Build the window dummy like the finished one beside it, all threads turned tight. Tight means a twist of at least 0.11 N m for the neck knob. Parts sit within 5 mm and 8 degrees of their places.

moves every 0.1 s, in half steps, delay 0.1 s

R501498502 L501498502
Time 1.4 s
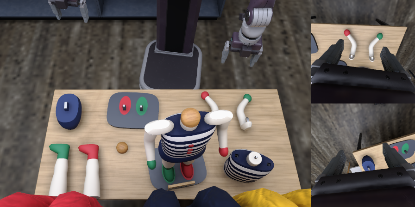C563 R421691441499600499599500486094e444575470 L575708405500600501599500486094e574587433

B503499501
B512496503
B523492505
B533489507
B543486509
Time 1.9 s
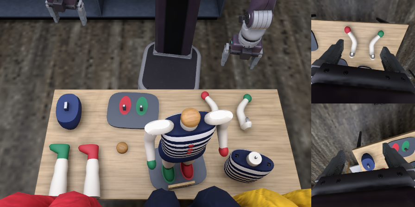C563 R419691434499600499599501487094e442575464 L574708400500600500599500487094e572587429

L497502495 B551484511
B555482513
B557481514
B558481513
B557482513
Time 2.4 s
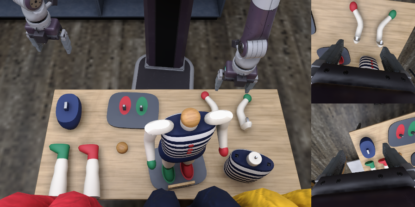C563 R409691400500600500600500492094e432575434 L566708373500600501600500492094e564587404

B552484512
B546485510
B538488508
B528491507
B517494504
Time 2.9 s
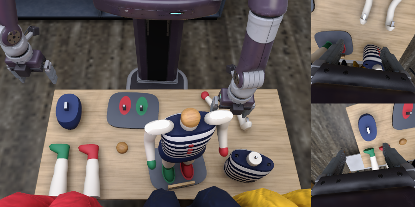C563 R402692371500600500600500496094e424575404 L560708350500600501600500496094e556587380

hold
hold
hold
hold
hold
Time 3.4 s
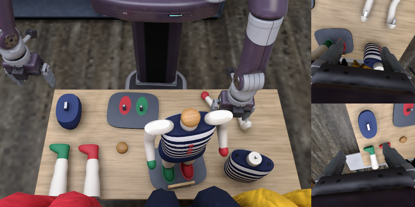C563 R402691369500600499600500496094e422575400 L560708349500600501600500496094e555587376

hold
hold
hold
hold
hold
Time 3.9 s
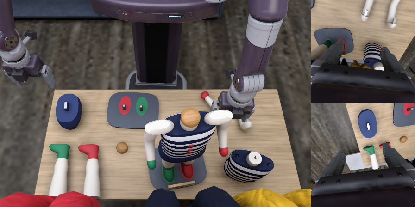C563 R402691368500600500600500497094e422575399 L559708348500600501600500496094e555587376

R507504491500500500486
R516512480
R527522464498498499500
R537528452496498501500
R544536440492498500500
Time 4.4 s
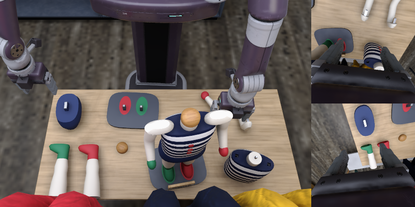C563 R406695362500600499600500497080e424578395 L559708348500600501600500496094e555587376

R551542429490496499500
R552546426487494501500
R555546424485494500500
R554548426486494498500
R552548426486494498500
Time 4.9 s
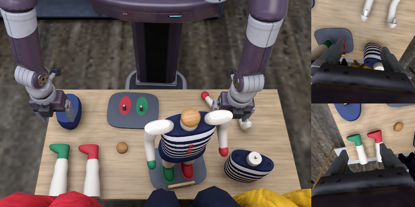C563 R421708342500599490600500501080e431589383 L559708348500600501600500496094e555587376

R552550426485494500500
R550554427485494500500
R549560431486494498500
R546564434486494498500
R539570444487496501500
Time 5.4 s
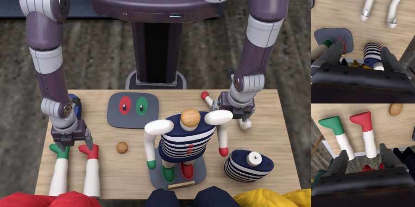C563 R435724322502598479600500507080e439607372 L559708348500600501600500496094e555587376

R531576457489496501500
R520572473492496500500
R510566486494498498500
R504552495
R500534500
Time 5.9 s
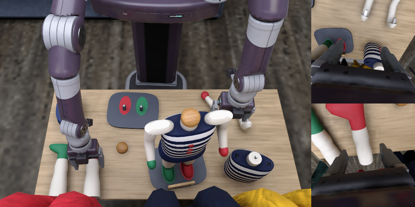C563 R441744313503596474600500510080e443629368 L559708348500600501600500496094e555587376

R500516500
hold
hold
hold
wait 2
R499496504
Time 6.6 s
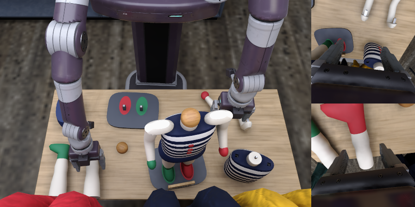C563 R441747313503596473600500510080e444634368 L559708348500600501600500496094e555587376

hold
hold
hold
R498508499
R497520495
R496532491
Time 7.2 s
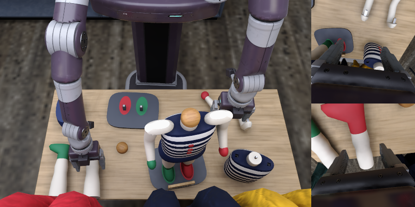C563 R441748313503596473600500510080e443635368 L559708348500600501600500496094e555587376

R497540489 L498498501
R499538489498502499500 L488494505
R500532492 L474488509
R500524494 L455482512498502501500
R501516496498500499460 L438476514497504503500
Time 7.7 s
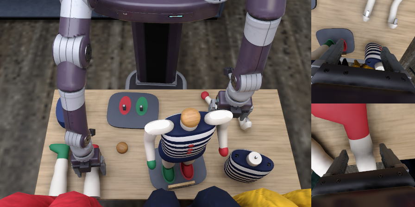C563 R440758310503596473600500509080e443648369 L557707348500600501600500496094e553586377

R500508500500500500460 L420470511495506505500
R500500500499500502460 L407466511493510509500
R499498502498500499460 L402466507491512510500
R501498502498500499490 L399466503490512512500
R499498502500500500490 L399468498490514512500
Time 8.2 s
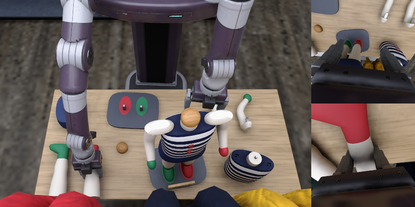C563 R440761309503596472600500509050e444652369 L535699351495600495599504489094e540578383

R499498502500500500490 L398468494488514511500
L397470489488514511500
R501496502 L398472486490514512500
R501484502 L398474479490514512500
R499470502 L399476473490512512500
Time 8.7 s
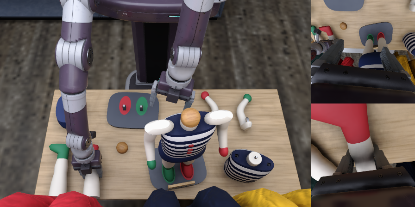C563 R440761309503596472600500509050e444651369 L507692348485598486596511475094e528575389

R496462505498502499500 L401480470488512511500
R493464510495504496500 L400482463488512511500
R487474517487506494500 L404488456491510510500
R479486523480510496500 L412494450494508507500
R473492528477516506500 L427500450
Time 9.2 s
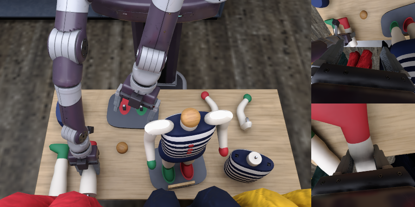C563 R438753311504594467600498506050e442642370 L480688338475595480592516464094e516579389

R474490532477518514500 L442504454497502503500
R479488538477516521500 L462506464
R485484539478516525500 L478504475
R496478536480514527500 L491502487
R506472531479510529500e535490524 L499500498e499508496
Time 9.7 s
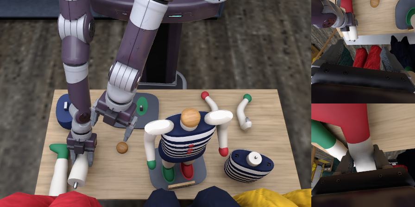C563 R431749318485584447599511490050e445645390 L466689327473594479591517462094e510588383

R514468523477508529500e538486505 Le502504499
R521466514475506528500e538492498
R524466509472502525500e537500494 Le499502498
R526466505469498520500e533508495
R526468503468498518500e530514496
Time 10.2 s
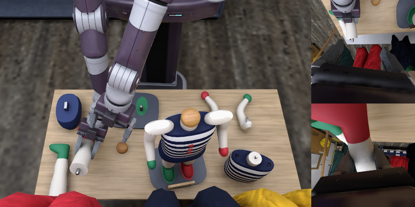C563 R435740323462562432592532478050e455642394 L465689327473594479591517462094e509589383

R527468501465498515500e527524499
R527468499464496510500e522530510 Le502502501
R528466498464494509500
R530468498464494509500
R529470500463492506500
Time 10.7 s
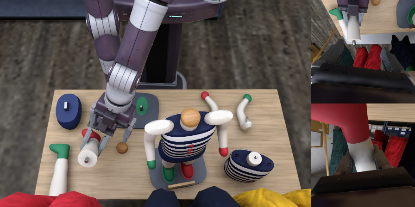C563 R442731323458532415589534469050e462648395 L465689327473594479591517462094e510589383

R527468499462492504500
R527468499464492502500e510538503 Le501500498
R529468502464490502500e512536495 Le499498498
R531466501465490500500e510534493 Le499498498
R533466501469490499500e509528498 Le499498498
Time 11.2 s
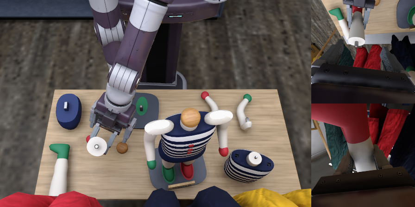C563 R450723323464499407590526465050e465658397 L465689327473594478591517462094e509589383

R535466500475488499500
R534468499484490499500
R525476501490494499500
R514486502496496501500
R506494502
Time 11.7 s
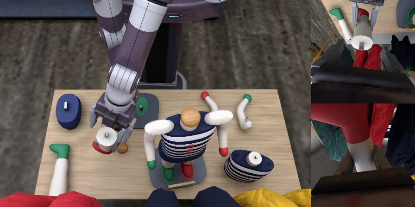C563 R458715322472480406593517468050e468662398 L465690327473594479591517462094e509589383

R502496501
hold
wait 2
L501496502
hold
L501496504
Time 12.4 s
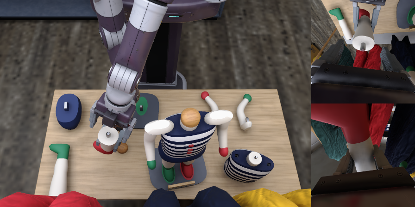C563 R459714322473480406593518469050e468661398 L465689327473594479591517462094e509589383

hold
L501498502
hold
L500504500
L498516499
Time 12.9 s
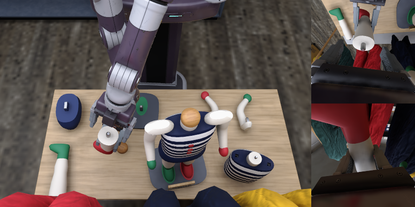C563 R459714322473480406593518469050e468661398 L465689327473594479591517462094e509588383

L494532498502500501500
L490546497
L489548495
L489540495
L491532495
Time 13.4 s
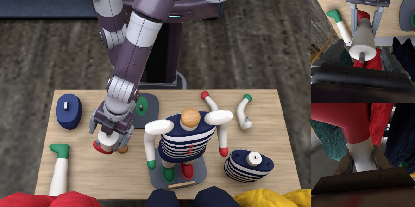C563 R459715322473480406593518469050e468661398 L463700325473594480591518462094e507597380

L494524498
L498514499
L500504500499500502500
hold
hold
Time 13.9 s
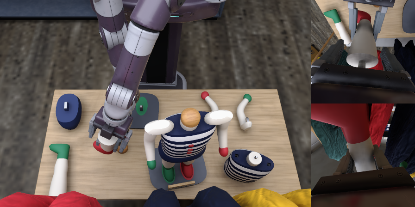C563 R459714322473480406593518469050e468661398 L462705324472594480591519462094e505602378

L501498502500500500460
L499498502500500500460
L499498502500500500460
L501498502500500500490
L501498502500500500490
L501498502500500500490
R499498502498500499500
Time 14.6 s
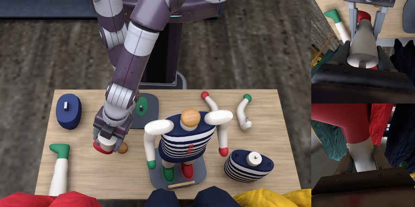C563 R459715322473480406593518469050e468661398 L462705324472594480591518462063e505602378

hold
hold
hold
R501498502500500500531
hold
hold
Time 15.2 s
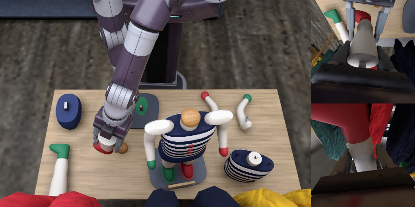C563 R459715322473480406593518469076e468661398 L462705324472594480591518462063e505602378

hold
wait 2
R504498509
R507502521
R512506537
R516508554500498500500
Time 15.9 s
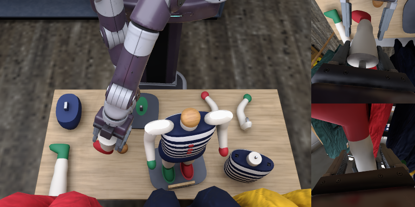C563 R460715325473480406593518469081e469661398 L462705324472594480591518462063e505602378

R514508562504496501500
R508506560512496503500e516476509 Le501504498
R495504553521500506500e518460497 Le500504500
R482502543527504508500
R472502532529508508500
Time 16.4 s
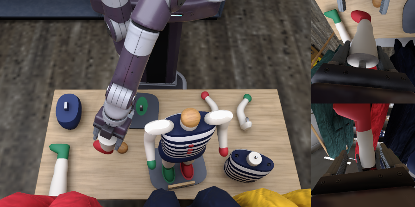C563 R461718340475491404593524474081e473656402 L462705325472594480591518462063e505603378

R468502524531512509500
R465500519533514507500
R463502514533514507500
R462504510532516505500
R463504506532516503500
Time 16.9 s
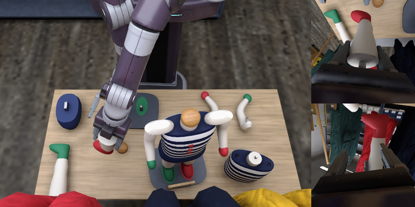C563 R451719346465518408588539474081e473641400 L462705324472594480591518462063e505603378

R463504504532516503500
R464506502533516501500
R465506498534514499500
R466506496532514497500
R466508496531514492500
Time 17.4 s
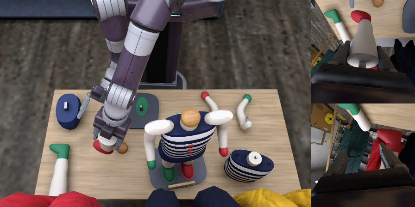C563 R441721346453544424584548476081e468628395 L462705324472594480591518462063e505603378

R468508495532514488500
R469508493530512483500
R468510489527508479500
R469510485524506474500e446464462 L502494509e500504500
R471510484521504471500 L503492520500502500500
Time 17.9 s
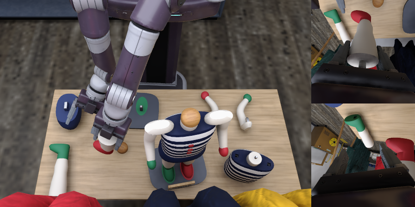C563 R432724343455570445589541480081e458617390 L462705325472594480591518462063e505603378

R472510482521502471500 L505490535500510500500
R471510479519498470500 L505486549499518498500
R473512478517494469500 L504484557497524497500
R475510472515490469500 L504486557497530495500
R475512470515486471500 L505488555499534496500
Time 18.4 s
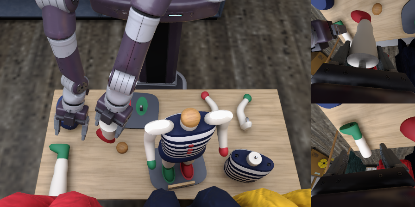C563 R423728336479589459598517488081e442612385 L462702336471594482584516448063e506596383

R471514469513484475500e461556535 L506488554497534497500e502478515
R467514462514484481500e462558504 L506488554497534497500e498474516
R465520446514484487500 L504488551497536497500
R466528438512490495500 L504488551497536497500
R472534436504496499500 L506490552497534497500
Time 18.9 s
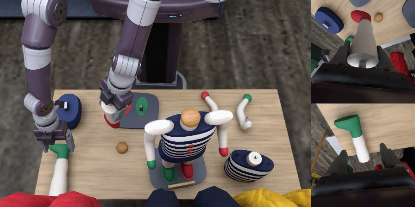C563 R413733324501596471600500503081e430625386 L463699350469595489563511423063e506589389

R484536448 L506490554497534497500
R497538468 L506490554496536499500
R504538485 L506492554494536498500
R506534493 L506496552494534498500
R504522499 L506500552496534499500
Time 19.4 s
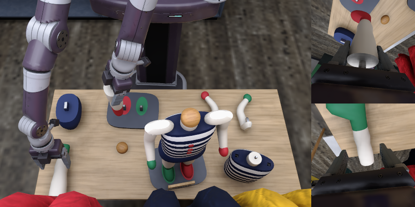C563 R410744314502596473600500505081e427642379 L464697364469595494534506406063e508585396

R504508501 L504502551496536499500
L505506547496534499500
L504514545496530499500
L504524537496524499500
L504536528496518499500
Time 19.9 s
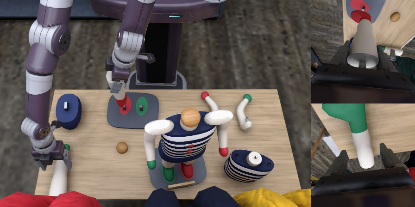C563 R410747313501596472600500504081e428645379 L464700377469595500503501400063e508585402

L503540518498512499500
L502534509
L503522503
hold
hold
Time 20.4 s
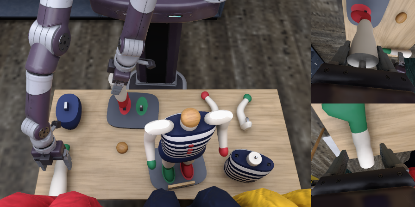C563 R410747313501596472600500504081e428645379 L465709380470595502496500400063e507593402

hold
L501498502
hold
hold
R504496501
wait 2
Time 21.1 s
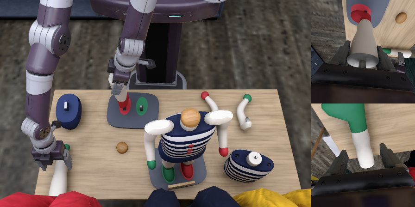C563 R410746313501596472600500504081e428645378 L464709380470595501496500400063e507593402

hold
L503502503
L503506505499500502500
L503508505
L503508505
L503508503
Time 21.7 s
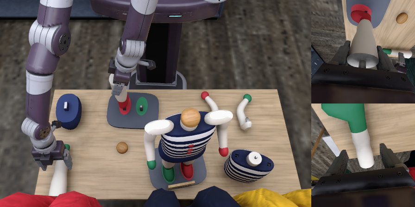C563 R410746313501596472600500504081e428645378 L465711380469595501496500400063e507595403

L501508502
L503508503
L503508503
L502510501
L502512501
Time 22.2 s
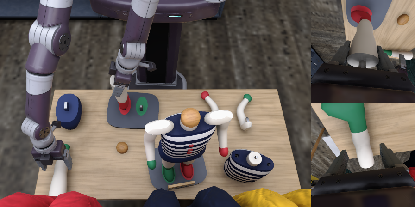C563 R410746313501596472600500504081e428645378 L465714380469595501496500400063e507597402

L503514503
L501518502
L501520502
L503520503
L502516501
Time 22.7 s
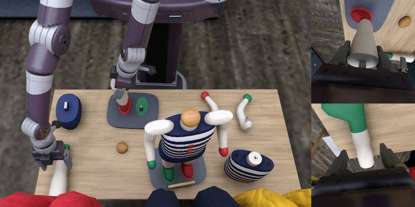C563 R410746313501596472600500504081e428645378 L465719381469595501496500400063e506602402

L502512501
L503510503
L501506502
L501504502
hold
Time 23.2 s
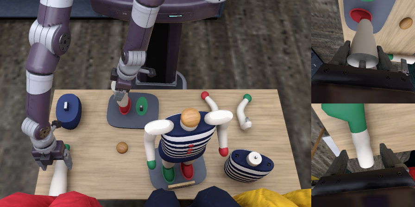C563 R410746313501596472600500504081e428645378 L465722380469595501496500400063e506605402

hold
R501510498 L501502502500500500527
R500522494 L503500503
R500534492 L502496501
R501542490500500500500 L502494501
R500540492 L506484502
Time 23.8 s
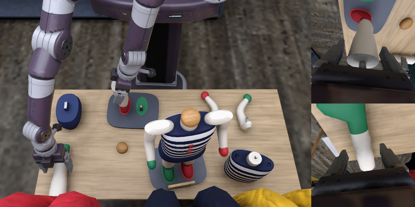C563 R410751312501596472600500504081e428651378 L465722380469595502496500400090e506605402

R500532492 L512470501500498500500
R502524492 L518454501500496500500
R503518497499500502460e502526499 L521438500500494500500
R502508499499500502460e501508498 L523434500500492500500
R502500501498500499460 L523438500502490501504
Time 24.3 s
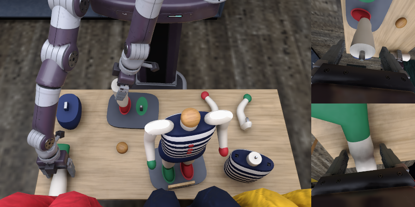C563 R410761309501596473600500504075e428664378 L468712380469595500499500400090e509596403

R501496502498500499460 L514448494503484503500
R499496502500500500490 L506458485505478504500
R500498500500500500490 L500464477509472505500
R502498501500500500490 L499470475510468507500
L495474474510468509500
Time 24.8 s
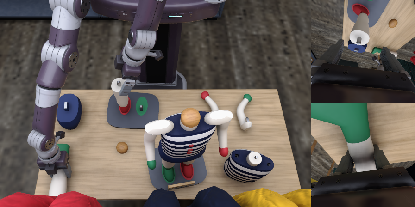C563 R410761309502596472600499505050e428665378 L470699377466594498517504402094e514585404

R501494502 L493472473510468509500
R501484504 L493474473510466507500
R501470502499500502500 L491474473510468507500
R501456502501500504500 L491474473510468509500
R501448504499500510500 L491474473512468510500
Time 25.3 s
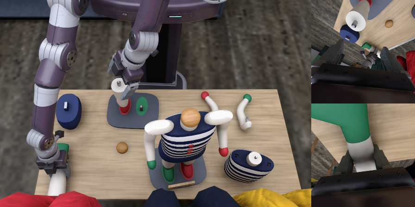C563 R410758309501596472600500505050e428660377 L468692369460592496546516413094e516582402

R498450506499500518500 L491474473512468510500
R498456506497498524500 L491474473512468510500
R500460506492496529500 L490474470512468510500
R503460505485494531500 L490476470514468510500
R508460502479488523500 L490476470514470510500
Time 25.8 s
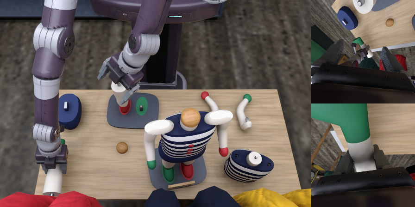C563 R409746310484594468598518505050e432643376 L465685360454588493569531434094e517579399

R512460503475484514500 L488476470512470510500
R518460509475480499500 L488478470514468510500
R523460513476478489500 L488478468514468510500
R525460513477478485500 L488480463514470510500
R527462516478478481500 L488482463516470511500
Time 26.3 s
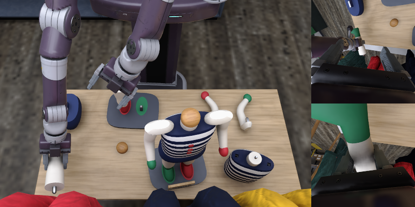C563 R413735311484582445595528515050e435636387 L461679351449585490581545463094e517579396

R531464517477478479500 L488484463515472513500
R532462518477480479500 L486488461514472510500
R530462519474484480500 L487494457512476510500
R528464518471486484500e488502528 L488500455510480509500
R527464516467488491500 L490504462505486505500
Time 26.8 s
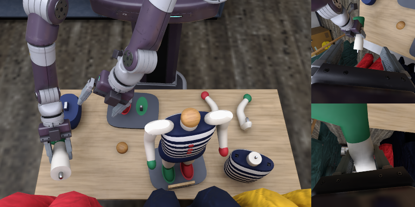C563 R420725315510568428595516528050e429626391 L457677339444582488583556492094e516582390

R525464515465492498500 L493506473501494502500
R523464515464496502500e501510513 L498504487
R523464515463498506500e499506498 Le498504493
R520468516464500510500e500510492 Le501504498
R520468516465502513500e503514490 Le500506500
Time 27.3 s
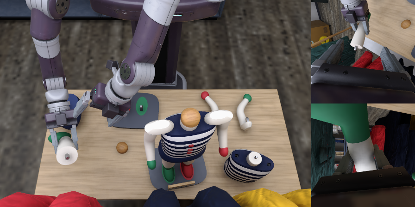C563 R427715319517542411593523529050e429628396 L455678333442581486581558499094e515585386

R520468516466502515500e506520493
R520468516466502517500e510520494
R520468518467504520500e512520493
R522468519471506521500e516516488
R525468522476506518500e518508488 Le499502498
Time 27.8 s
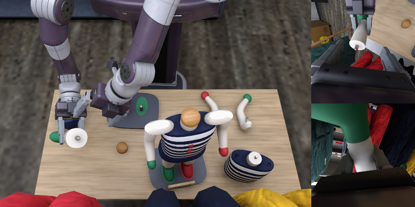C563 R433706323512514402588544517050e432631395 L455678333442581486581558499094e515586386

R524466524481504517500e518502495 Le501504498
R523470521487500511500
R520476516492498506500
R512486510
R505494504
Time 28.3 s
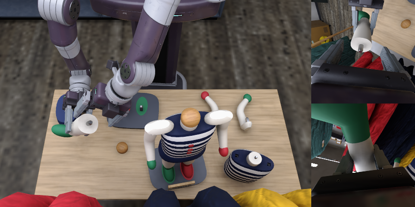C563 R439699329509499400583556507050e436631394 L455678333442581486581558499094e515586386

Re496498484
hold
hold
L493506502
L485514500
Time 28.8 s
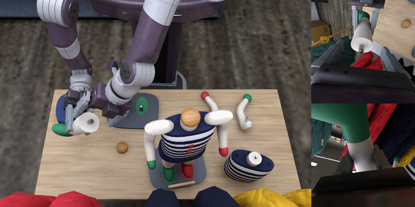C563 R439698329509499400582556507050e436630392 L455678332442581486581558499094e515586386

L476526497499498498500
L472536496
L474534495499500498500
L480528496
L485520500
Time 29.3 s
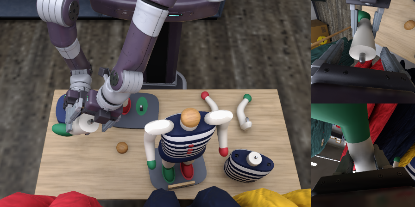C563 R439698329509499400582556507050e436630392 L448686331444582486583556499094e509593383

L492514500
L498506501
L501502502
hold
L502498501500500500460
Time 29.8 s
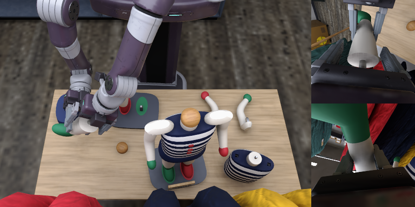C563 R439698329509499400582556507050e436630392 L446690331444582486583556499094e507597382

L502498501500500500460
L501498502500500500460
L501496502499500502490
L501496502499500502490
L501496502500500500490
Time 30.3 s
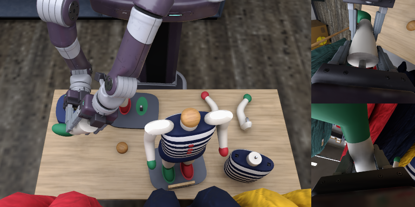C563 R439698329509499400582556507050e436630392 L446690330444582486583556499063e507597382

L501498502
hold
hold
hold
R503498503500500500530
hold
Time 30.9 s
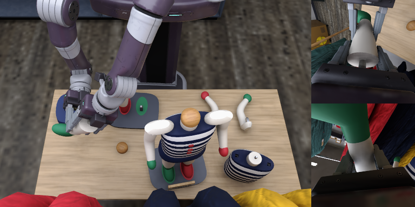C563 R439698329509499400582556507050e436630392 L446690330445582486583556499063e507597382

hold
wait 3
R501496504
R500496515500502500500
R498498529
R496498549500506500500
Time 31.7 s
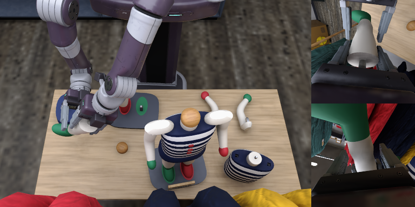C563 R439698330509499400583556507080e436630393 L446690330444582486583556499063e507597382

R495498563502508501466
R493500560510508501500
R492504552518510501500 L505496504
R490508543525510501500 L515492504
R487510538531510501500 L529488508498498499500
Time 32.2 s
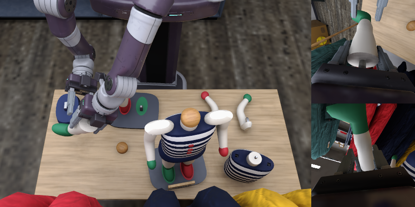C563 R437699345502508400583556506046e434626397 L446690331444582486583556499063e507597382

R486512535534510499500 L549488516495502496500
R484512535534510499500 L566490523491508493500
R481512532534512497500 L568496525488516490500
R479514529536512498500 L565504527485524487500
R478516527536512498500 L561512528483528487500
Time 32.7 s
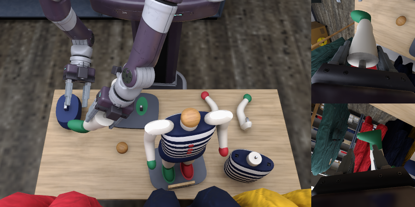C563 R432703354493538408584552514046e433613399 L459688335447583483585552490063e514590386

R474516526535512495500 L561514528484528485500
R474516526533512493500 L558516529484530485500
R474516524535512493500 L556520530485532485500
R473516521535512493500 L553522532485532485500
R473518521533514493500 L551522533485532485500
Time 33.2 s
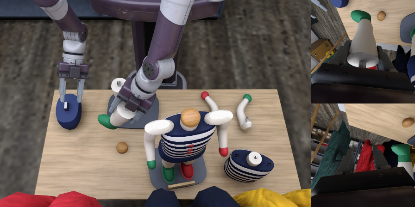C563 R425708361486566427589542521046e431601399 L475693342454587484584537459063e521587390

R475518522533514493500 L548524537487532486500
R475518522534512491500 L545526538489532487500
R476518520532512490500 L541526539489532488500
R476520520532514490500 L536524541489532488500
R478520519532514488500 L529524544491534489500
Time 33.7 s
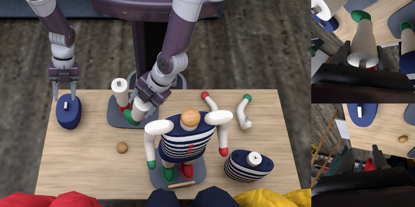C563 R418713366485587453594527521046e428594398 L488700352460591486570520431063e526589395

R482522520532514488500 L525522544493534490500
R482524518532514488500 L518520545493534490500
R485524516531512486500 L510516544492534491500
R487528515529512485500 L502512544494534492500
R490534514526512489500 L496506545496536493500
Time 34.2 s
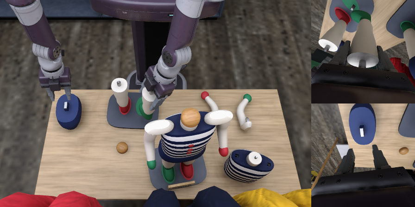C563 R412720371493598483598510514046e423596393 L493706364465593490545507411063e528592401

R493542510519508491500 L488502542495536495500
R496546507512506493500 L482498541495536495500
R499542504505504495500 L476494539497534497500
R500530500 L471492537497532497500
R502514501 L470496533499526498500
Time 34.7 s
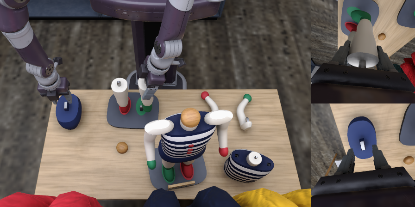C563 R410733373500600500600500507046e415606382 L489707375469595497512501401063e525591405

Re499504498 L472502525500520500500e468494487
L484512514499512502500
R500498500 L495518505
L501512502500500500500
R501498502500500500500
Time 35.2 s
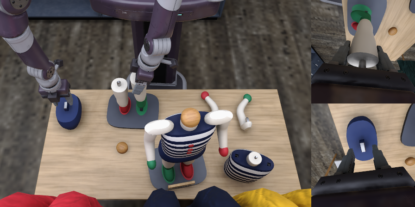C563 R410735373500600500600500507046e414608381 L483709380469595501496500400063e519592404

hold
hold
L502502501
L500506500499502502500
L500506500
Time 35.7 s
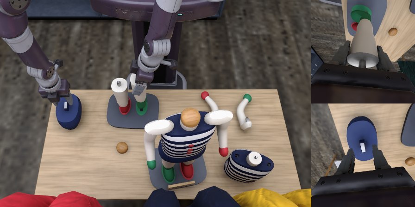C563 R410735373500600500600500507046e414608381 L483710380470595501496500400063e519592404

L502506501
L502508501
L501508502
L501508502
L502508501
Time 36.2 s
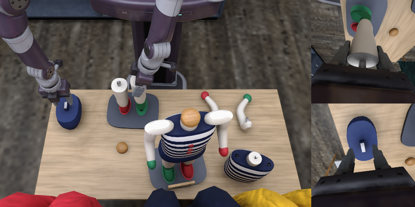C563 R410735373500600500600500507046e414608380 L482713380469595501495500400063e519595403

L503510503
L503512503
L502514501
L502518501
L502520501
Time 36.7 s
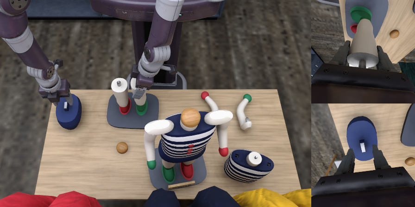C563 R410735373500600500600500507046e414608380 L482717380469595501495500400063e518599403

L502518501
L501514502
L501510502
L502508501
L504506501
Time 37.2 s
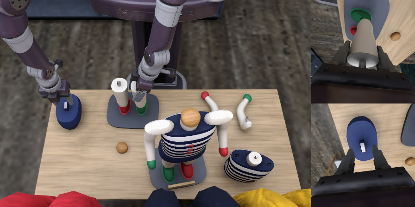C563 R410735373500600500600500507046e414608380 L482722380469595501495500400063e518603402

L502504501
hold
R502498501
hold
R502500501 L501504502500502500527
R502510501 L501502502
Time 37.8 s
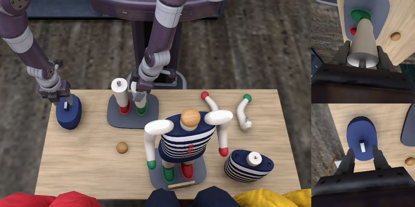C563 R410735373500600500600500507046e414608380 L482722380469595502495500400063e518604402

R502524501 L501498502
R500532500 L502494501
R502534501 L504492501
R502528501e507532506 L508484502498498499500
R501520502499500502460e509524511 L512470503
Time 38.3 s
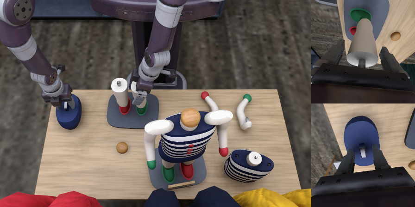C563 R410743373500600500600500507046e414615379 L483721379469595502495500400090e518603402

R501508502500500500460 L518448503500496500500
R501502502500500500463 L525432501502494501500
L529428500502492499500
R502500501 L532430499504492495500
L539446494505492489500
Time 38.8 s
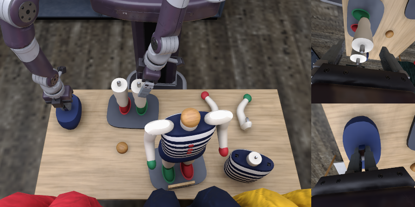C563 R410745373500600500600500507013e414618381 L488705379469595500501500400090e523590405

L549468489506488485500
L565494483507484483500
R501498502 L579516479506482479500
R501486502 L587538473503480476500
R503472503 L589552471501478475500
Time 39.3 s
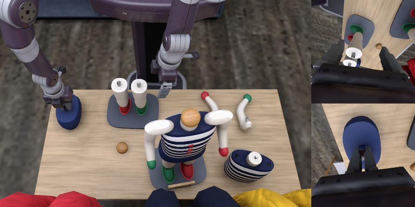C563 R410745373500600500600500507013e414618380 L505702375484599502515504401090e526580400

R504456501500498500500 L582552475498480477500
R506442500500496500500 L571548479497482482500
R517428499500488500500 L552536486497486489500
R528420498500480500500 L535524493499490496500
R535422495500474500500 L520512497499494498500
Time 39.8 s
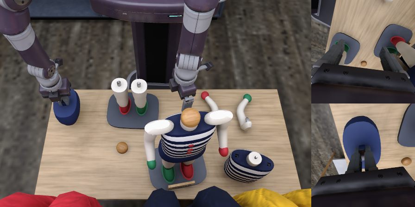C563 R412730372500600500599500514013e417605381 L523714368499600501531501405090e528587383

R538428496501468498500
R538434496501464498500
R539438494500464500500 L501500502
R541440495500464500500
R543440496500464500500
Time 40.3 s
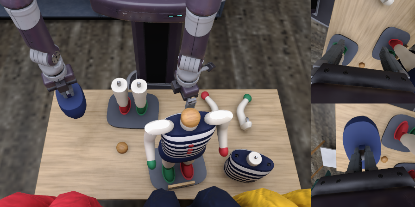C563 R422711371499600500590501544013e427587384 L524715368500600500532500405090e528589382

R546442499501464498500
R548442501501464498500
R548444501500464500500
R548446501500462500500
R549448502500462500500
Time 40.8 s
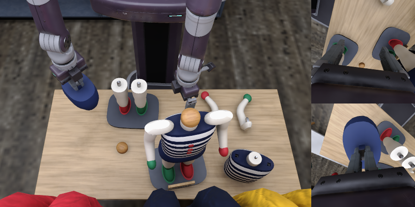C563 R435695370499600500569501572013e439573391 L524715368500600500532500405090e528589382

R553448505501464498500
R556450508501464498500
R557454510500464500500
R559458513500464500500
R561462513501464498500
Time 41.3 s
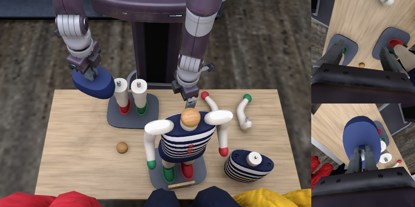C563 R450682372499600499541501591013e450563401 L524715368500600500532500405090e528589382

R565466514501464498500
R570472518501464498500
R573482521501470498500e518494518 Le494496476
R573492521500476500500
R560510517500484500500
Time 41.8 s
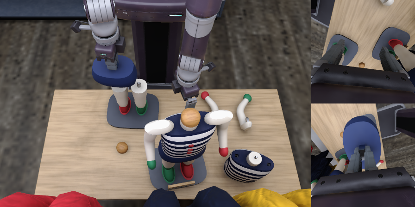C563 R468675377499600500511500599013e459558410 L524715368500600500532500405090e528588380

R540524513501492498500
R521530508
R508528502
R499516502
R499502502
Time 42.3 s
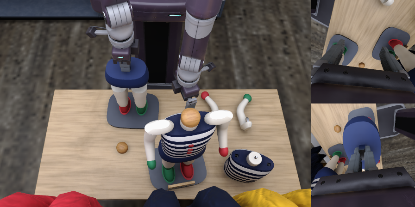C563 R476682379500600500505500600013e466561406 L524715368500600500532500405090e527588379

hold
hold
R501502502
R501508502
R501510502
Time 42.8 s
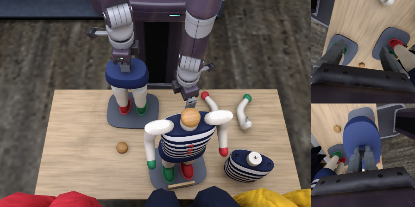C563 R476683379500600500505500600013e466562406 L524715368500600500532500405090e527588379

R502508501
R501508502
R501508502
R499508502
R499510502
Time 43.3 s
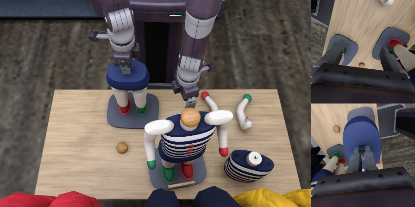C563 R476686379500600500505500600013e467564403 L524715368500600500532500405090e527588379

R499514502
R499516502
R499516502
R499512502
R501508502
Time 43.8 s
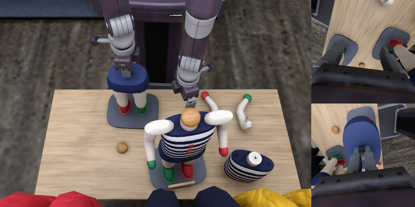C563 R476691379500600500505500600013e468567400 L524715368500600500532500405090e527588379

R501506502
R499504502
hold
hold
R499500502500500500527
hold
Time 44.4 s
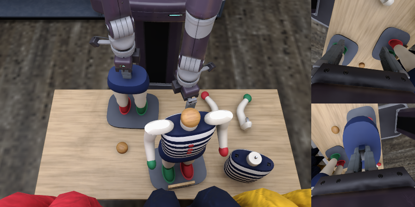C563 R476692379500600500505500600013e469568398 L524715368500600500532500405090e527588379

R499498502
R499494502
R501484504
R501474502
R499466498
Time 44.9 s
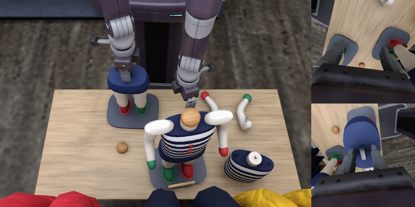C563 R476691379500600500505500600040e468567400 L524715368500600500532500405090e527588379

R497464489
R496476470
R493488446500500500534
R490500424500498500500
R490508412500496500500
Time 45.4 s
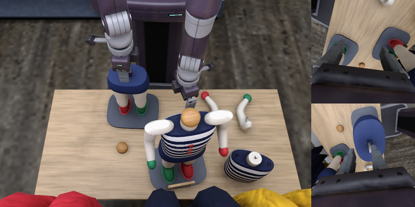C563 R475684372500600500505500600042e466564401 L524715368500600500532500405090e527588379

R489520414500492500500
R489532422498486501500
R487552436498484501500
R487570451498482499500
R488584463498482499500
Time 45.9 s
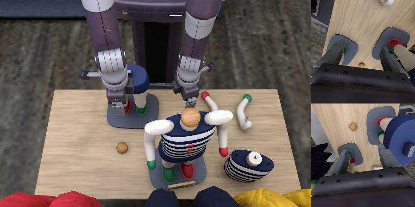C563 R472692349499600501495499600074e464576386 L524715368500600500532500405090e527588379

R489590472498482499500
R488594478496480499500
R488596482496480499500
R490598485498480499500
R490598485498482499500
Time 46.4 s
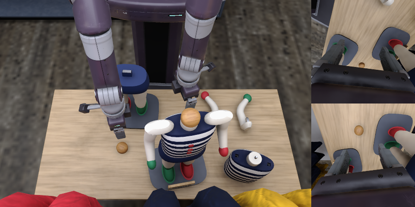C563 R469717340500600501477500597074e463598373 L524715368500600500532500405090e527588379

R491598487498484499500
R494594492498484501500
R497584497498490501500
R498570499496496499500
R499550502
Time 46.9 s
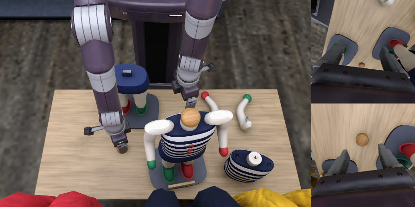C563 R466743337500600501463499593074e463623367 L524715368500600500532500405090e527588379

R501534502
R501516502
hold
hold
R500512500 L512496495500496500486
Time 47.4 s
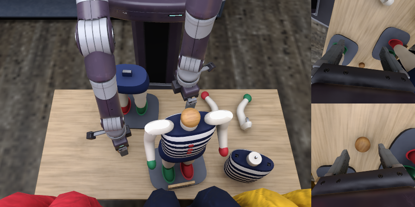C563 R466751337500600499463501593074e462631367 L524715368500600500532500405090e527588379

R500528500 L525494486500492500500
R502536501 L541492474500488500500
R502536501500498500500 L557490462500486500500
R499530502 L571486454499490498500
R499522502500500500460 L582484446499496498500
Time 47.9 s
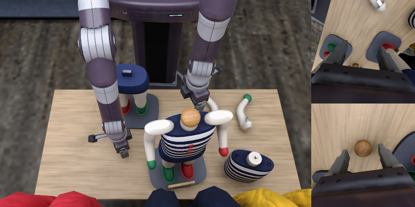C563 R467759336500600500462500593074e462639367 L533713362500600500540500408076e536588377

R499512502500502500460 L585482441
R501502502500500500460 L584482439501502498500
R500498500500500500490 L583482436501506498500
R500498500500500500490 L579480433499510498500
R499498502498500499490 L576478430499512498500
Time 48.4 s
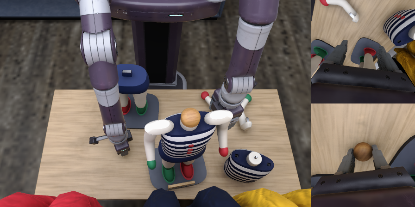C563 R467762336500600501462500593045e462643368 L556709346500600501540501408076e553588374

L572480429499514498500
L569482426498516499500
R499496502 L563484424498516499500
R499486502 L551490431501512498500
R498472501 L539502443499506498500
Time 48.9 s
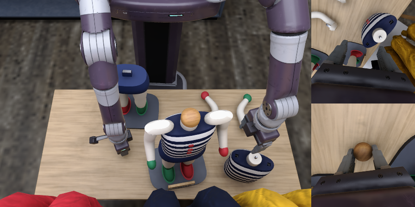C563 R467762336500600500462501593045e462642368 L575705326500600500527500404076e564595371

R498456501 L525518463498502499500
R496444505502502501500 L511530482498502499500
R488430511502508501500 L502532492
R477422521502512501500 L498528499
R464422531502518501500 L498516501
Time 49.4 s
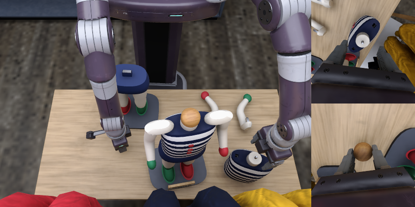C563 R466749337500600499465501594045e462628367 L582710316500600501524501403076e567607367

R451428540502524501500
R440436549502528501500
R432444557502528501500
R426452562502528501500
R426458564502528501500
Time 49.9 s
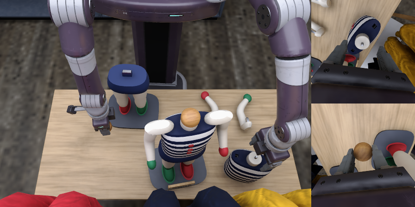C563 R452731348500600499486501599045e452607370 L582713316500600500524500403076e567609366

R423462565502530501500
R423466565502530501500
R423468565502528501500
R426470564502526501500
R432474557502518501500e438474528 Le499502502
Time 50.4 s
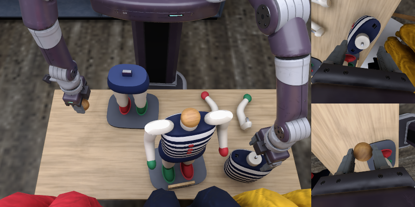C563 R431720365500600500514500599045e434595379 L582713316500600500524500403076e567609366

R443478548500512500500
R459484536
R471490523
R484494512
hold
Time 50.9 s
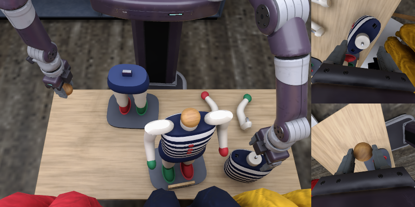C563 R417716377500600500523500597045e421589385 L582713316500600500524500403076e567609366

hold
hold
R501498502
hold
L499504504
L499514504
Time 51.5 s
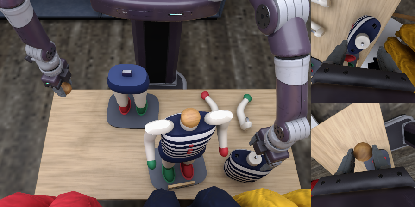C563 R416715377500600500523500597045e421589386 L582713316500600500524500403076e567609366

L499526504
L499536504501500502500
L499538504
L499532502
R499498502 L499524502
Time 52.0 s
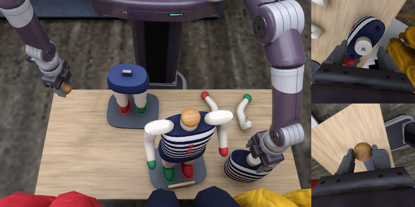C563 R416715377500600500523500597045e421589386 L582722316499600501524501403076e568616365

L499520502
L499512502
L499504502
hold
L499498502498500499460
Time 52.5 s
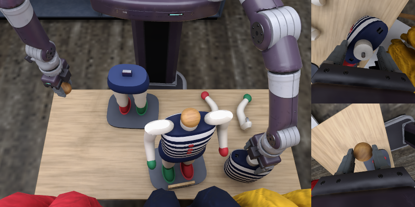C563 R416715377500600500523500597045e421589386 L581726316499600501524501403076e568620365

L499498502500500500460
L499498502500500500460
L499498502500500500490
L501498502500500500490
L501498502500500500490
hold
L499498502
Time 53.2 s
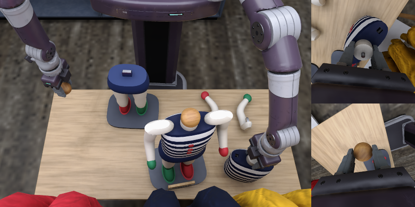C563 R416715377500600500523500597045e421589386 L581726316499600501524501403043e568620365

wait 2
L499496502
L499486502
L499474502
L500466500
L499466502
L499478502
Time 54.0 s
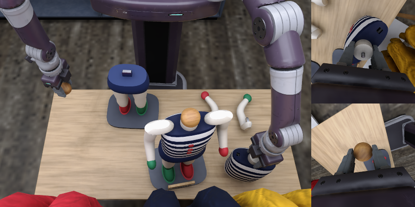C563 R416715377500600500523500597045e421589386 L581721316499600501524501403043e568616365

hold
hold
hold
L501494502
R499490502e502494501 L501486502e500492500
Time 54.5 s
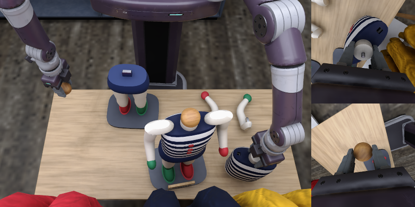C563 R416715377500600500523500597045e421589386 L581720316499600501524501403043e568615365

R499476502e502480501 L499474504e500478500
R499464502e502466501 L499460504e500466500
R499452504e503456503 L499450502e499458502
R501452504e503456503 L499450502e500458500
R501458502e501462498 L499456502e500462500
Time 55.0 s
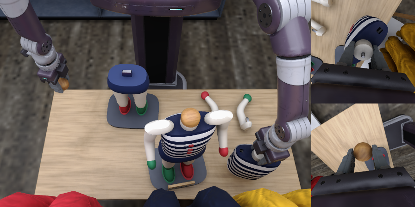C563 R416706377500600500523500597045e421581387 L581711316499600501524501403043e568607366

R499462502e499464496 L499460502e500464500
R499460502e501462498 L499456502e500462500
R499460502e501462498 L499456502e500462500
R499460502e501464498 L499458504e500462500
R499460504e501462498 L499458504e500462500
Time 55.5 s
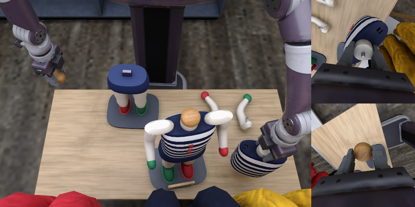C563 R416695377500600500523500597045e421570387 L581700316499600501524501403043e568596366

R499460504e501462498 L499456502e500462500
R499466502e499468496 L500462500e501468498
R499478502e498480491 L499476502e501480498
hold
hold
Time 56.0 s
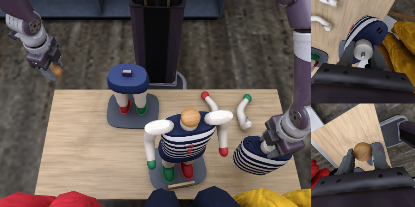C563 R416687377500600500523500597045e421561386 L581692316499600501524501403043e568587365

hold
hold
hold
L496486513
L489476524
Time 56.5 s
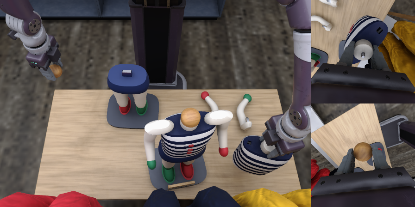C563 R416687377500600500523500597045e421561386 L581691317499600501524501403043e568586365

L480466534500502500500
L468458545500506500500
L457448554500508500500
L448442560502510501500
L437442561502512501500
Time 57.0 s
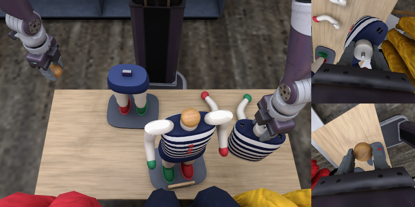C563 R416687377500600500523500597045e421561386 L573681328500600499519500402043e564571370

L434442558502512501500
L430444555502510501500
L426448554
L425450551501496502500
R501498502 L424450549501488502500
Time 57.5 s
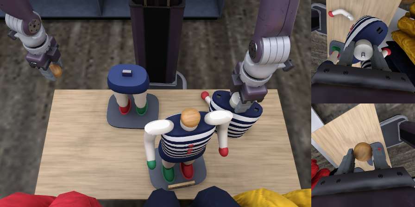C563 R416687377500600500523500597045e421561386 L554667342500600500512500401043e552552379

L420452548502484501500
L418456547502482501500
L418458545500480500500
L417458545500482500500
L415460544501484502500
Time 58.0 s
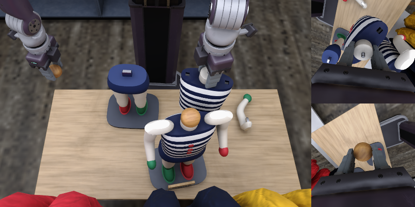C563 R416687377500600500523500597045e421561386 L532655355500600500528500404043e539540392

L413462542501484502500
L413464542500484500500
L413466542500486500500
L411468541499486502500
L411470543501486502500
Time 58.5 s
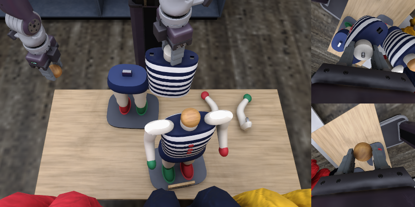C563 R416687377500600500523500597045e421561386 L508646366501600500542499409043e528534403

L409472543501488502500
L411476541499490502500
L416482540
L423490538499502502500
L439502531499506502500
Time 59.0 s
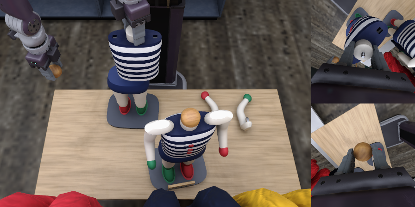C563 R416687377500600500523500597045e421561386 L483640376500600499549499413043e518532411

L460512522501506502500
L480520513502504501500
L495520505500502500500
L501512502
hold
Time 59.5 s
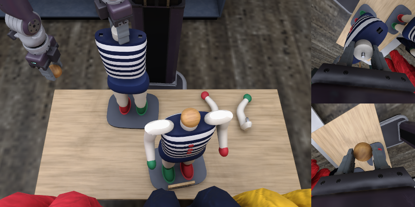C563 R416687377500600500523500597045e421561386 L475645380500600500546500411043e512536411

hold
hold
L502500501
L502506499
L504508499
L504506501500502500500
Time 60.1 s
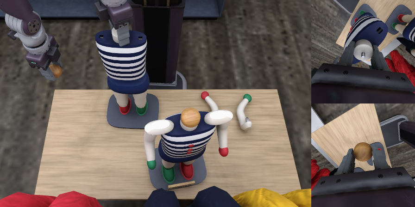C563 R416687377500600500523500597045e421561386 L475647380500600500546500411043e511537410

L503506503
L503508503
L503508503
L502506501
L502506501
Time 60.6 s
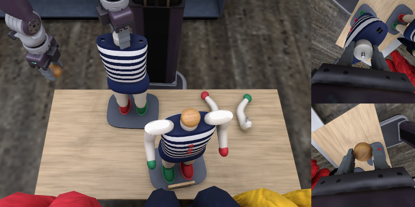C563 R416687377500600500523500597045e421561386 L476650380500600500545500411043e510538409

L503510503
L503514503
L503516503
L501512502
L501508502
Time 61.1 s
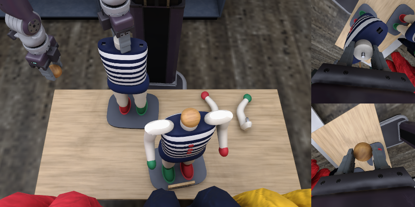C563 R416687377500600500523500597045e421561386 L476654380500600500545500411043e508540407

L501506502
L503504503
hold
hold
L502500501500500500527
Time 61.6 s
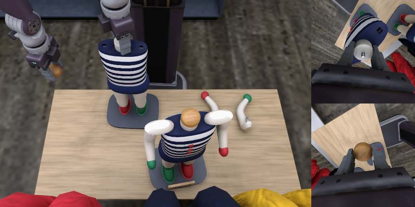C563 R416687377500600500523500597045e421561386 L476656380500600500545500411043e507542407

R504496501 L502498501
R508486500500498500500
R516474501500494500500 L503494503
R527460499500488500500 L503484503
R537446500500482500500 L503470503
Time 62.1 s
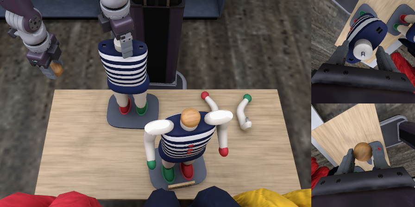C563 R418684377500600500520500598045e423558387 L476655380500600500545500411070e507542407

R546436501500476500500 L503456503
R550432500502470501500 L507448504
R552432500502466499500 L520452504498498499500
R553436503501464498500 L532464503498494499496
R553440503501464498500 L555482503497492497500
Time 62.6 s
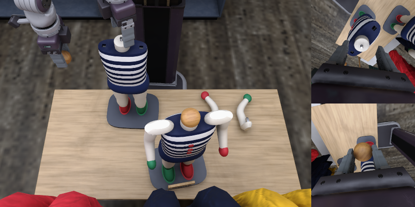C563 R431666376500600500493500600045e436543394 L478643380500600499546499411070e513535411

R553442503501466498500 L579500502493490496500
R553444505500466500500 L589518500487488494500
R553446505500464500500 L596534498485490494500
R553450505501464498500 L592546497485490496500
R553452503501464498500 L586554497486488498500
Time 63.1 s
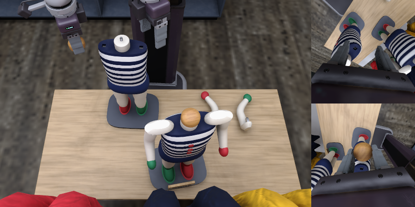C563 R445651377499600500461500592045e448532406 L500648379504599490554489416066e522531414

R551456502501464498500 L580562498489486501500
R551458502501464498500 L573568498495484505500
R553460505501466498500 L568572501502480509500
R555462505501466498500 L566576502505474512500
R557466504502464499500 L562580501506472514500
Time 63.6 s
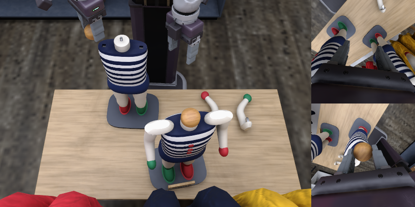C563 R459639378499600499433500574045e454526417 L521666379501599487567489427066e528541407

R558472502502466499500 L558580500506472516500
R552482500501470498500 L556582499504470516500
R546492501501476498500 L554582499502470515500
R537510502501482498500 L552582498499470516500
R525524501501488498500 L551582498498470516500
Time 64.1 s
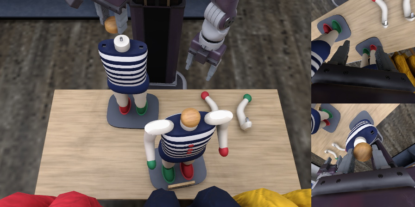C563 R473635378499600500415499552045e459524421 L536689378489599490585505448066e541561395

R513528499 L551582498495472511500
R504526501e506506485 L551584498492474506500e553588496
R499516504e503506490 L550586500489478501500e549590495
Re501502496 L551586502487480496500e546592492
Re501500496 L551586502488484492500e541592495
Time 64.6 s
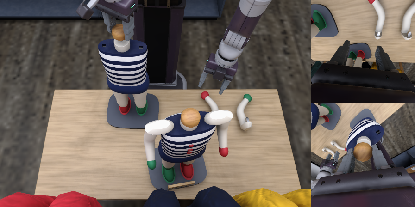C563 R476641378500600500413500549045e462527416 L550713378484597481595510469066e558585390

Re501500496 L549590502490486491500e534594497
L545592502493488490500
L538590505494490490500
L525580507498494493500
L513568506499496496500
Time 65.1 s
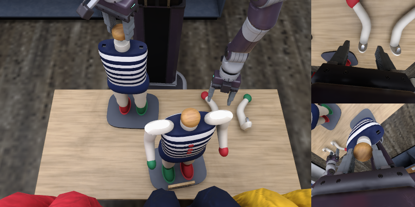C563 R476641378500600500413500549045e462527415 L562738378493596473598502479066e567611390

L503552503
L499534502
L499516502
hold
hold
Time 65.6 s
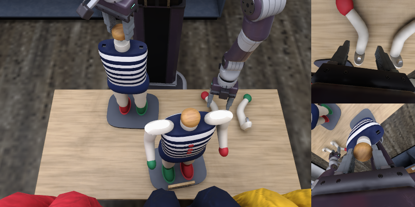C563 R476641378500600501413500549045e462527415 L563749378494596473598501480066e567624392

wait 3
R497500503 L498498501
hold
L498498501
R497498503
hold
hold
R499504504498500499500
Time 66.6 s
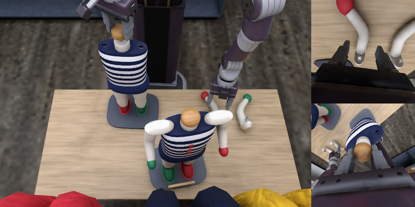C563 R476641378500600501413500549045e462527415 L562749378494596473598500481066e567624392

R498508506
R498508506498500499500
R499508504
R497510503498500499500
R498510501
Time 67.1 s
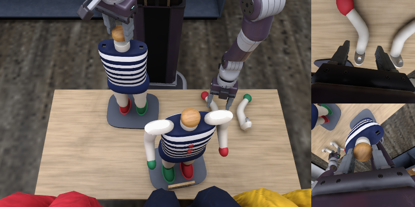C563 R476644379500600499413501549045e462527414 L562749378494596473598500481066e567624392

R499510502
R499510502
R499510504
R499510504498506499500
R499506504500544500500
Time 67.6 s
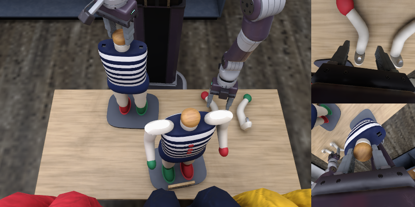C563 R476647379500600499413501550045e463529412 L562749378494596473598500481066e567624392

R499502502500584500500
R497502503498600499500
R497502503499604498500
R497502503499604498500
R497502503500604500500
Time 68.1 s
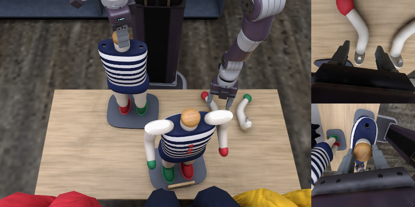C563 R476647379500600499477501597045e464529411 L562749378494596473598500481066e567624392

R499502502500604500500
R499502504498606499500
R497502503499606498500
R497502503501604498500
R497502503500604500500
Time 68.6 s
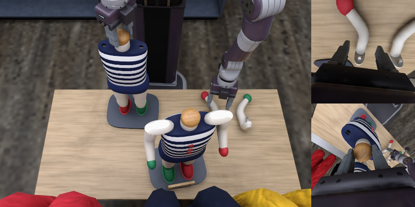C563 R476647379501600499569501572045e463529412 L562749378494596473598500481066e567624392

R497502503500604500500
R497502503500604500500
R499502504500604500500
R499502504500606500500
R497502503501606498500
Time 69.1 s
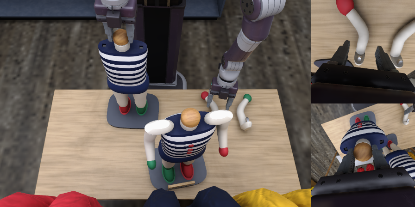C563 R476647379500600499598500481045e464529412 L562749378494596473598500481066e567624392

R497502503501604498500
R499502504500604500500
R499502504500604500500
R499502504498604499500
R499502504498606499500
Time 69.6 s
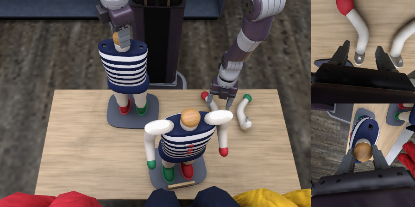C563 R475647379500600499538499407045e463530412 L562749378494596473598500481066e567624392

R499502504501606498500
R499502502501604498500
R499502502498604499500
R499502504498604499500
R499502504498598499500
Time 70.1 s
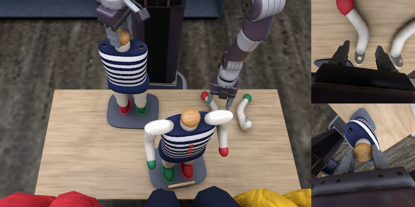C563 R475647379500600499443499418045e463530412 L562749378494596473598500481066e567624392

R499502502500560500500
R498502501500522500500
hold
hold
R499502504500500500513
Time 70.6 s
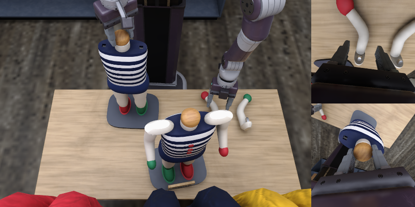C563 R475647379500600499417500445045e463530412 L562749378494596473598500481066e567624392

R499500504500492500500
R499498502498454499500
R499498502498412499500
R497498503500394500500
R498498501500392500500e501498496
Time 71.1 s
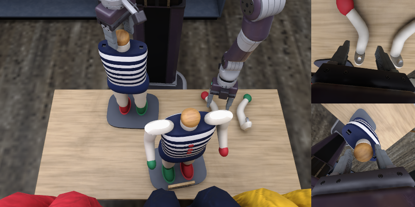C563 R476648379500600499450499414058e463530412 L562749378494596473598500481066e567624392

R499498502500392500500
R499498502499392502500
R499498502499392502500
R499498504500392500500
R497500503500392500500
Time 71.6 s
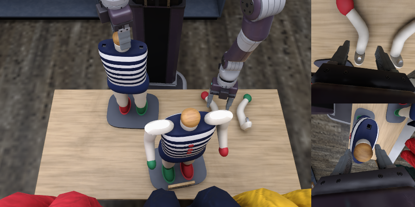C563 R476647379500600499549499413058e464529412 L562749378494596473598500481066e567624392

R498500501500392500500
R499498502500392500500
R499498504500392500500
R497498503500392500500
R497500503499392502500
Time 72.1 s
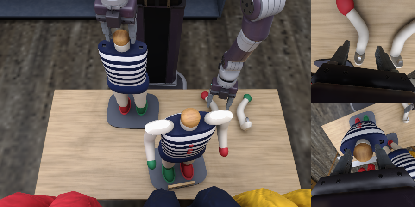C563 R476647379501600499600499498058e463529412 L562749378494596473598500481066e567624392

R499500502499392502500
R499498502500392500500
R499498504500392500500
R497500503500392500500
R498500501499392502500
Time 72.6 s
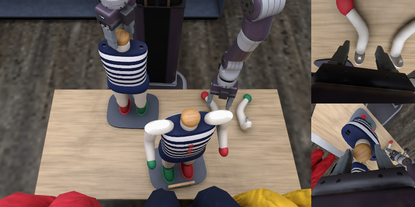C563 R476647379501600499552501585058e463530412 L562749378494596473598500481066e567624392

R499498502499392502500
R499498504500390500500
R499498504500390500500
R497498503500392500500
R498498501500392500500
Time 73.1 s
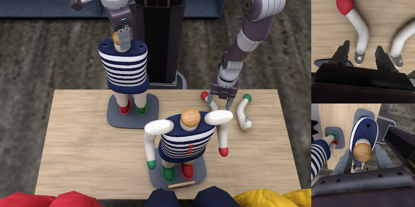C563 R476647379500600499452501588058e463530412 L562749378494596473598500481066e567624392

R499500502498392499500
R499500504498392499500
R499498504499392502500
R498498501499400502500
R498498501500440500500
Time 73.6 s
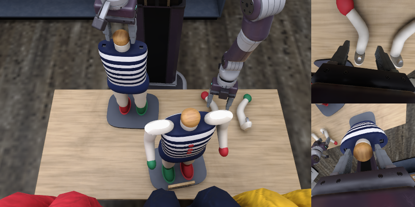C563 R476647379500600499400500503058e463530412 L562749378494596473598500481066e567624392

R499500504500480500500
hold
R499498502500500500483
hold
hold
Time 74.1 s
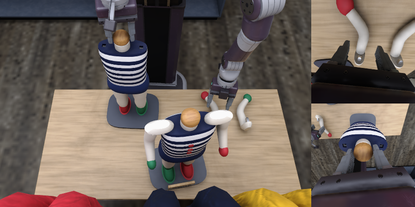C563 R476647379500600499401500485045e463530412 L562749378494596473598500481066e567624392

hold
R497500503499508498500
R497500503499546498496
R499500504500588500500
R499500502500606500500
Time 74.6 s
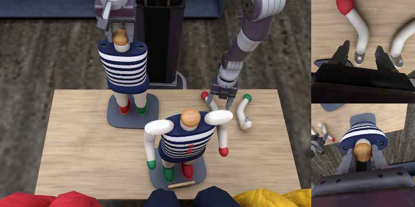C563 R475647379500600498401500510045e463530412 L562749378494596473598500481066e567624392

R499500502501608498500
R497500503501608498500
R497500503501608498500
R499500502500608500500
R499500502500608500500
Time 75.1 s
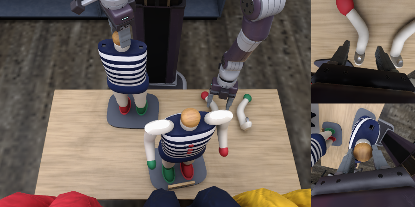C563 R475647379500600499458501591045e463530412 L562749378494596473598500481066e567624392

R499500504498608499500
R497500503498608499500
R498500501499608498500
R498500501501610498500
R498500501500610500500
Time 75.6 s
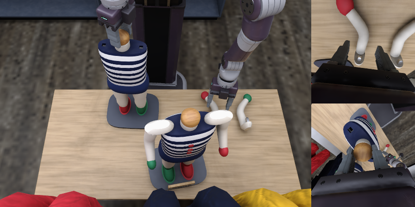C563 R476648379501600499558501582045e463530412 L562749378494596473598500481066e567624392

R499500504500608500500
R499500504500608500500
R499500504500608500500
R499500504500608500500
R499500504500608500500
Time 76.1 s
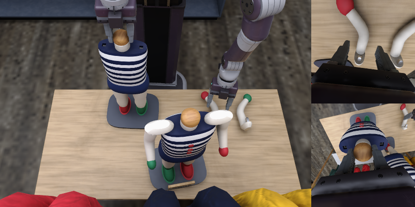C563 R476648379500600499600500491045e463530412 L562749378494596473598500481066e567624392

R499500504500608500500
R497500503501608498500
R497500503501608498500
R499500502500608500500
R499500502500608500500
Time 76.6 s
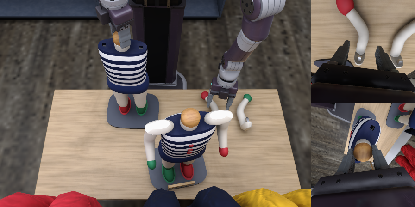C563 R475648379500600499543499410045e463530412 L562749378494596473598500481066e567624392

R499500504498608499500
R499500504498608499500
R499500502500608500500
R499500502500608500500
R499500502498602499500
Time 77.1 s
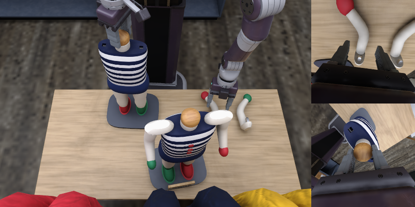C563 R475648379500600499444499417045e463530412 L562749378494596473598500481066e567624392

R499500502498562499500
R499500502500520500500
hold
hold
R499500504500500500514
R499498504
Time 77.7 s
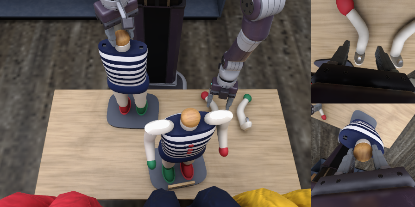C563 R476648379500600499417500444045e463530412 L562749378494596473598500481066e567624392

hold
hold
R499498502500476500500
R499498502500432500500
R498500501500400500500
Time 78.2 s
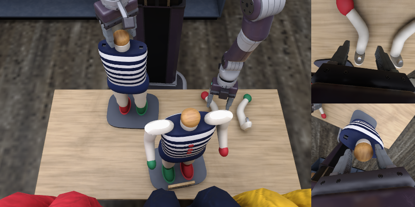C563 R476648379500600499421499438059e463530413 L562749378494596473598500481066e567624392

R497500503500392500500
R499498504500392500500
R499498502500392500500
R499498502500392500500
R497498503500392500500
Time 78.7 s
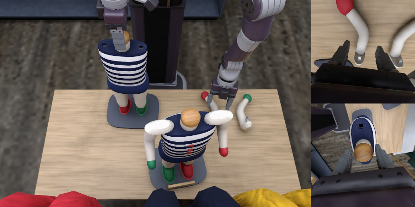C563 R476648379500600499509499400059e463530413 L562749378494596473598500481066e567624392

R497500503500392500500
R499500502500392500500
R499498502500392500500
R499498504500392500500
R497498503500392500500
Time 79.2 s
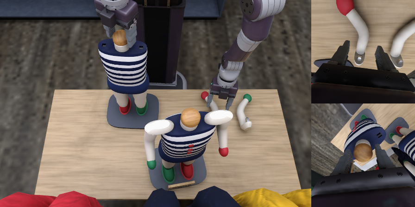C563 R476648379500600499591499458059e463530413 L562749378494596473598500481066e567624392

R498498501500392500500
R499498502500392500500
R499500502499392502500
R499500502498390501500
R499498504500392500500
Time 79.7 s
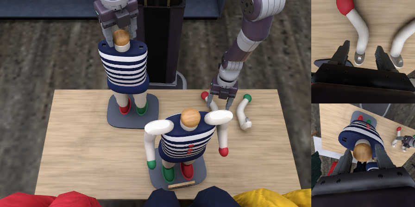C563 R476648379500600499582501557059e463530413 L562749378494596473598500481066e567624392

R497498503500392500500
R498498501500392500500
R498498501500392500500
R499500504499392502500
R499500504499392502500
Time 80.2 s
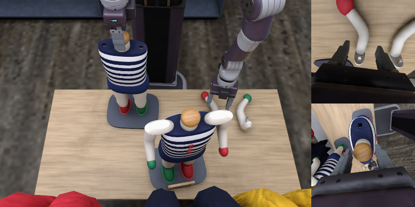C563 R476648379501600499492501600059e463530413 L562749378494596473598500481066e567624392

R499498504500392500500
R498498501500392500500
R498498501500392500500
R499498504500392500500
R499500504498392499500
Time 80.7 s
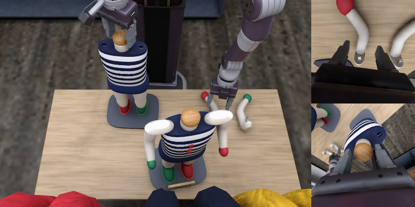C563 R476648379500600499410500543059e463531413 L562749378494596473598500481066e567624392

R499500502498416499500
R498498501500460500500
hold
hold
R499500504500502500483
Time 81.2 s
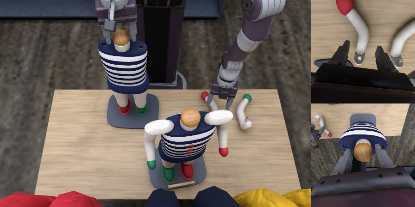C563 R476648379500600499401500485059e463531413 L562749378494596473598500481066e567624392

hold
hold
hold
R499498504500524500500
R499498504500568500495
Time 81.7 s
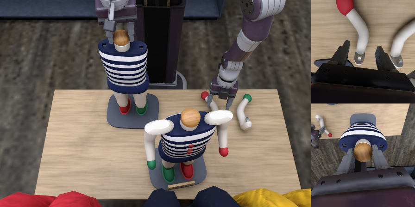C563 R476648379500600499401500485045e463531413 L562749378494596473598500481066e567624392

R499498502500600500500
R499498502500608500500
R499498504500608500500
R499498504500608500500
R499498504501608498500
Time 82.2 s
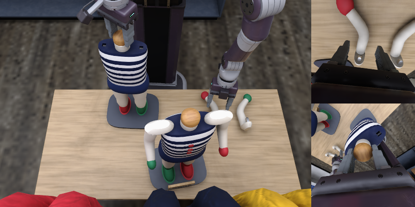C563 R476648379500600499425501566045e463531413 L562749378494596473598500481066e567624392

R499498504501608498500
R499498504500608500500
R499498502500608500500
R498500501500610500500
R497500503500610500500
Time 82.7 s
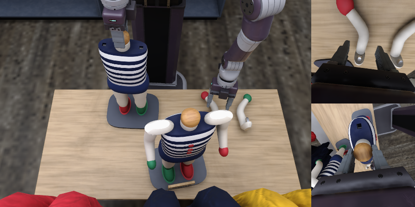C563 R476648379500600499519501598045e463531413 L562749378494596473598500481066e567624392

R499498504498608499500
R499498504500608500500
R499500502501608498500
R499500502501608498500
R499500504500608500500
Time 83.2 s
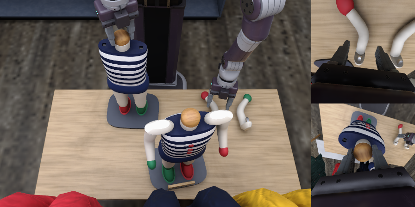C563 R476648379500600499595500533045e463531413 L562749378494596473598500481066e567624392

R499500504498608499500
R499500504499608498500
R499500502501608498500
R499500502500608500500
R499500502500608500500
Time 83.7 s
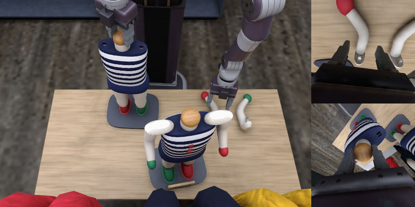C563 R476648379500600499576499435045e463531413 L562749378494596473598500481066e567624392

R499500504499608498500
R499500504498608499500
R499500502500608500500e502498494
R499500502501608498500
R499500502498610499500
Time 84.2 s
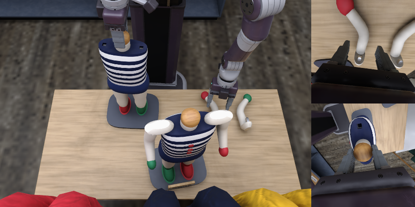C563 R476648379500600499482499402045e463531413 L562749378494596473598500481066e567624392

R499500504498608499500
R499500504500584500500
R498500501500540500500
hold
hold
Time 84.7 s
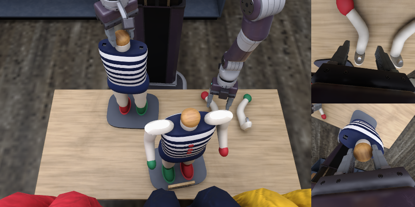C563 R476648379500600499417500444045e463531413 L562749378494596473598500481066e567624392

hold
R499498504500500500513
hold
hold
hold
R499498502498476499500
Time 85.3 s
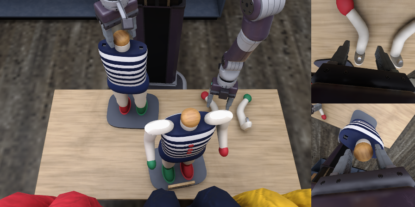C563 R476648379500600499417500444058e463531413 L562749378494596473598500481066e567624392

R499498502498430499500
R497498503500400500500
R497498503500392500500
R499498502500392500500
R499498502499392502500
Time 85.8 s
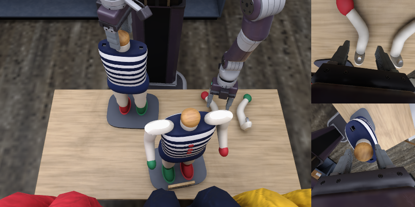C563 R475648379501600499469499405058e463531413 L562749378494596473598500481066e567624392

R499500502499392502500
R499500504500392500500
R497498503500392500500
R498498501500392500500
R499498502500392500500
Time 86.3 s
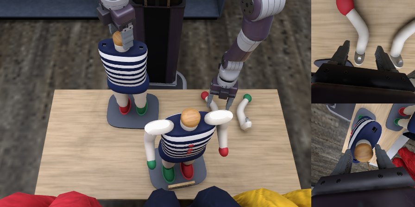C563 R476648379500600499566499425058e463531413 L562749378494596473598500481066e567624392

R499498502500392500500
R497500503500392500500
R497500503499392502500
R499498502499392502500
R499498502500392500500
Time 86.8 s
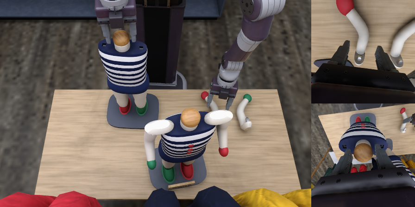C563 R475648379500600499598500519058e463531413 L562749378494596473598500481066e567624392

R499498504500392500500
R497498503500392500500
R498498501499392502500
R499500502499392502500
R499500504500392500500
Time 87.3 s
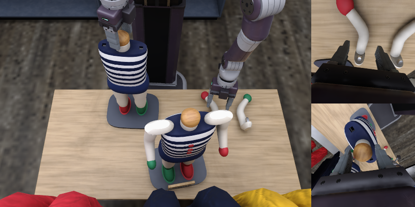C563 R475648379500600499533501595058e463531413 L562749378494596473598500481066e567624392

R499498504500392500500
R498498501500392500500
R498498501500392500500
R499498504498392499500
R499500504498392499500
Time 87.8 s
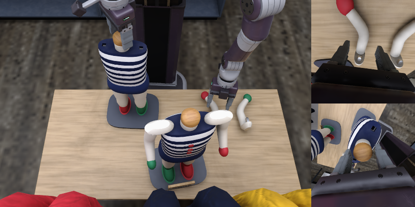C563 R475648379500600499435501576058e463531413 L562749378494596473598500481066e567624392

R499500502499392502500
R498498501499392502500
R498498501500416500500
R499498502500460500500
hold
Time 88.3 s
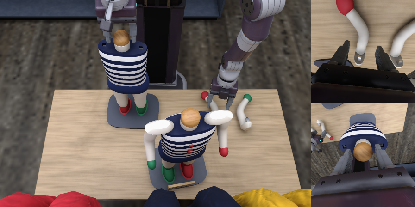C563 R476648379500600499401500489058e463531413 L562749378494596473598500481066e567624392

hold
R497500503501502498483
hold
hold
hold
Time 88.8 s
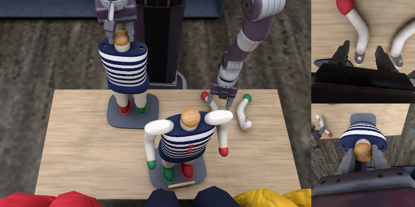C563 R475648379501600499401500486044e463531413 L562749378494596473598500481066e567624392

R499498504500524500500
R499498504500568500496
R499498502500600500500
R499498502500608500500
R499498504500608500500
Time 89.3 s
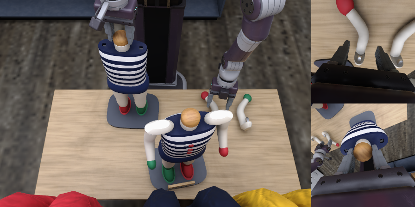C563 R476648379500600499405501531044e463531413 L562749378494596473598500481066e567624392

R499498504500608500500
R497498503500608500500
R497498503500608500500
R499498504500608500500
R499500504500608500500
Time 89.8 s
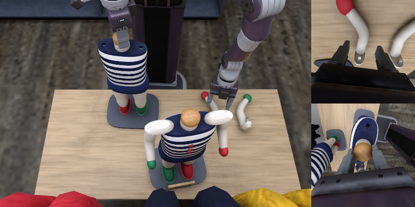C563 R476648379500600499478501598044e463531413 L562749378494596473598500481066e567624392

R499500504500608500500
R497500503501608498500
R497500503501608498500
R499500504500608500500
R499500504500608500500
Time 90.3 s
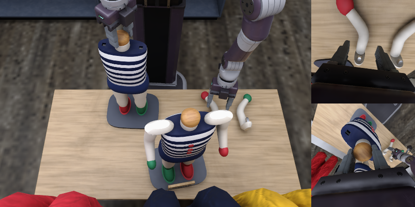C563 R475648379500600499573501568044e463531413 L562749378494596473598500481066e567624392

R499500504501608498500
R499500504501610498500
R499500504501610498500
R499500502501608498500
R499500502500608500500
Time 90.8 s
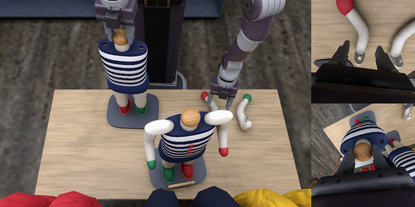C563 R476648379500600499596500471044e463531413 L562749378494596473598500481066e567624392

R499500504498608499500
R499500504499608498500
R499500502501608498500
R499500502500608500500
R499500502498608499500
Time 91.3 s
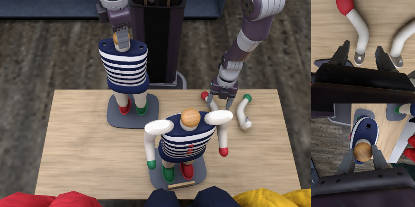C563 R475648379500600499523499403044e463531413 L562749378494596473598500481066e567624392

R499500504498608499500
R499500504498610499500
R499500502500608500500
R499500502500582500500
R499500502498540499500
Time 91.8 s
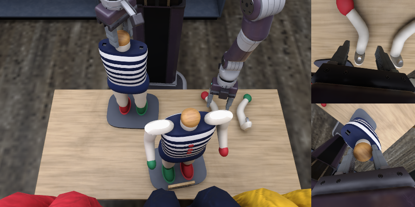C563 R476648379500600499428500431044e463531413 L562749378494596473598500481066e567624392

hold
R498500501500500500500
hold
hold
hold
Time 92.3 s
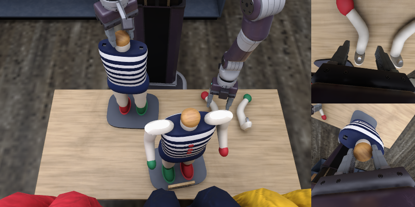C563 R476648379500600499417500445044e463531413 L562749378494596473598500481066e567624392

R499498504500500500514
hold
R499498502
hold
R499498502500476500500
R499498502500434500500
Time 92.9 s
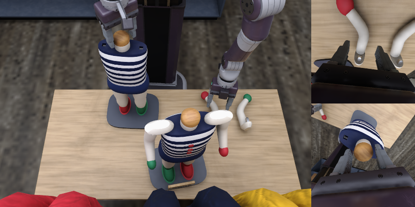C563 R476648379500600499417500445058e463531413 L562749378494596473598500481066e567624392

R498500501498406499500
R497500503498398499500
R499498504499398502500
R499498502499398502500
R499498502500398500500
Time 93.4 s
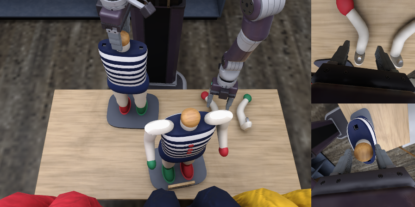C563 R476648379500600499484499401058e463531413 L562749378494596473598500481066e567624392

R497498503500398500500
R497498503500398500500
R499500502500398500500
R499500502500398500500
R499498504499398502500
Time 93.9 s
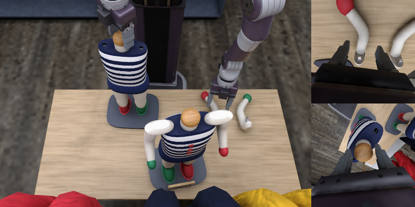C563 R476648379501600499574499432058e463531413 L562749378494596473598500481066e567624392

R497498503499398502500
R498498501500398500500
R499498502500398500500
R499500502500396500500
R499500504499396502500
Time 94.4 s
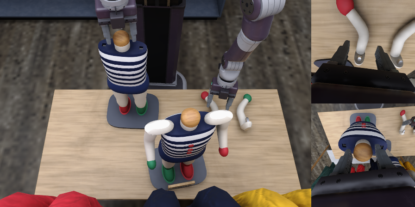C563 R476648379501600499597500524058e463531413 L562749378494596473598500481066e567624392

R497498503499398502500
R498498501500398500500
R499498502500398500500
R499498502500422500500
R499500504500464500500
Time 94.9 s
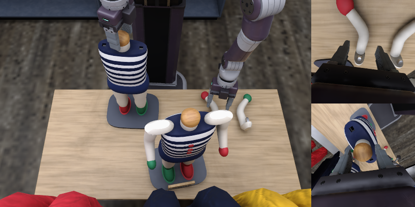C563 R476648379501600499533501594058e463531413 L562749378494596473598500481066e567624392

R497500503
hold
R499498502500500500483
hold
hold
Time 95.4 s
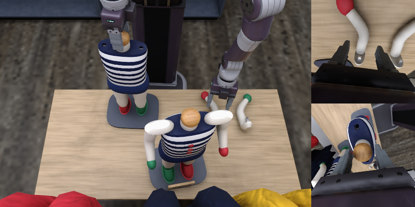C563 R476648379500600499517501599053e463531413 L562749378494596473598500481066e567624392

hold
R497498503498522499500
R497498503498562499496
R499500502500588500500
R499500502500594500500
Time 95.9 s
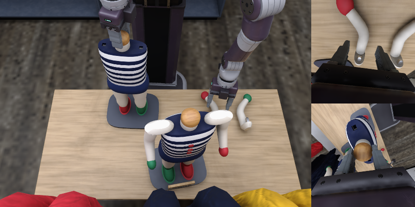C563 R476648379501600499538501592044e463531413 L562749378494596473598500481066e567624392

R499500504500594500500
R499500504500594500500
R499500504500594500500
R499500502500596500500
R499500502500596500500
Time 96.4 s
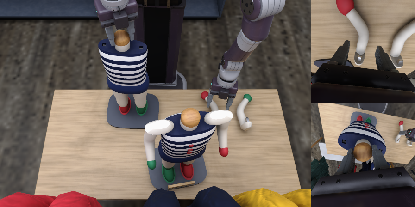C563 R476648379500600499596500527044e463531413 L562749378494596473598500481066e567624392

R499500504500594500500
R497500503500594500500
R497500503500596500500
R499500504500596500500
R499500504500594500500
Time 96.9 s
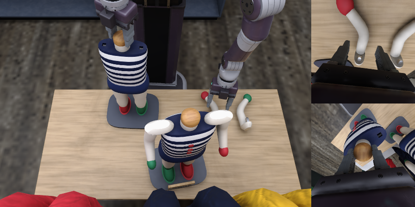C563 R475648379500600499580499439044e463531413 L562749378494596473598500481066e567624392

R499500504500594500500
R499500502500596500500
R499500502500576500500
R498502501500538500500
hold
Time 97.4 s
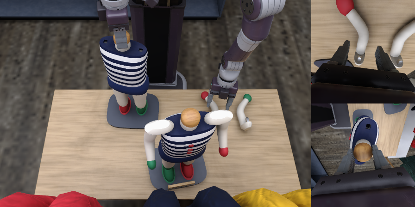C563 R476648379500600499509499400046e463531413 L562749378494596473598500481066e567624392

hold
R497502503498478499500
R497502503498458499500
R498500501500468500500
R500498500
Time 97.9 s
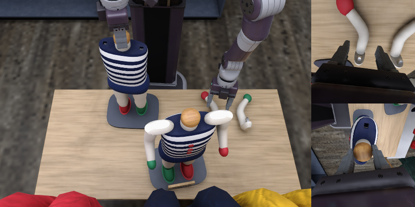C563 R475648379500600499520499402045e463531413 L562749378494596473598500481066e567624392

hold
hold
R499498502498498499500 L498508499
R499498502498496499500 L497520497
R498498501500494500500 L497532495
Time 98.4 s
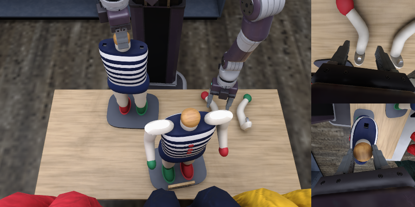C563 R476649379500600499525499403045e463531413 L562750378494596473598500481066e566625392

R498498501500494500500 L498540491
L498536493
R499496502498498499521 L498528493
L497520495
L497516497
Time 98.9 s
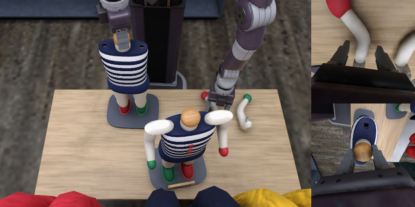C563 R476648379500600499529499404051e463531413 L562759376494596473598500481066e565634392

hold
hold
L500498500
L499498502501500498460
L499498502501500498460
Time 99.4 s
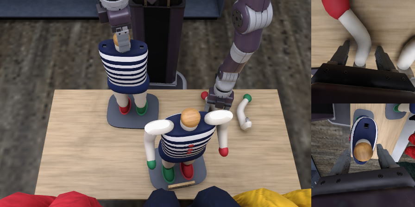C563 R476648379500600498529498404066e463531413 L562762375494596473598500480066e564637393

L500498500500500500460
L499498502500500500469
R499496504
R499486504
R499472504
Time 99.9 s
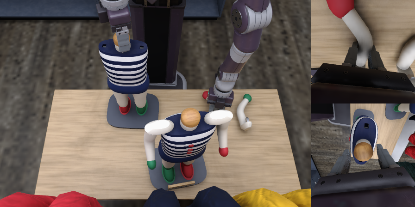C563 R476648379500600499529498404066e463531413 L562762375495596474598500480029e564637393

R500458500
R504450495502500499503
R510454478504496495500
R519466462503494488500
R525484449504494485500 L500486500
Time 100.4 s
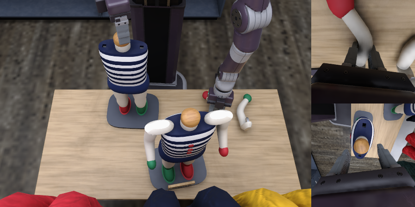C563 R477637377502600499530499405069e460527419 L562762375495596473598500480029e564637393

R526500437504492480500 L500470500
R528520431499490475500 L498456499498500501500
R528538431494488469500 L494446500498502501500
R524548438488488468500 L487430496492508500500
R520554445485488471500 L478416490485514500500
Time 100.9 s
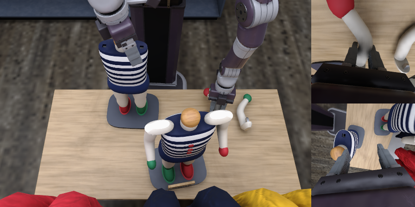C563 R485640359523597502538493408069e461534405 L561753375495596472598500480029e564628391

R515554456484490477500 L469418485480518503500
R512550466485494481500 L460424480476522506500
R507540475489498488500 L457430477474524505500
R504530487495498495500 L453436476473526507500e493466496
R502516494e499512489 L451440476473526507500e494472492
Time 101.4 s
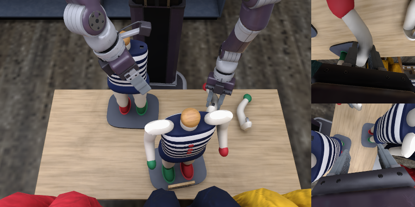C563 R489653347542591495542475413069e459546392 L553732370487589456593496464029e562611391

L449440475473526507500
R499500504e499502502 L447442474474526509500e494480490
Re499502504 L445444474474526511500e496484486
L443444475474526511500
L443444475476528512500
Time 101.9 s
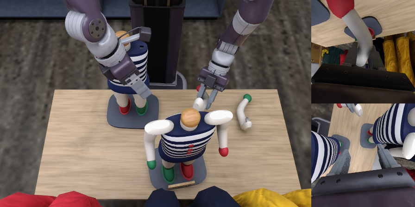C563 R490655346543590494543474413069e459548391 L539716362469575442583491444029e560604388

L443446475476528512500
L442448477476528512500
L440446477477528514500
L442446477479528515500
L441448479479528515500
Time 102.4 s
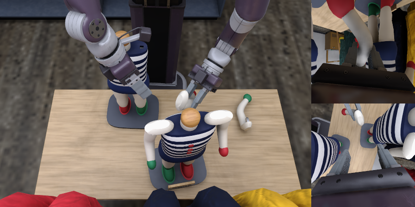C563 R490656346542590494543474413069e459548391 L524702355447558438568485428029e556600387

L440448479479528515500
L438446478481528515500
L438444478483528516500
L439446481488528513500
L445452482491524508500
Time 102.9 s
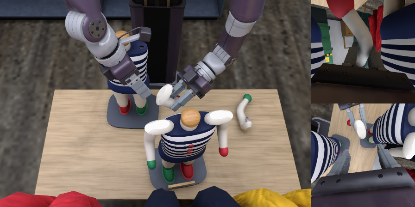C563 R490656346542590494543474413069e459548391 L508688348425538446550479416029e551596384

L458464486495516505500
L471474492497510503500
L486486498
L496494501500502500500
L499498502
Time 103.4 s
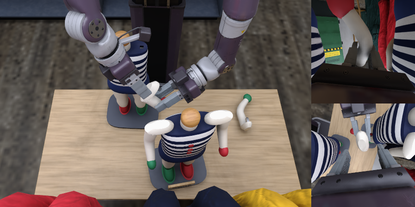C563 R490656346543590494543474413069e459548391 L498679345417533455539477411029e547592382

hold
hold
hold
R503508503498502499500
R510520503496502499500
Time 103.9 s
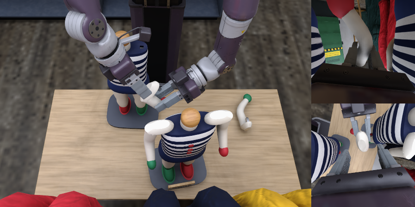C563 R490656346543590494542474413069e459548391 L498679345417533455539477411029e547592382

R514530502495504496500
R518538501493506496500
R517536499494504498500
R513530499
R511522499498500499500
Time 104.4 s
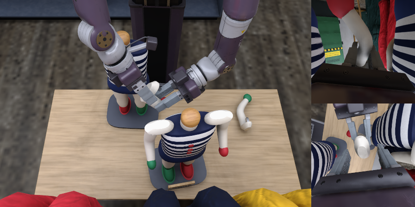C563 R494665345544589489539470413069e461555389 L498679345417533455539477411029e547592382

R508516500
R503508503
hold
R499498502
R499498502500500500460
R499498502500500500460
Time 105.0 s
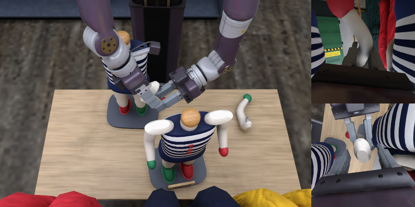C563 R496668345544589488539469413069e463558388 L498679345417533455539477411029e547592382

R499498502500500500460
R499498502500500500465
hold
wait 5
L499498502500500500536
hold
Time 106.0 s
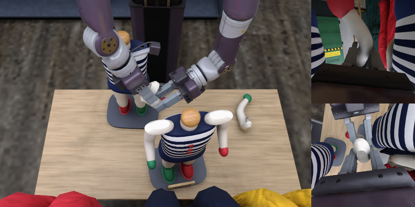C563 R496668345544589488539469413035e463558388 L498679345417533455539477411029e547592382

hold
hold
hold
L501498502
L503498503
L512494510
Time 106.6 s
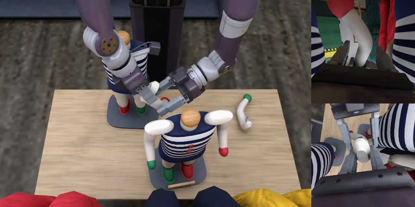C563 R496668345544589488539469413035e463558388 L498679345417533455539477411065e547592382

L525488515
R486494504 L541482524
R470488504499502502500 L557478533502498501500
R449482504500506506500 L574482538505492497500
R432478506502510513500 L584490541509486496500
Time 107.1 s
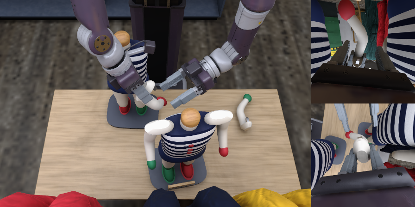C563 R491667345543589488538470413035e461557388 L509675351418534454541478411065e555588384

R420476504504516522500 L583504536516480496500
R415476505507520527500 L579518531521476493500
R415476507508522529500 L572526525523474494500
R413474513508522531500 L565532521523472494500
R417470522506522531500 L563536518523470492500
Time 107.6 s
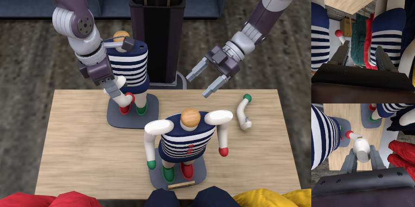C563 R469660346521597487528482406035e455547390 L531679359431546444558490419065e571583392

R424468532506522531500 L563540518523470492500
R439466547508522529500 L563542520523472492500
R456462558508522529500 L562544518524472490500
R474462570508522531500 L560546517524470490500
R486464577508522531500 L560548517523470492500
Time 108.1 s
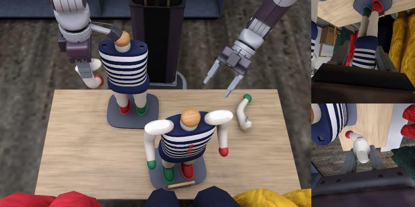C563 R452651358491599492511493401035e454536398 L548691364450563440578501437065e579585396

R496466580506520529500 L560550517523470492500
R503472578506518524500 L557550518523470492500
R506484568504512516500 L555550518523470492500
R506498554504506509500e507494519 L555552518526470491500e501520504
R503512532 L554554515526470491500
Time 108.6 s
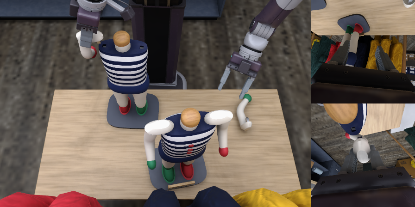C563 R453645377470595499497498400035e460530411 L564705368471578444592507462065e583590398

R502522515502502501500 L552554515523470492500
R500516506 L551554517523470492500
L551556519524470490500
L547558518524470490500
L545560517523470492500
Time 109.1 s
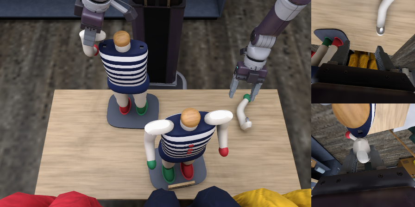C563 R453648380469595500496499400035e462532410 L578720373490590457599506490065e584598398

L545572517523472492500
L541582516521476491500
L530582511514484494500
L517574507507490496500
L505554504
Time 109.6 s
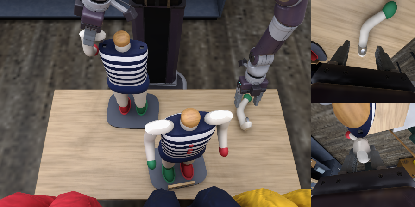C563 R453648380469595500496499400035e462532410 L588742376502596473599501511065e584615396

L499534502
L499518504
L499504502
hold
hold
R500504500
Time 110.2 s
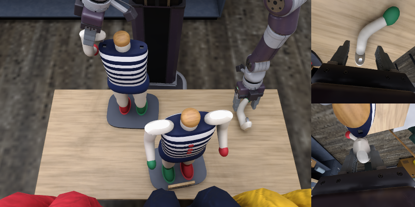C563 R453648380469595500496499400035e462532410 L589749377503596473599500512065e583624397

R502508501
R502508501
R502510501498500499500
R499510502
R499510502
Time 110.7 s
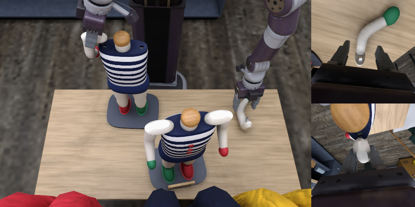C563 R454650379469595500496499400035e463533408 L589749377503596473599500512065e583624397

R499510502
R497510503
R497512503
R499514504
R499514504501498496500
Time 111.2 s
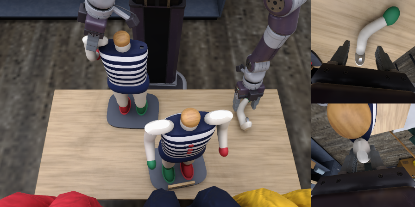C563 R454654379469595500496498400035e464535406 L589749377503596473599500512065e583624397

R497514503502500492500
R497512503502500494500
R497508503501500496500
R499508504
R499508504501500498500
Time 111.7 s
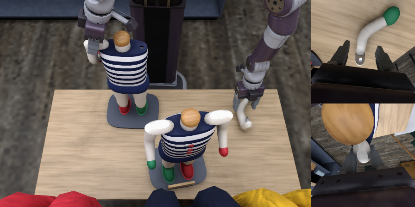C563 R454658380473596501496500400035e463537403 L589749377503596473599500512065e583624397

hold
hold
hold
R499502504502500501524 L499508498
R497500503 L498520493
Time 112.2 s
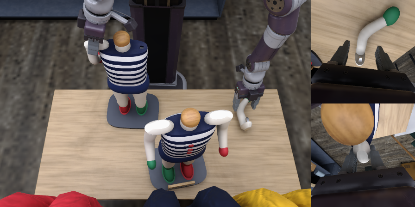C563 R454658380474597501496500400036e463538403 L589749376503596473599500512065e583624397

R498498501 L499530489
R499494502 L499538487
R501486502 L499536489
R505472504500496500500 L498528493
R510454503500494500500 L499520496
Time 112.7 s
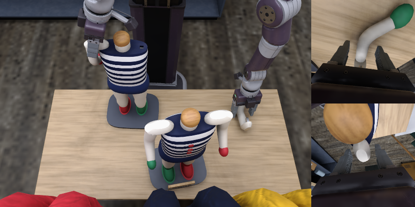C563 R455656380474596502496501400059e463537403 L589759373503596473599500512065e581633396

R516440501501492498510 L501516496498500499460
R526436495504488495500 L501508498498500499460
R536438491507484491500 L500500500500500500460
R548450485510482488500 L498498501500500500468
R556464479511480484500
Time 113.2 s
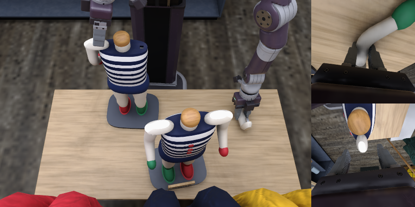C563 R463640378478598501508503400069e462528414 L589762372503596473599500512030e581638396

R564478472510478480500
R569488470509476476500
R569496470508476473500
R567502469504478470500 L499496502
R563506470501480469500 L499484502
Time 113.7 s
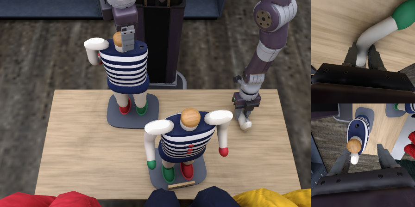C563 R481636370497600507531507405069e464528412 L589762372503596473599500512030e581638396

R561508469497480468500 L498470501
R558508471494480469500 L496452501
R556508472492482469500 L494436500498504499500
R553508476490482468500 L485418496492510500500
R551508475486482469500 L476408491486518498500
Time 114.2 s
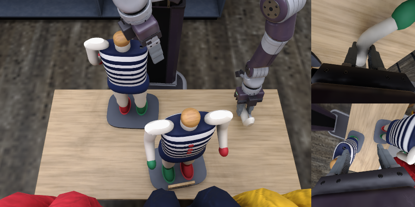C563 R498638362524597505549493413069e467533405 L588750372503596471600500510030e582627395

R549508474483482470500e501512490 L468410489480524498500e493426509
R549508472483484472500e506522479 L461416485475526499500
R550510471486484477500e512524474 L457424484475528499500
R550510471488486484500 L457428482475528499500
R541510479493490490500 L454430481473528499500
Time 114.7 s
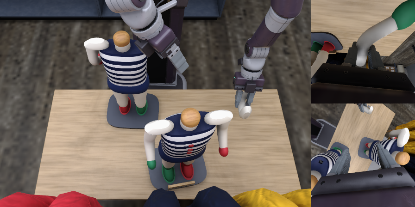C563 R513641354545589499558470424069e469538399 L579727368497588453599497488030e580608397

R527506485495494495500 L451432482473528499500
R512502493e505508495 L449432483473528499500e499468498
R502500501499500498500e502504501 L447432483471528500500e502472494
Re499502502 L447434483471528500500e500476494
Re500504500 L447434483473528501500e498476493
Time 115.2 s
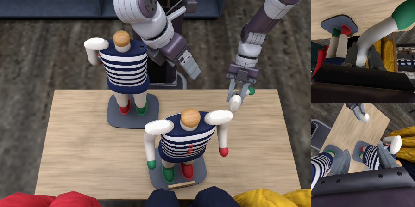C563 R518642351548588499560466428069e471542396 L566708363484575435593489465030e578597397

R498498501 L445434480473528501500
L445436482470526502500
L444436484470526502500
L444434484470526502500
Re500502500 L442436484472526504500e494486484
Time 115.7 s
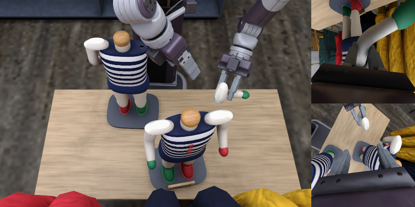C563 R518642351549587499560466428069e471542396 L552691357467557424582477447030e575590397

L442436484472526504500
L440432485472528504500
L437430486473528507500
L439432487479526507500
L445440489486524504500
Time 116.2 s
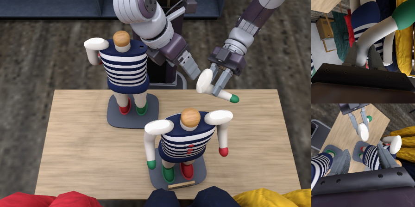C563 R518642351549587499560466428069e471542396 L536674353447536424569466436030e571585393

L457454492491518502500
L470468496496512501500
L484482498
hold
hold
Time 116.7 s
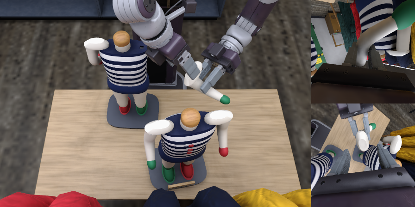C563 R518642351549587499560466428069e471542396 L528665350437532429561464430030e565578392

hold
R503506503
R510518503500498500500
R516530502501496502500
R520536504503496503500
R520534504
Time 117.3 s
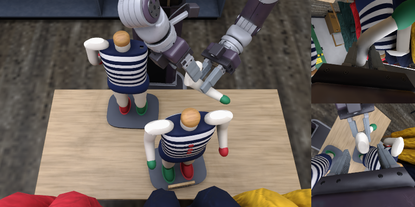C563 R520646351548588500561467428069e473545394 L528665351438532429561464430030e565578392

R516528502
R510520503
R505514504
R503508503
hold
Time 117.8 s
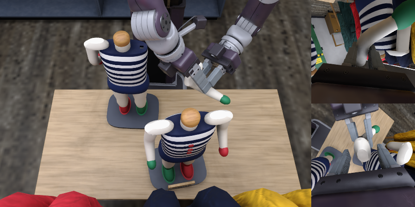C563 R525654351547588501562468428069e477551391 L528665350437532429561464430030e565578392

hold
R498498501500500500460
R498498501500500500460
R497498503498500499460
R497498503498500499490
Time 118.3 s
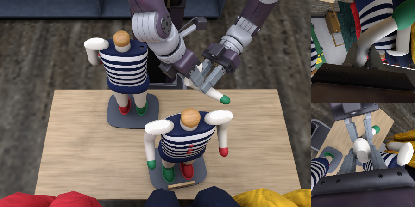C563 R525655351547588501562468428035e478551391 L528665350437532429561464430030e565578392

R499498504500500500490
R499498502500500500490
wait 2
R497498503
hold
L497498503500500500536
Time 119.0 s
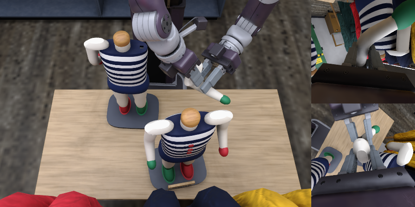C563 R525655351547588501562468428034e478551391 L528665350437531429561463430030e565578392

hold
L499498502
hold
hold
hold
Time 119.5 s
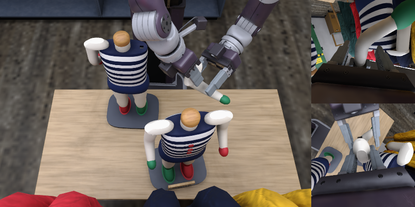C563 R525655351547588501562468428034e478551391 L528665350437531429561463430066e565578392

L499498504
L503494511
R497498503 L512490518
R488496505498496499500 L523486529
R477496508496492501500 L530484540
R472496511494486500500 L539478546
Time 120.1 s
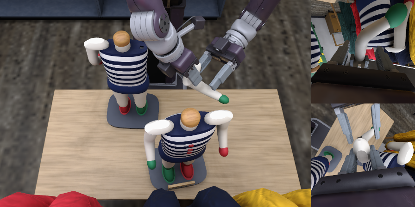C563 R524654351547588501563467430034e477551391 L532663355437532429561464430066e569576395

R472494511491480502500 L543476552
R474494509489472501500 L540478549
R476494510487468502500 L534482543
R477492508485468502500 L524486532
R479492509485466502500 L515490521
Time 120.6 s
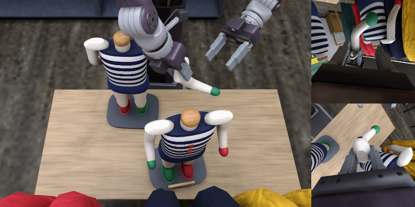C563 R517653354545589503578462451034e473549392 L543657368438531428562463430066e581571406

R481492509487466501500 L507494510
R481492509487466501500 L501496504
R481492509485466502500
R480492511485466502500
R482492513485466502500
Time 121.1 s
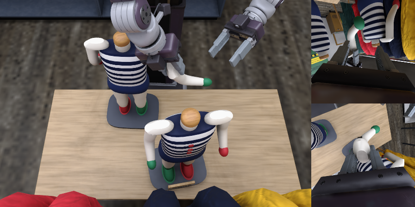C563 R512651355543590505590459485034e471547394 L545656369437531429561464430066e584570409

R482490512485466500500
R482490512487468501500
R482490513487468502500
R484490514485466502500
R484488512485466502500
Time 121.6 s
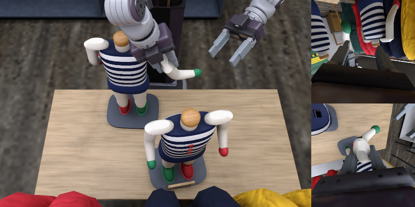C563 R507649358539592505590460520034e469544397 L545656369437531429561464430066e584570409

R485490515487466502500
R485490515487466501500
R485490515485468500500
R485490515485468502500
R487492517485466502500
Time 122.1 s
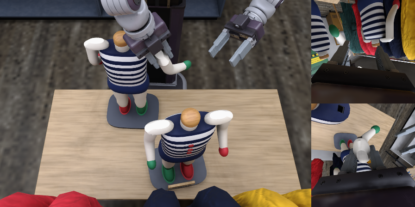C563 R504647361536593505578467553034e467542401 L545656369437531429561464430066e584570409

R489492518485466500500
R489492518487466501500
R489492518487466502500
R491494518485466502500
R492494521485468502500
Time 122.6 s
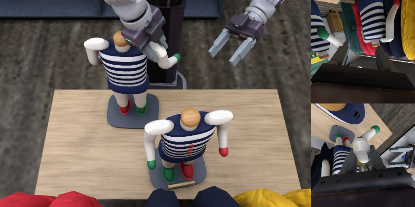C563 R501645366533594503556477580034e466539406 L545656369437531429561464430066e584570409

R492494521487468502500
R492494521487466501500
R493496519485466500500
R493498519485468502500
R493498523487468502500
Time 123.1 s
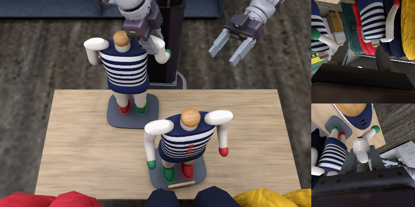C563 R499644371531595500528491596034e464537412 L545656369437531429561464430066e584570409

R493498525487470501500
R494502527492476500500
R494506527494482500500
R495516519496490501500
R497522510498496499500e508504486 Le499500502
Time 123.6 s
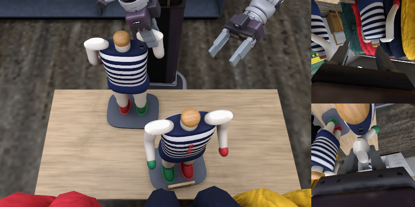C563 R498646377531595498505500600034e463536417 L545656369437531429561463430066e584570409

R499514502
hold
hold
hold
R495502505
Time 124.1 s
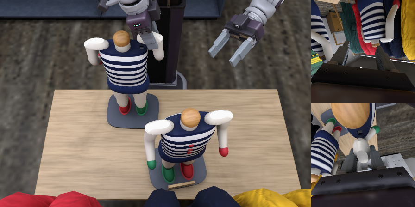C563 R498648378531595498504501600034e464537415 L545656369437531429561463430066e584570410

R493506504
R493508502
R496508501498500501500
R498508501
R498508501500500500500
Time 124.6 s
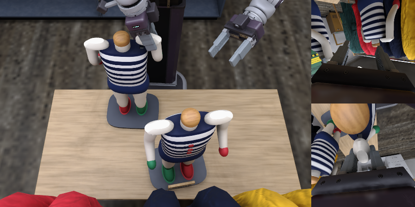C563 R497651378530595497504502600034e464538415 L545656369437531429561463430066e584570410

R498510501
R498510501
R499512502
R499514504501500502500
R497514503501500504500
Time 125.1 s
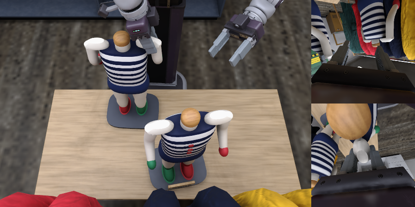C563 R497654378530595498504501600034e465541413 L545656369437531429561463430066e584570410

R498514501503500505500
R498510501503500505500
R497506503
R497506503499500502500
R497506503
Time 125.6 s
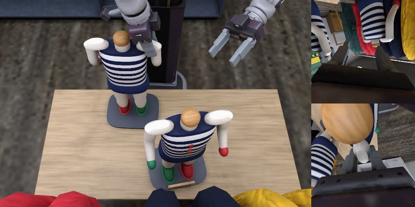C563 R497658378526596499504500600034e467542410 L545656369437531429561464430066e584570410

R497504503
hold
hold
R497502503502500501524
R497498503
hold
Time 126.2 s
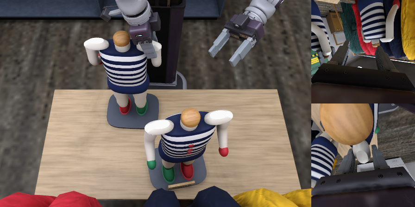C563 R497658378526597500503500600057e467542410 L545656369437531429561463430066e584570410

R498494501
R495486503
R493474502
R488456505
R486440506
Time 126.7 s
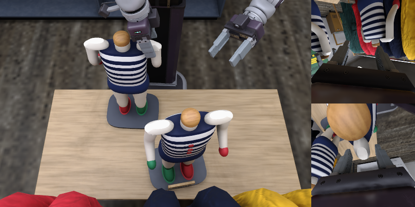C563 R496654378526597500504499600058e466540411 L545656369437531429561464430066e584570410

R488430513
R491426518
R495434524
R501444527
R504458524
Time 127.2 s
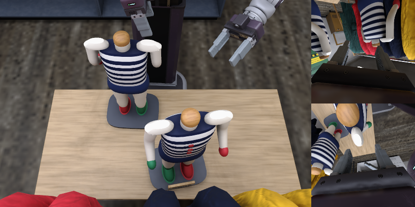C563 R494635383526597499504500600058e460529424 L545656369437531429561463430066e584570410

R503472518
R502486509
R501494504
hold
R498500501
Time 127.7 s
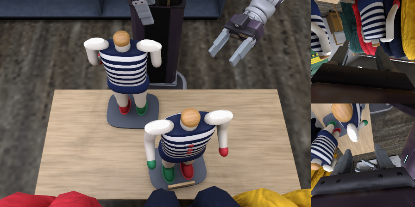C563 R495630386526597500504500600058e458526430 L545656369437531429561463430066e584570410

R498500501
hold
hold
hold
hold
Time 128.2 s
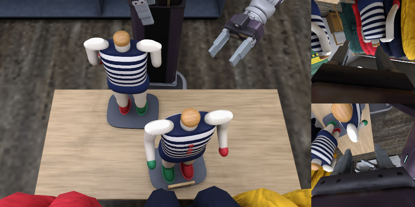C563 R495630386526597500504499600058e458526430 L545656369437531429561463430066e584570410

hold
hold
hold
hold
hold
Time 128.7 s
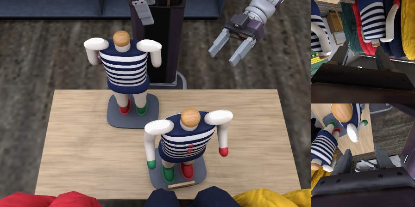C563 R495630386526597500504499600058e458526430 L545656369437531429561463430066e584570410

done
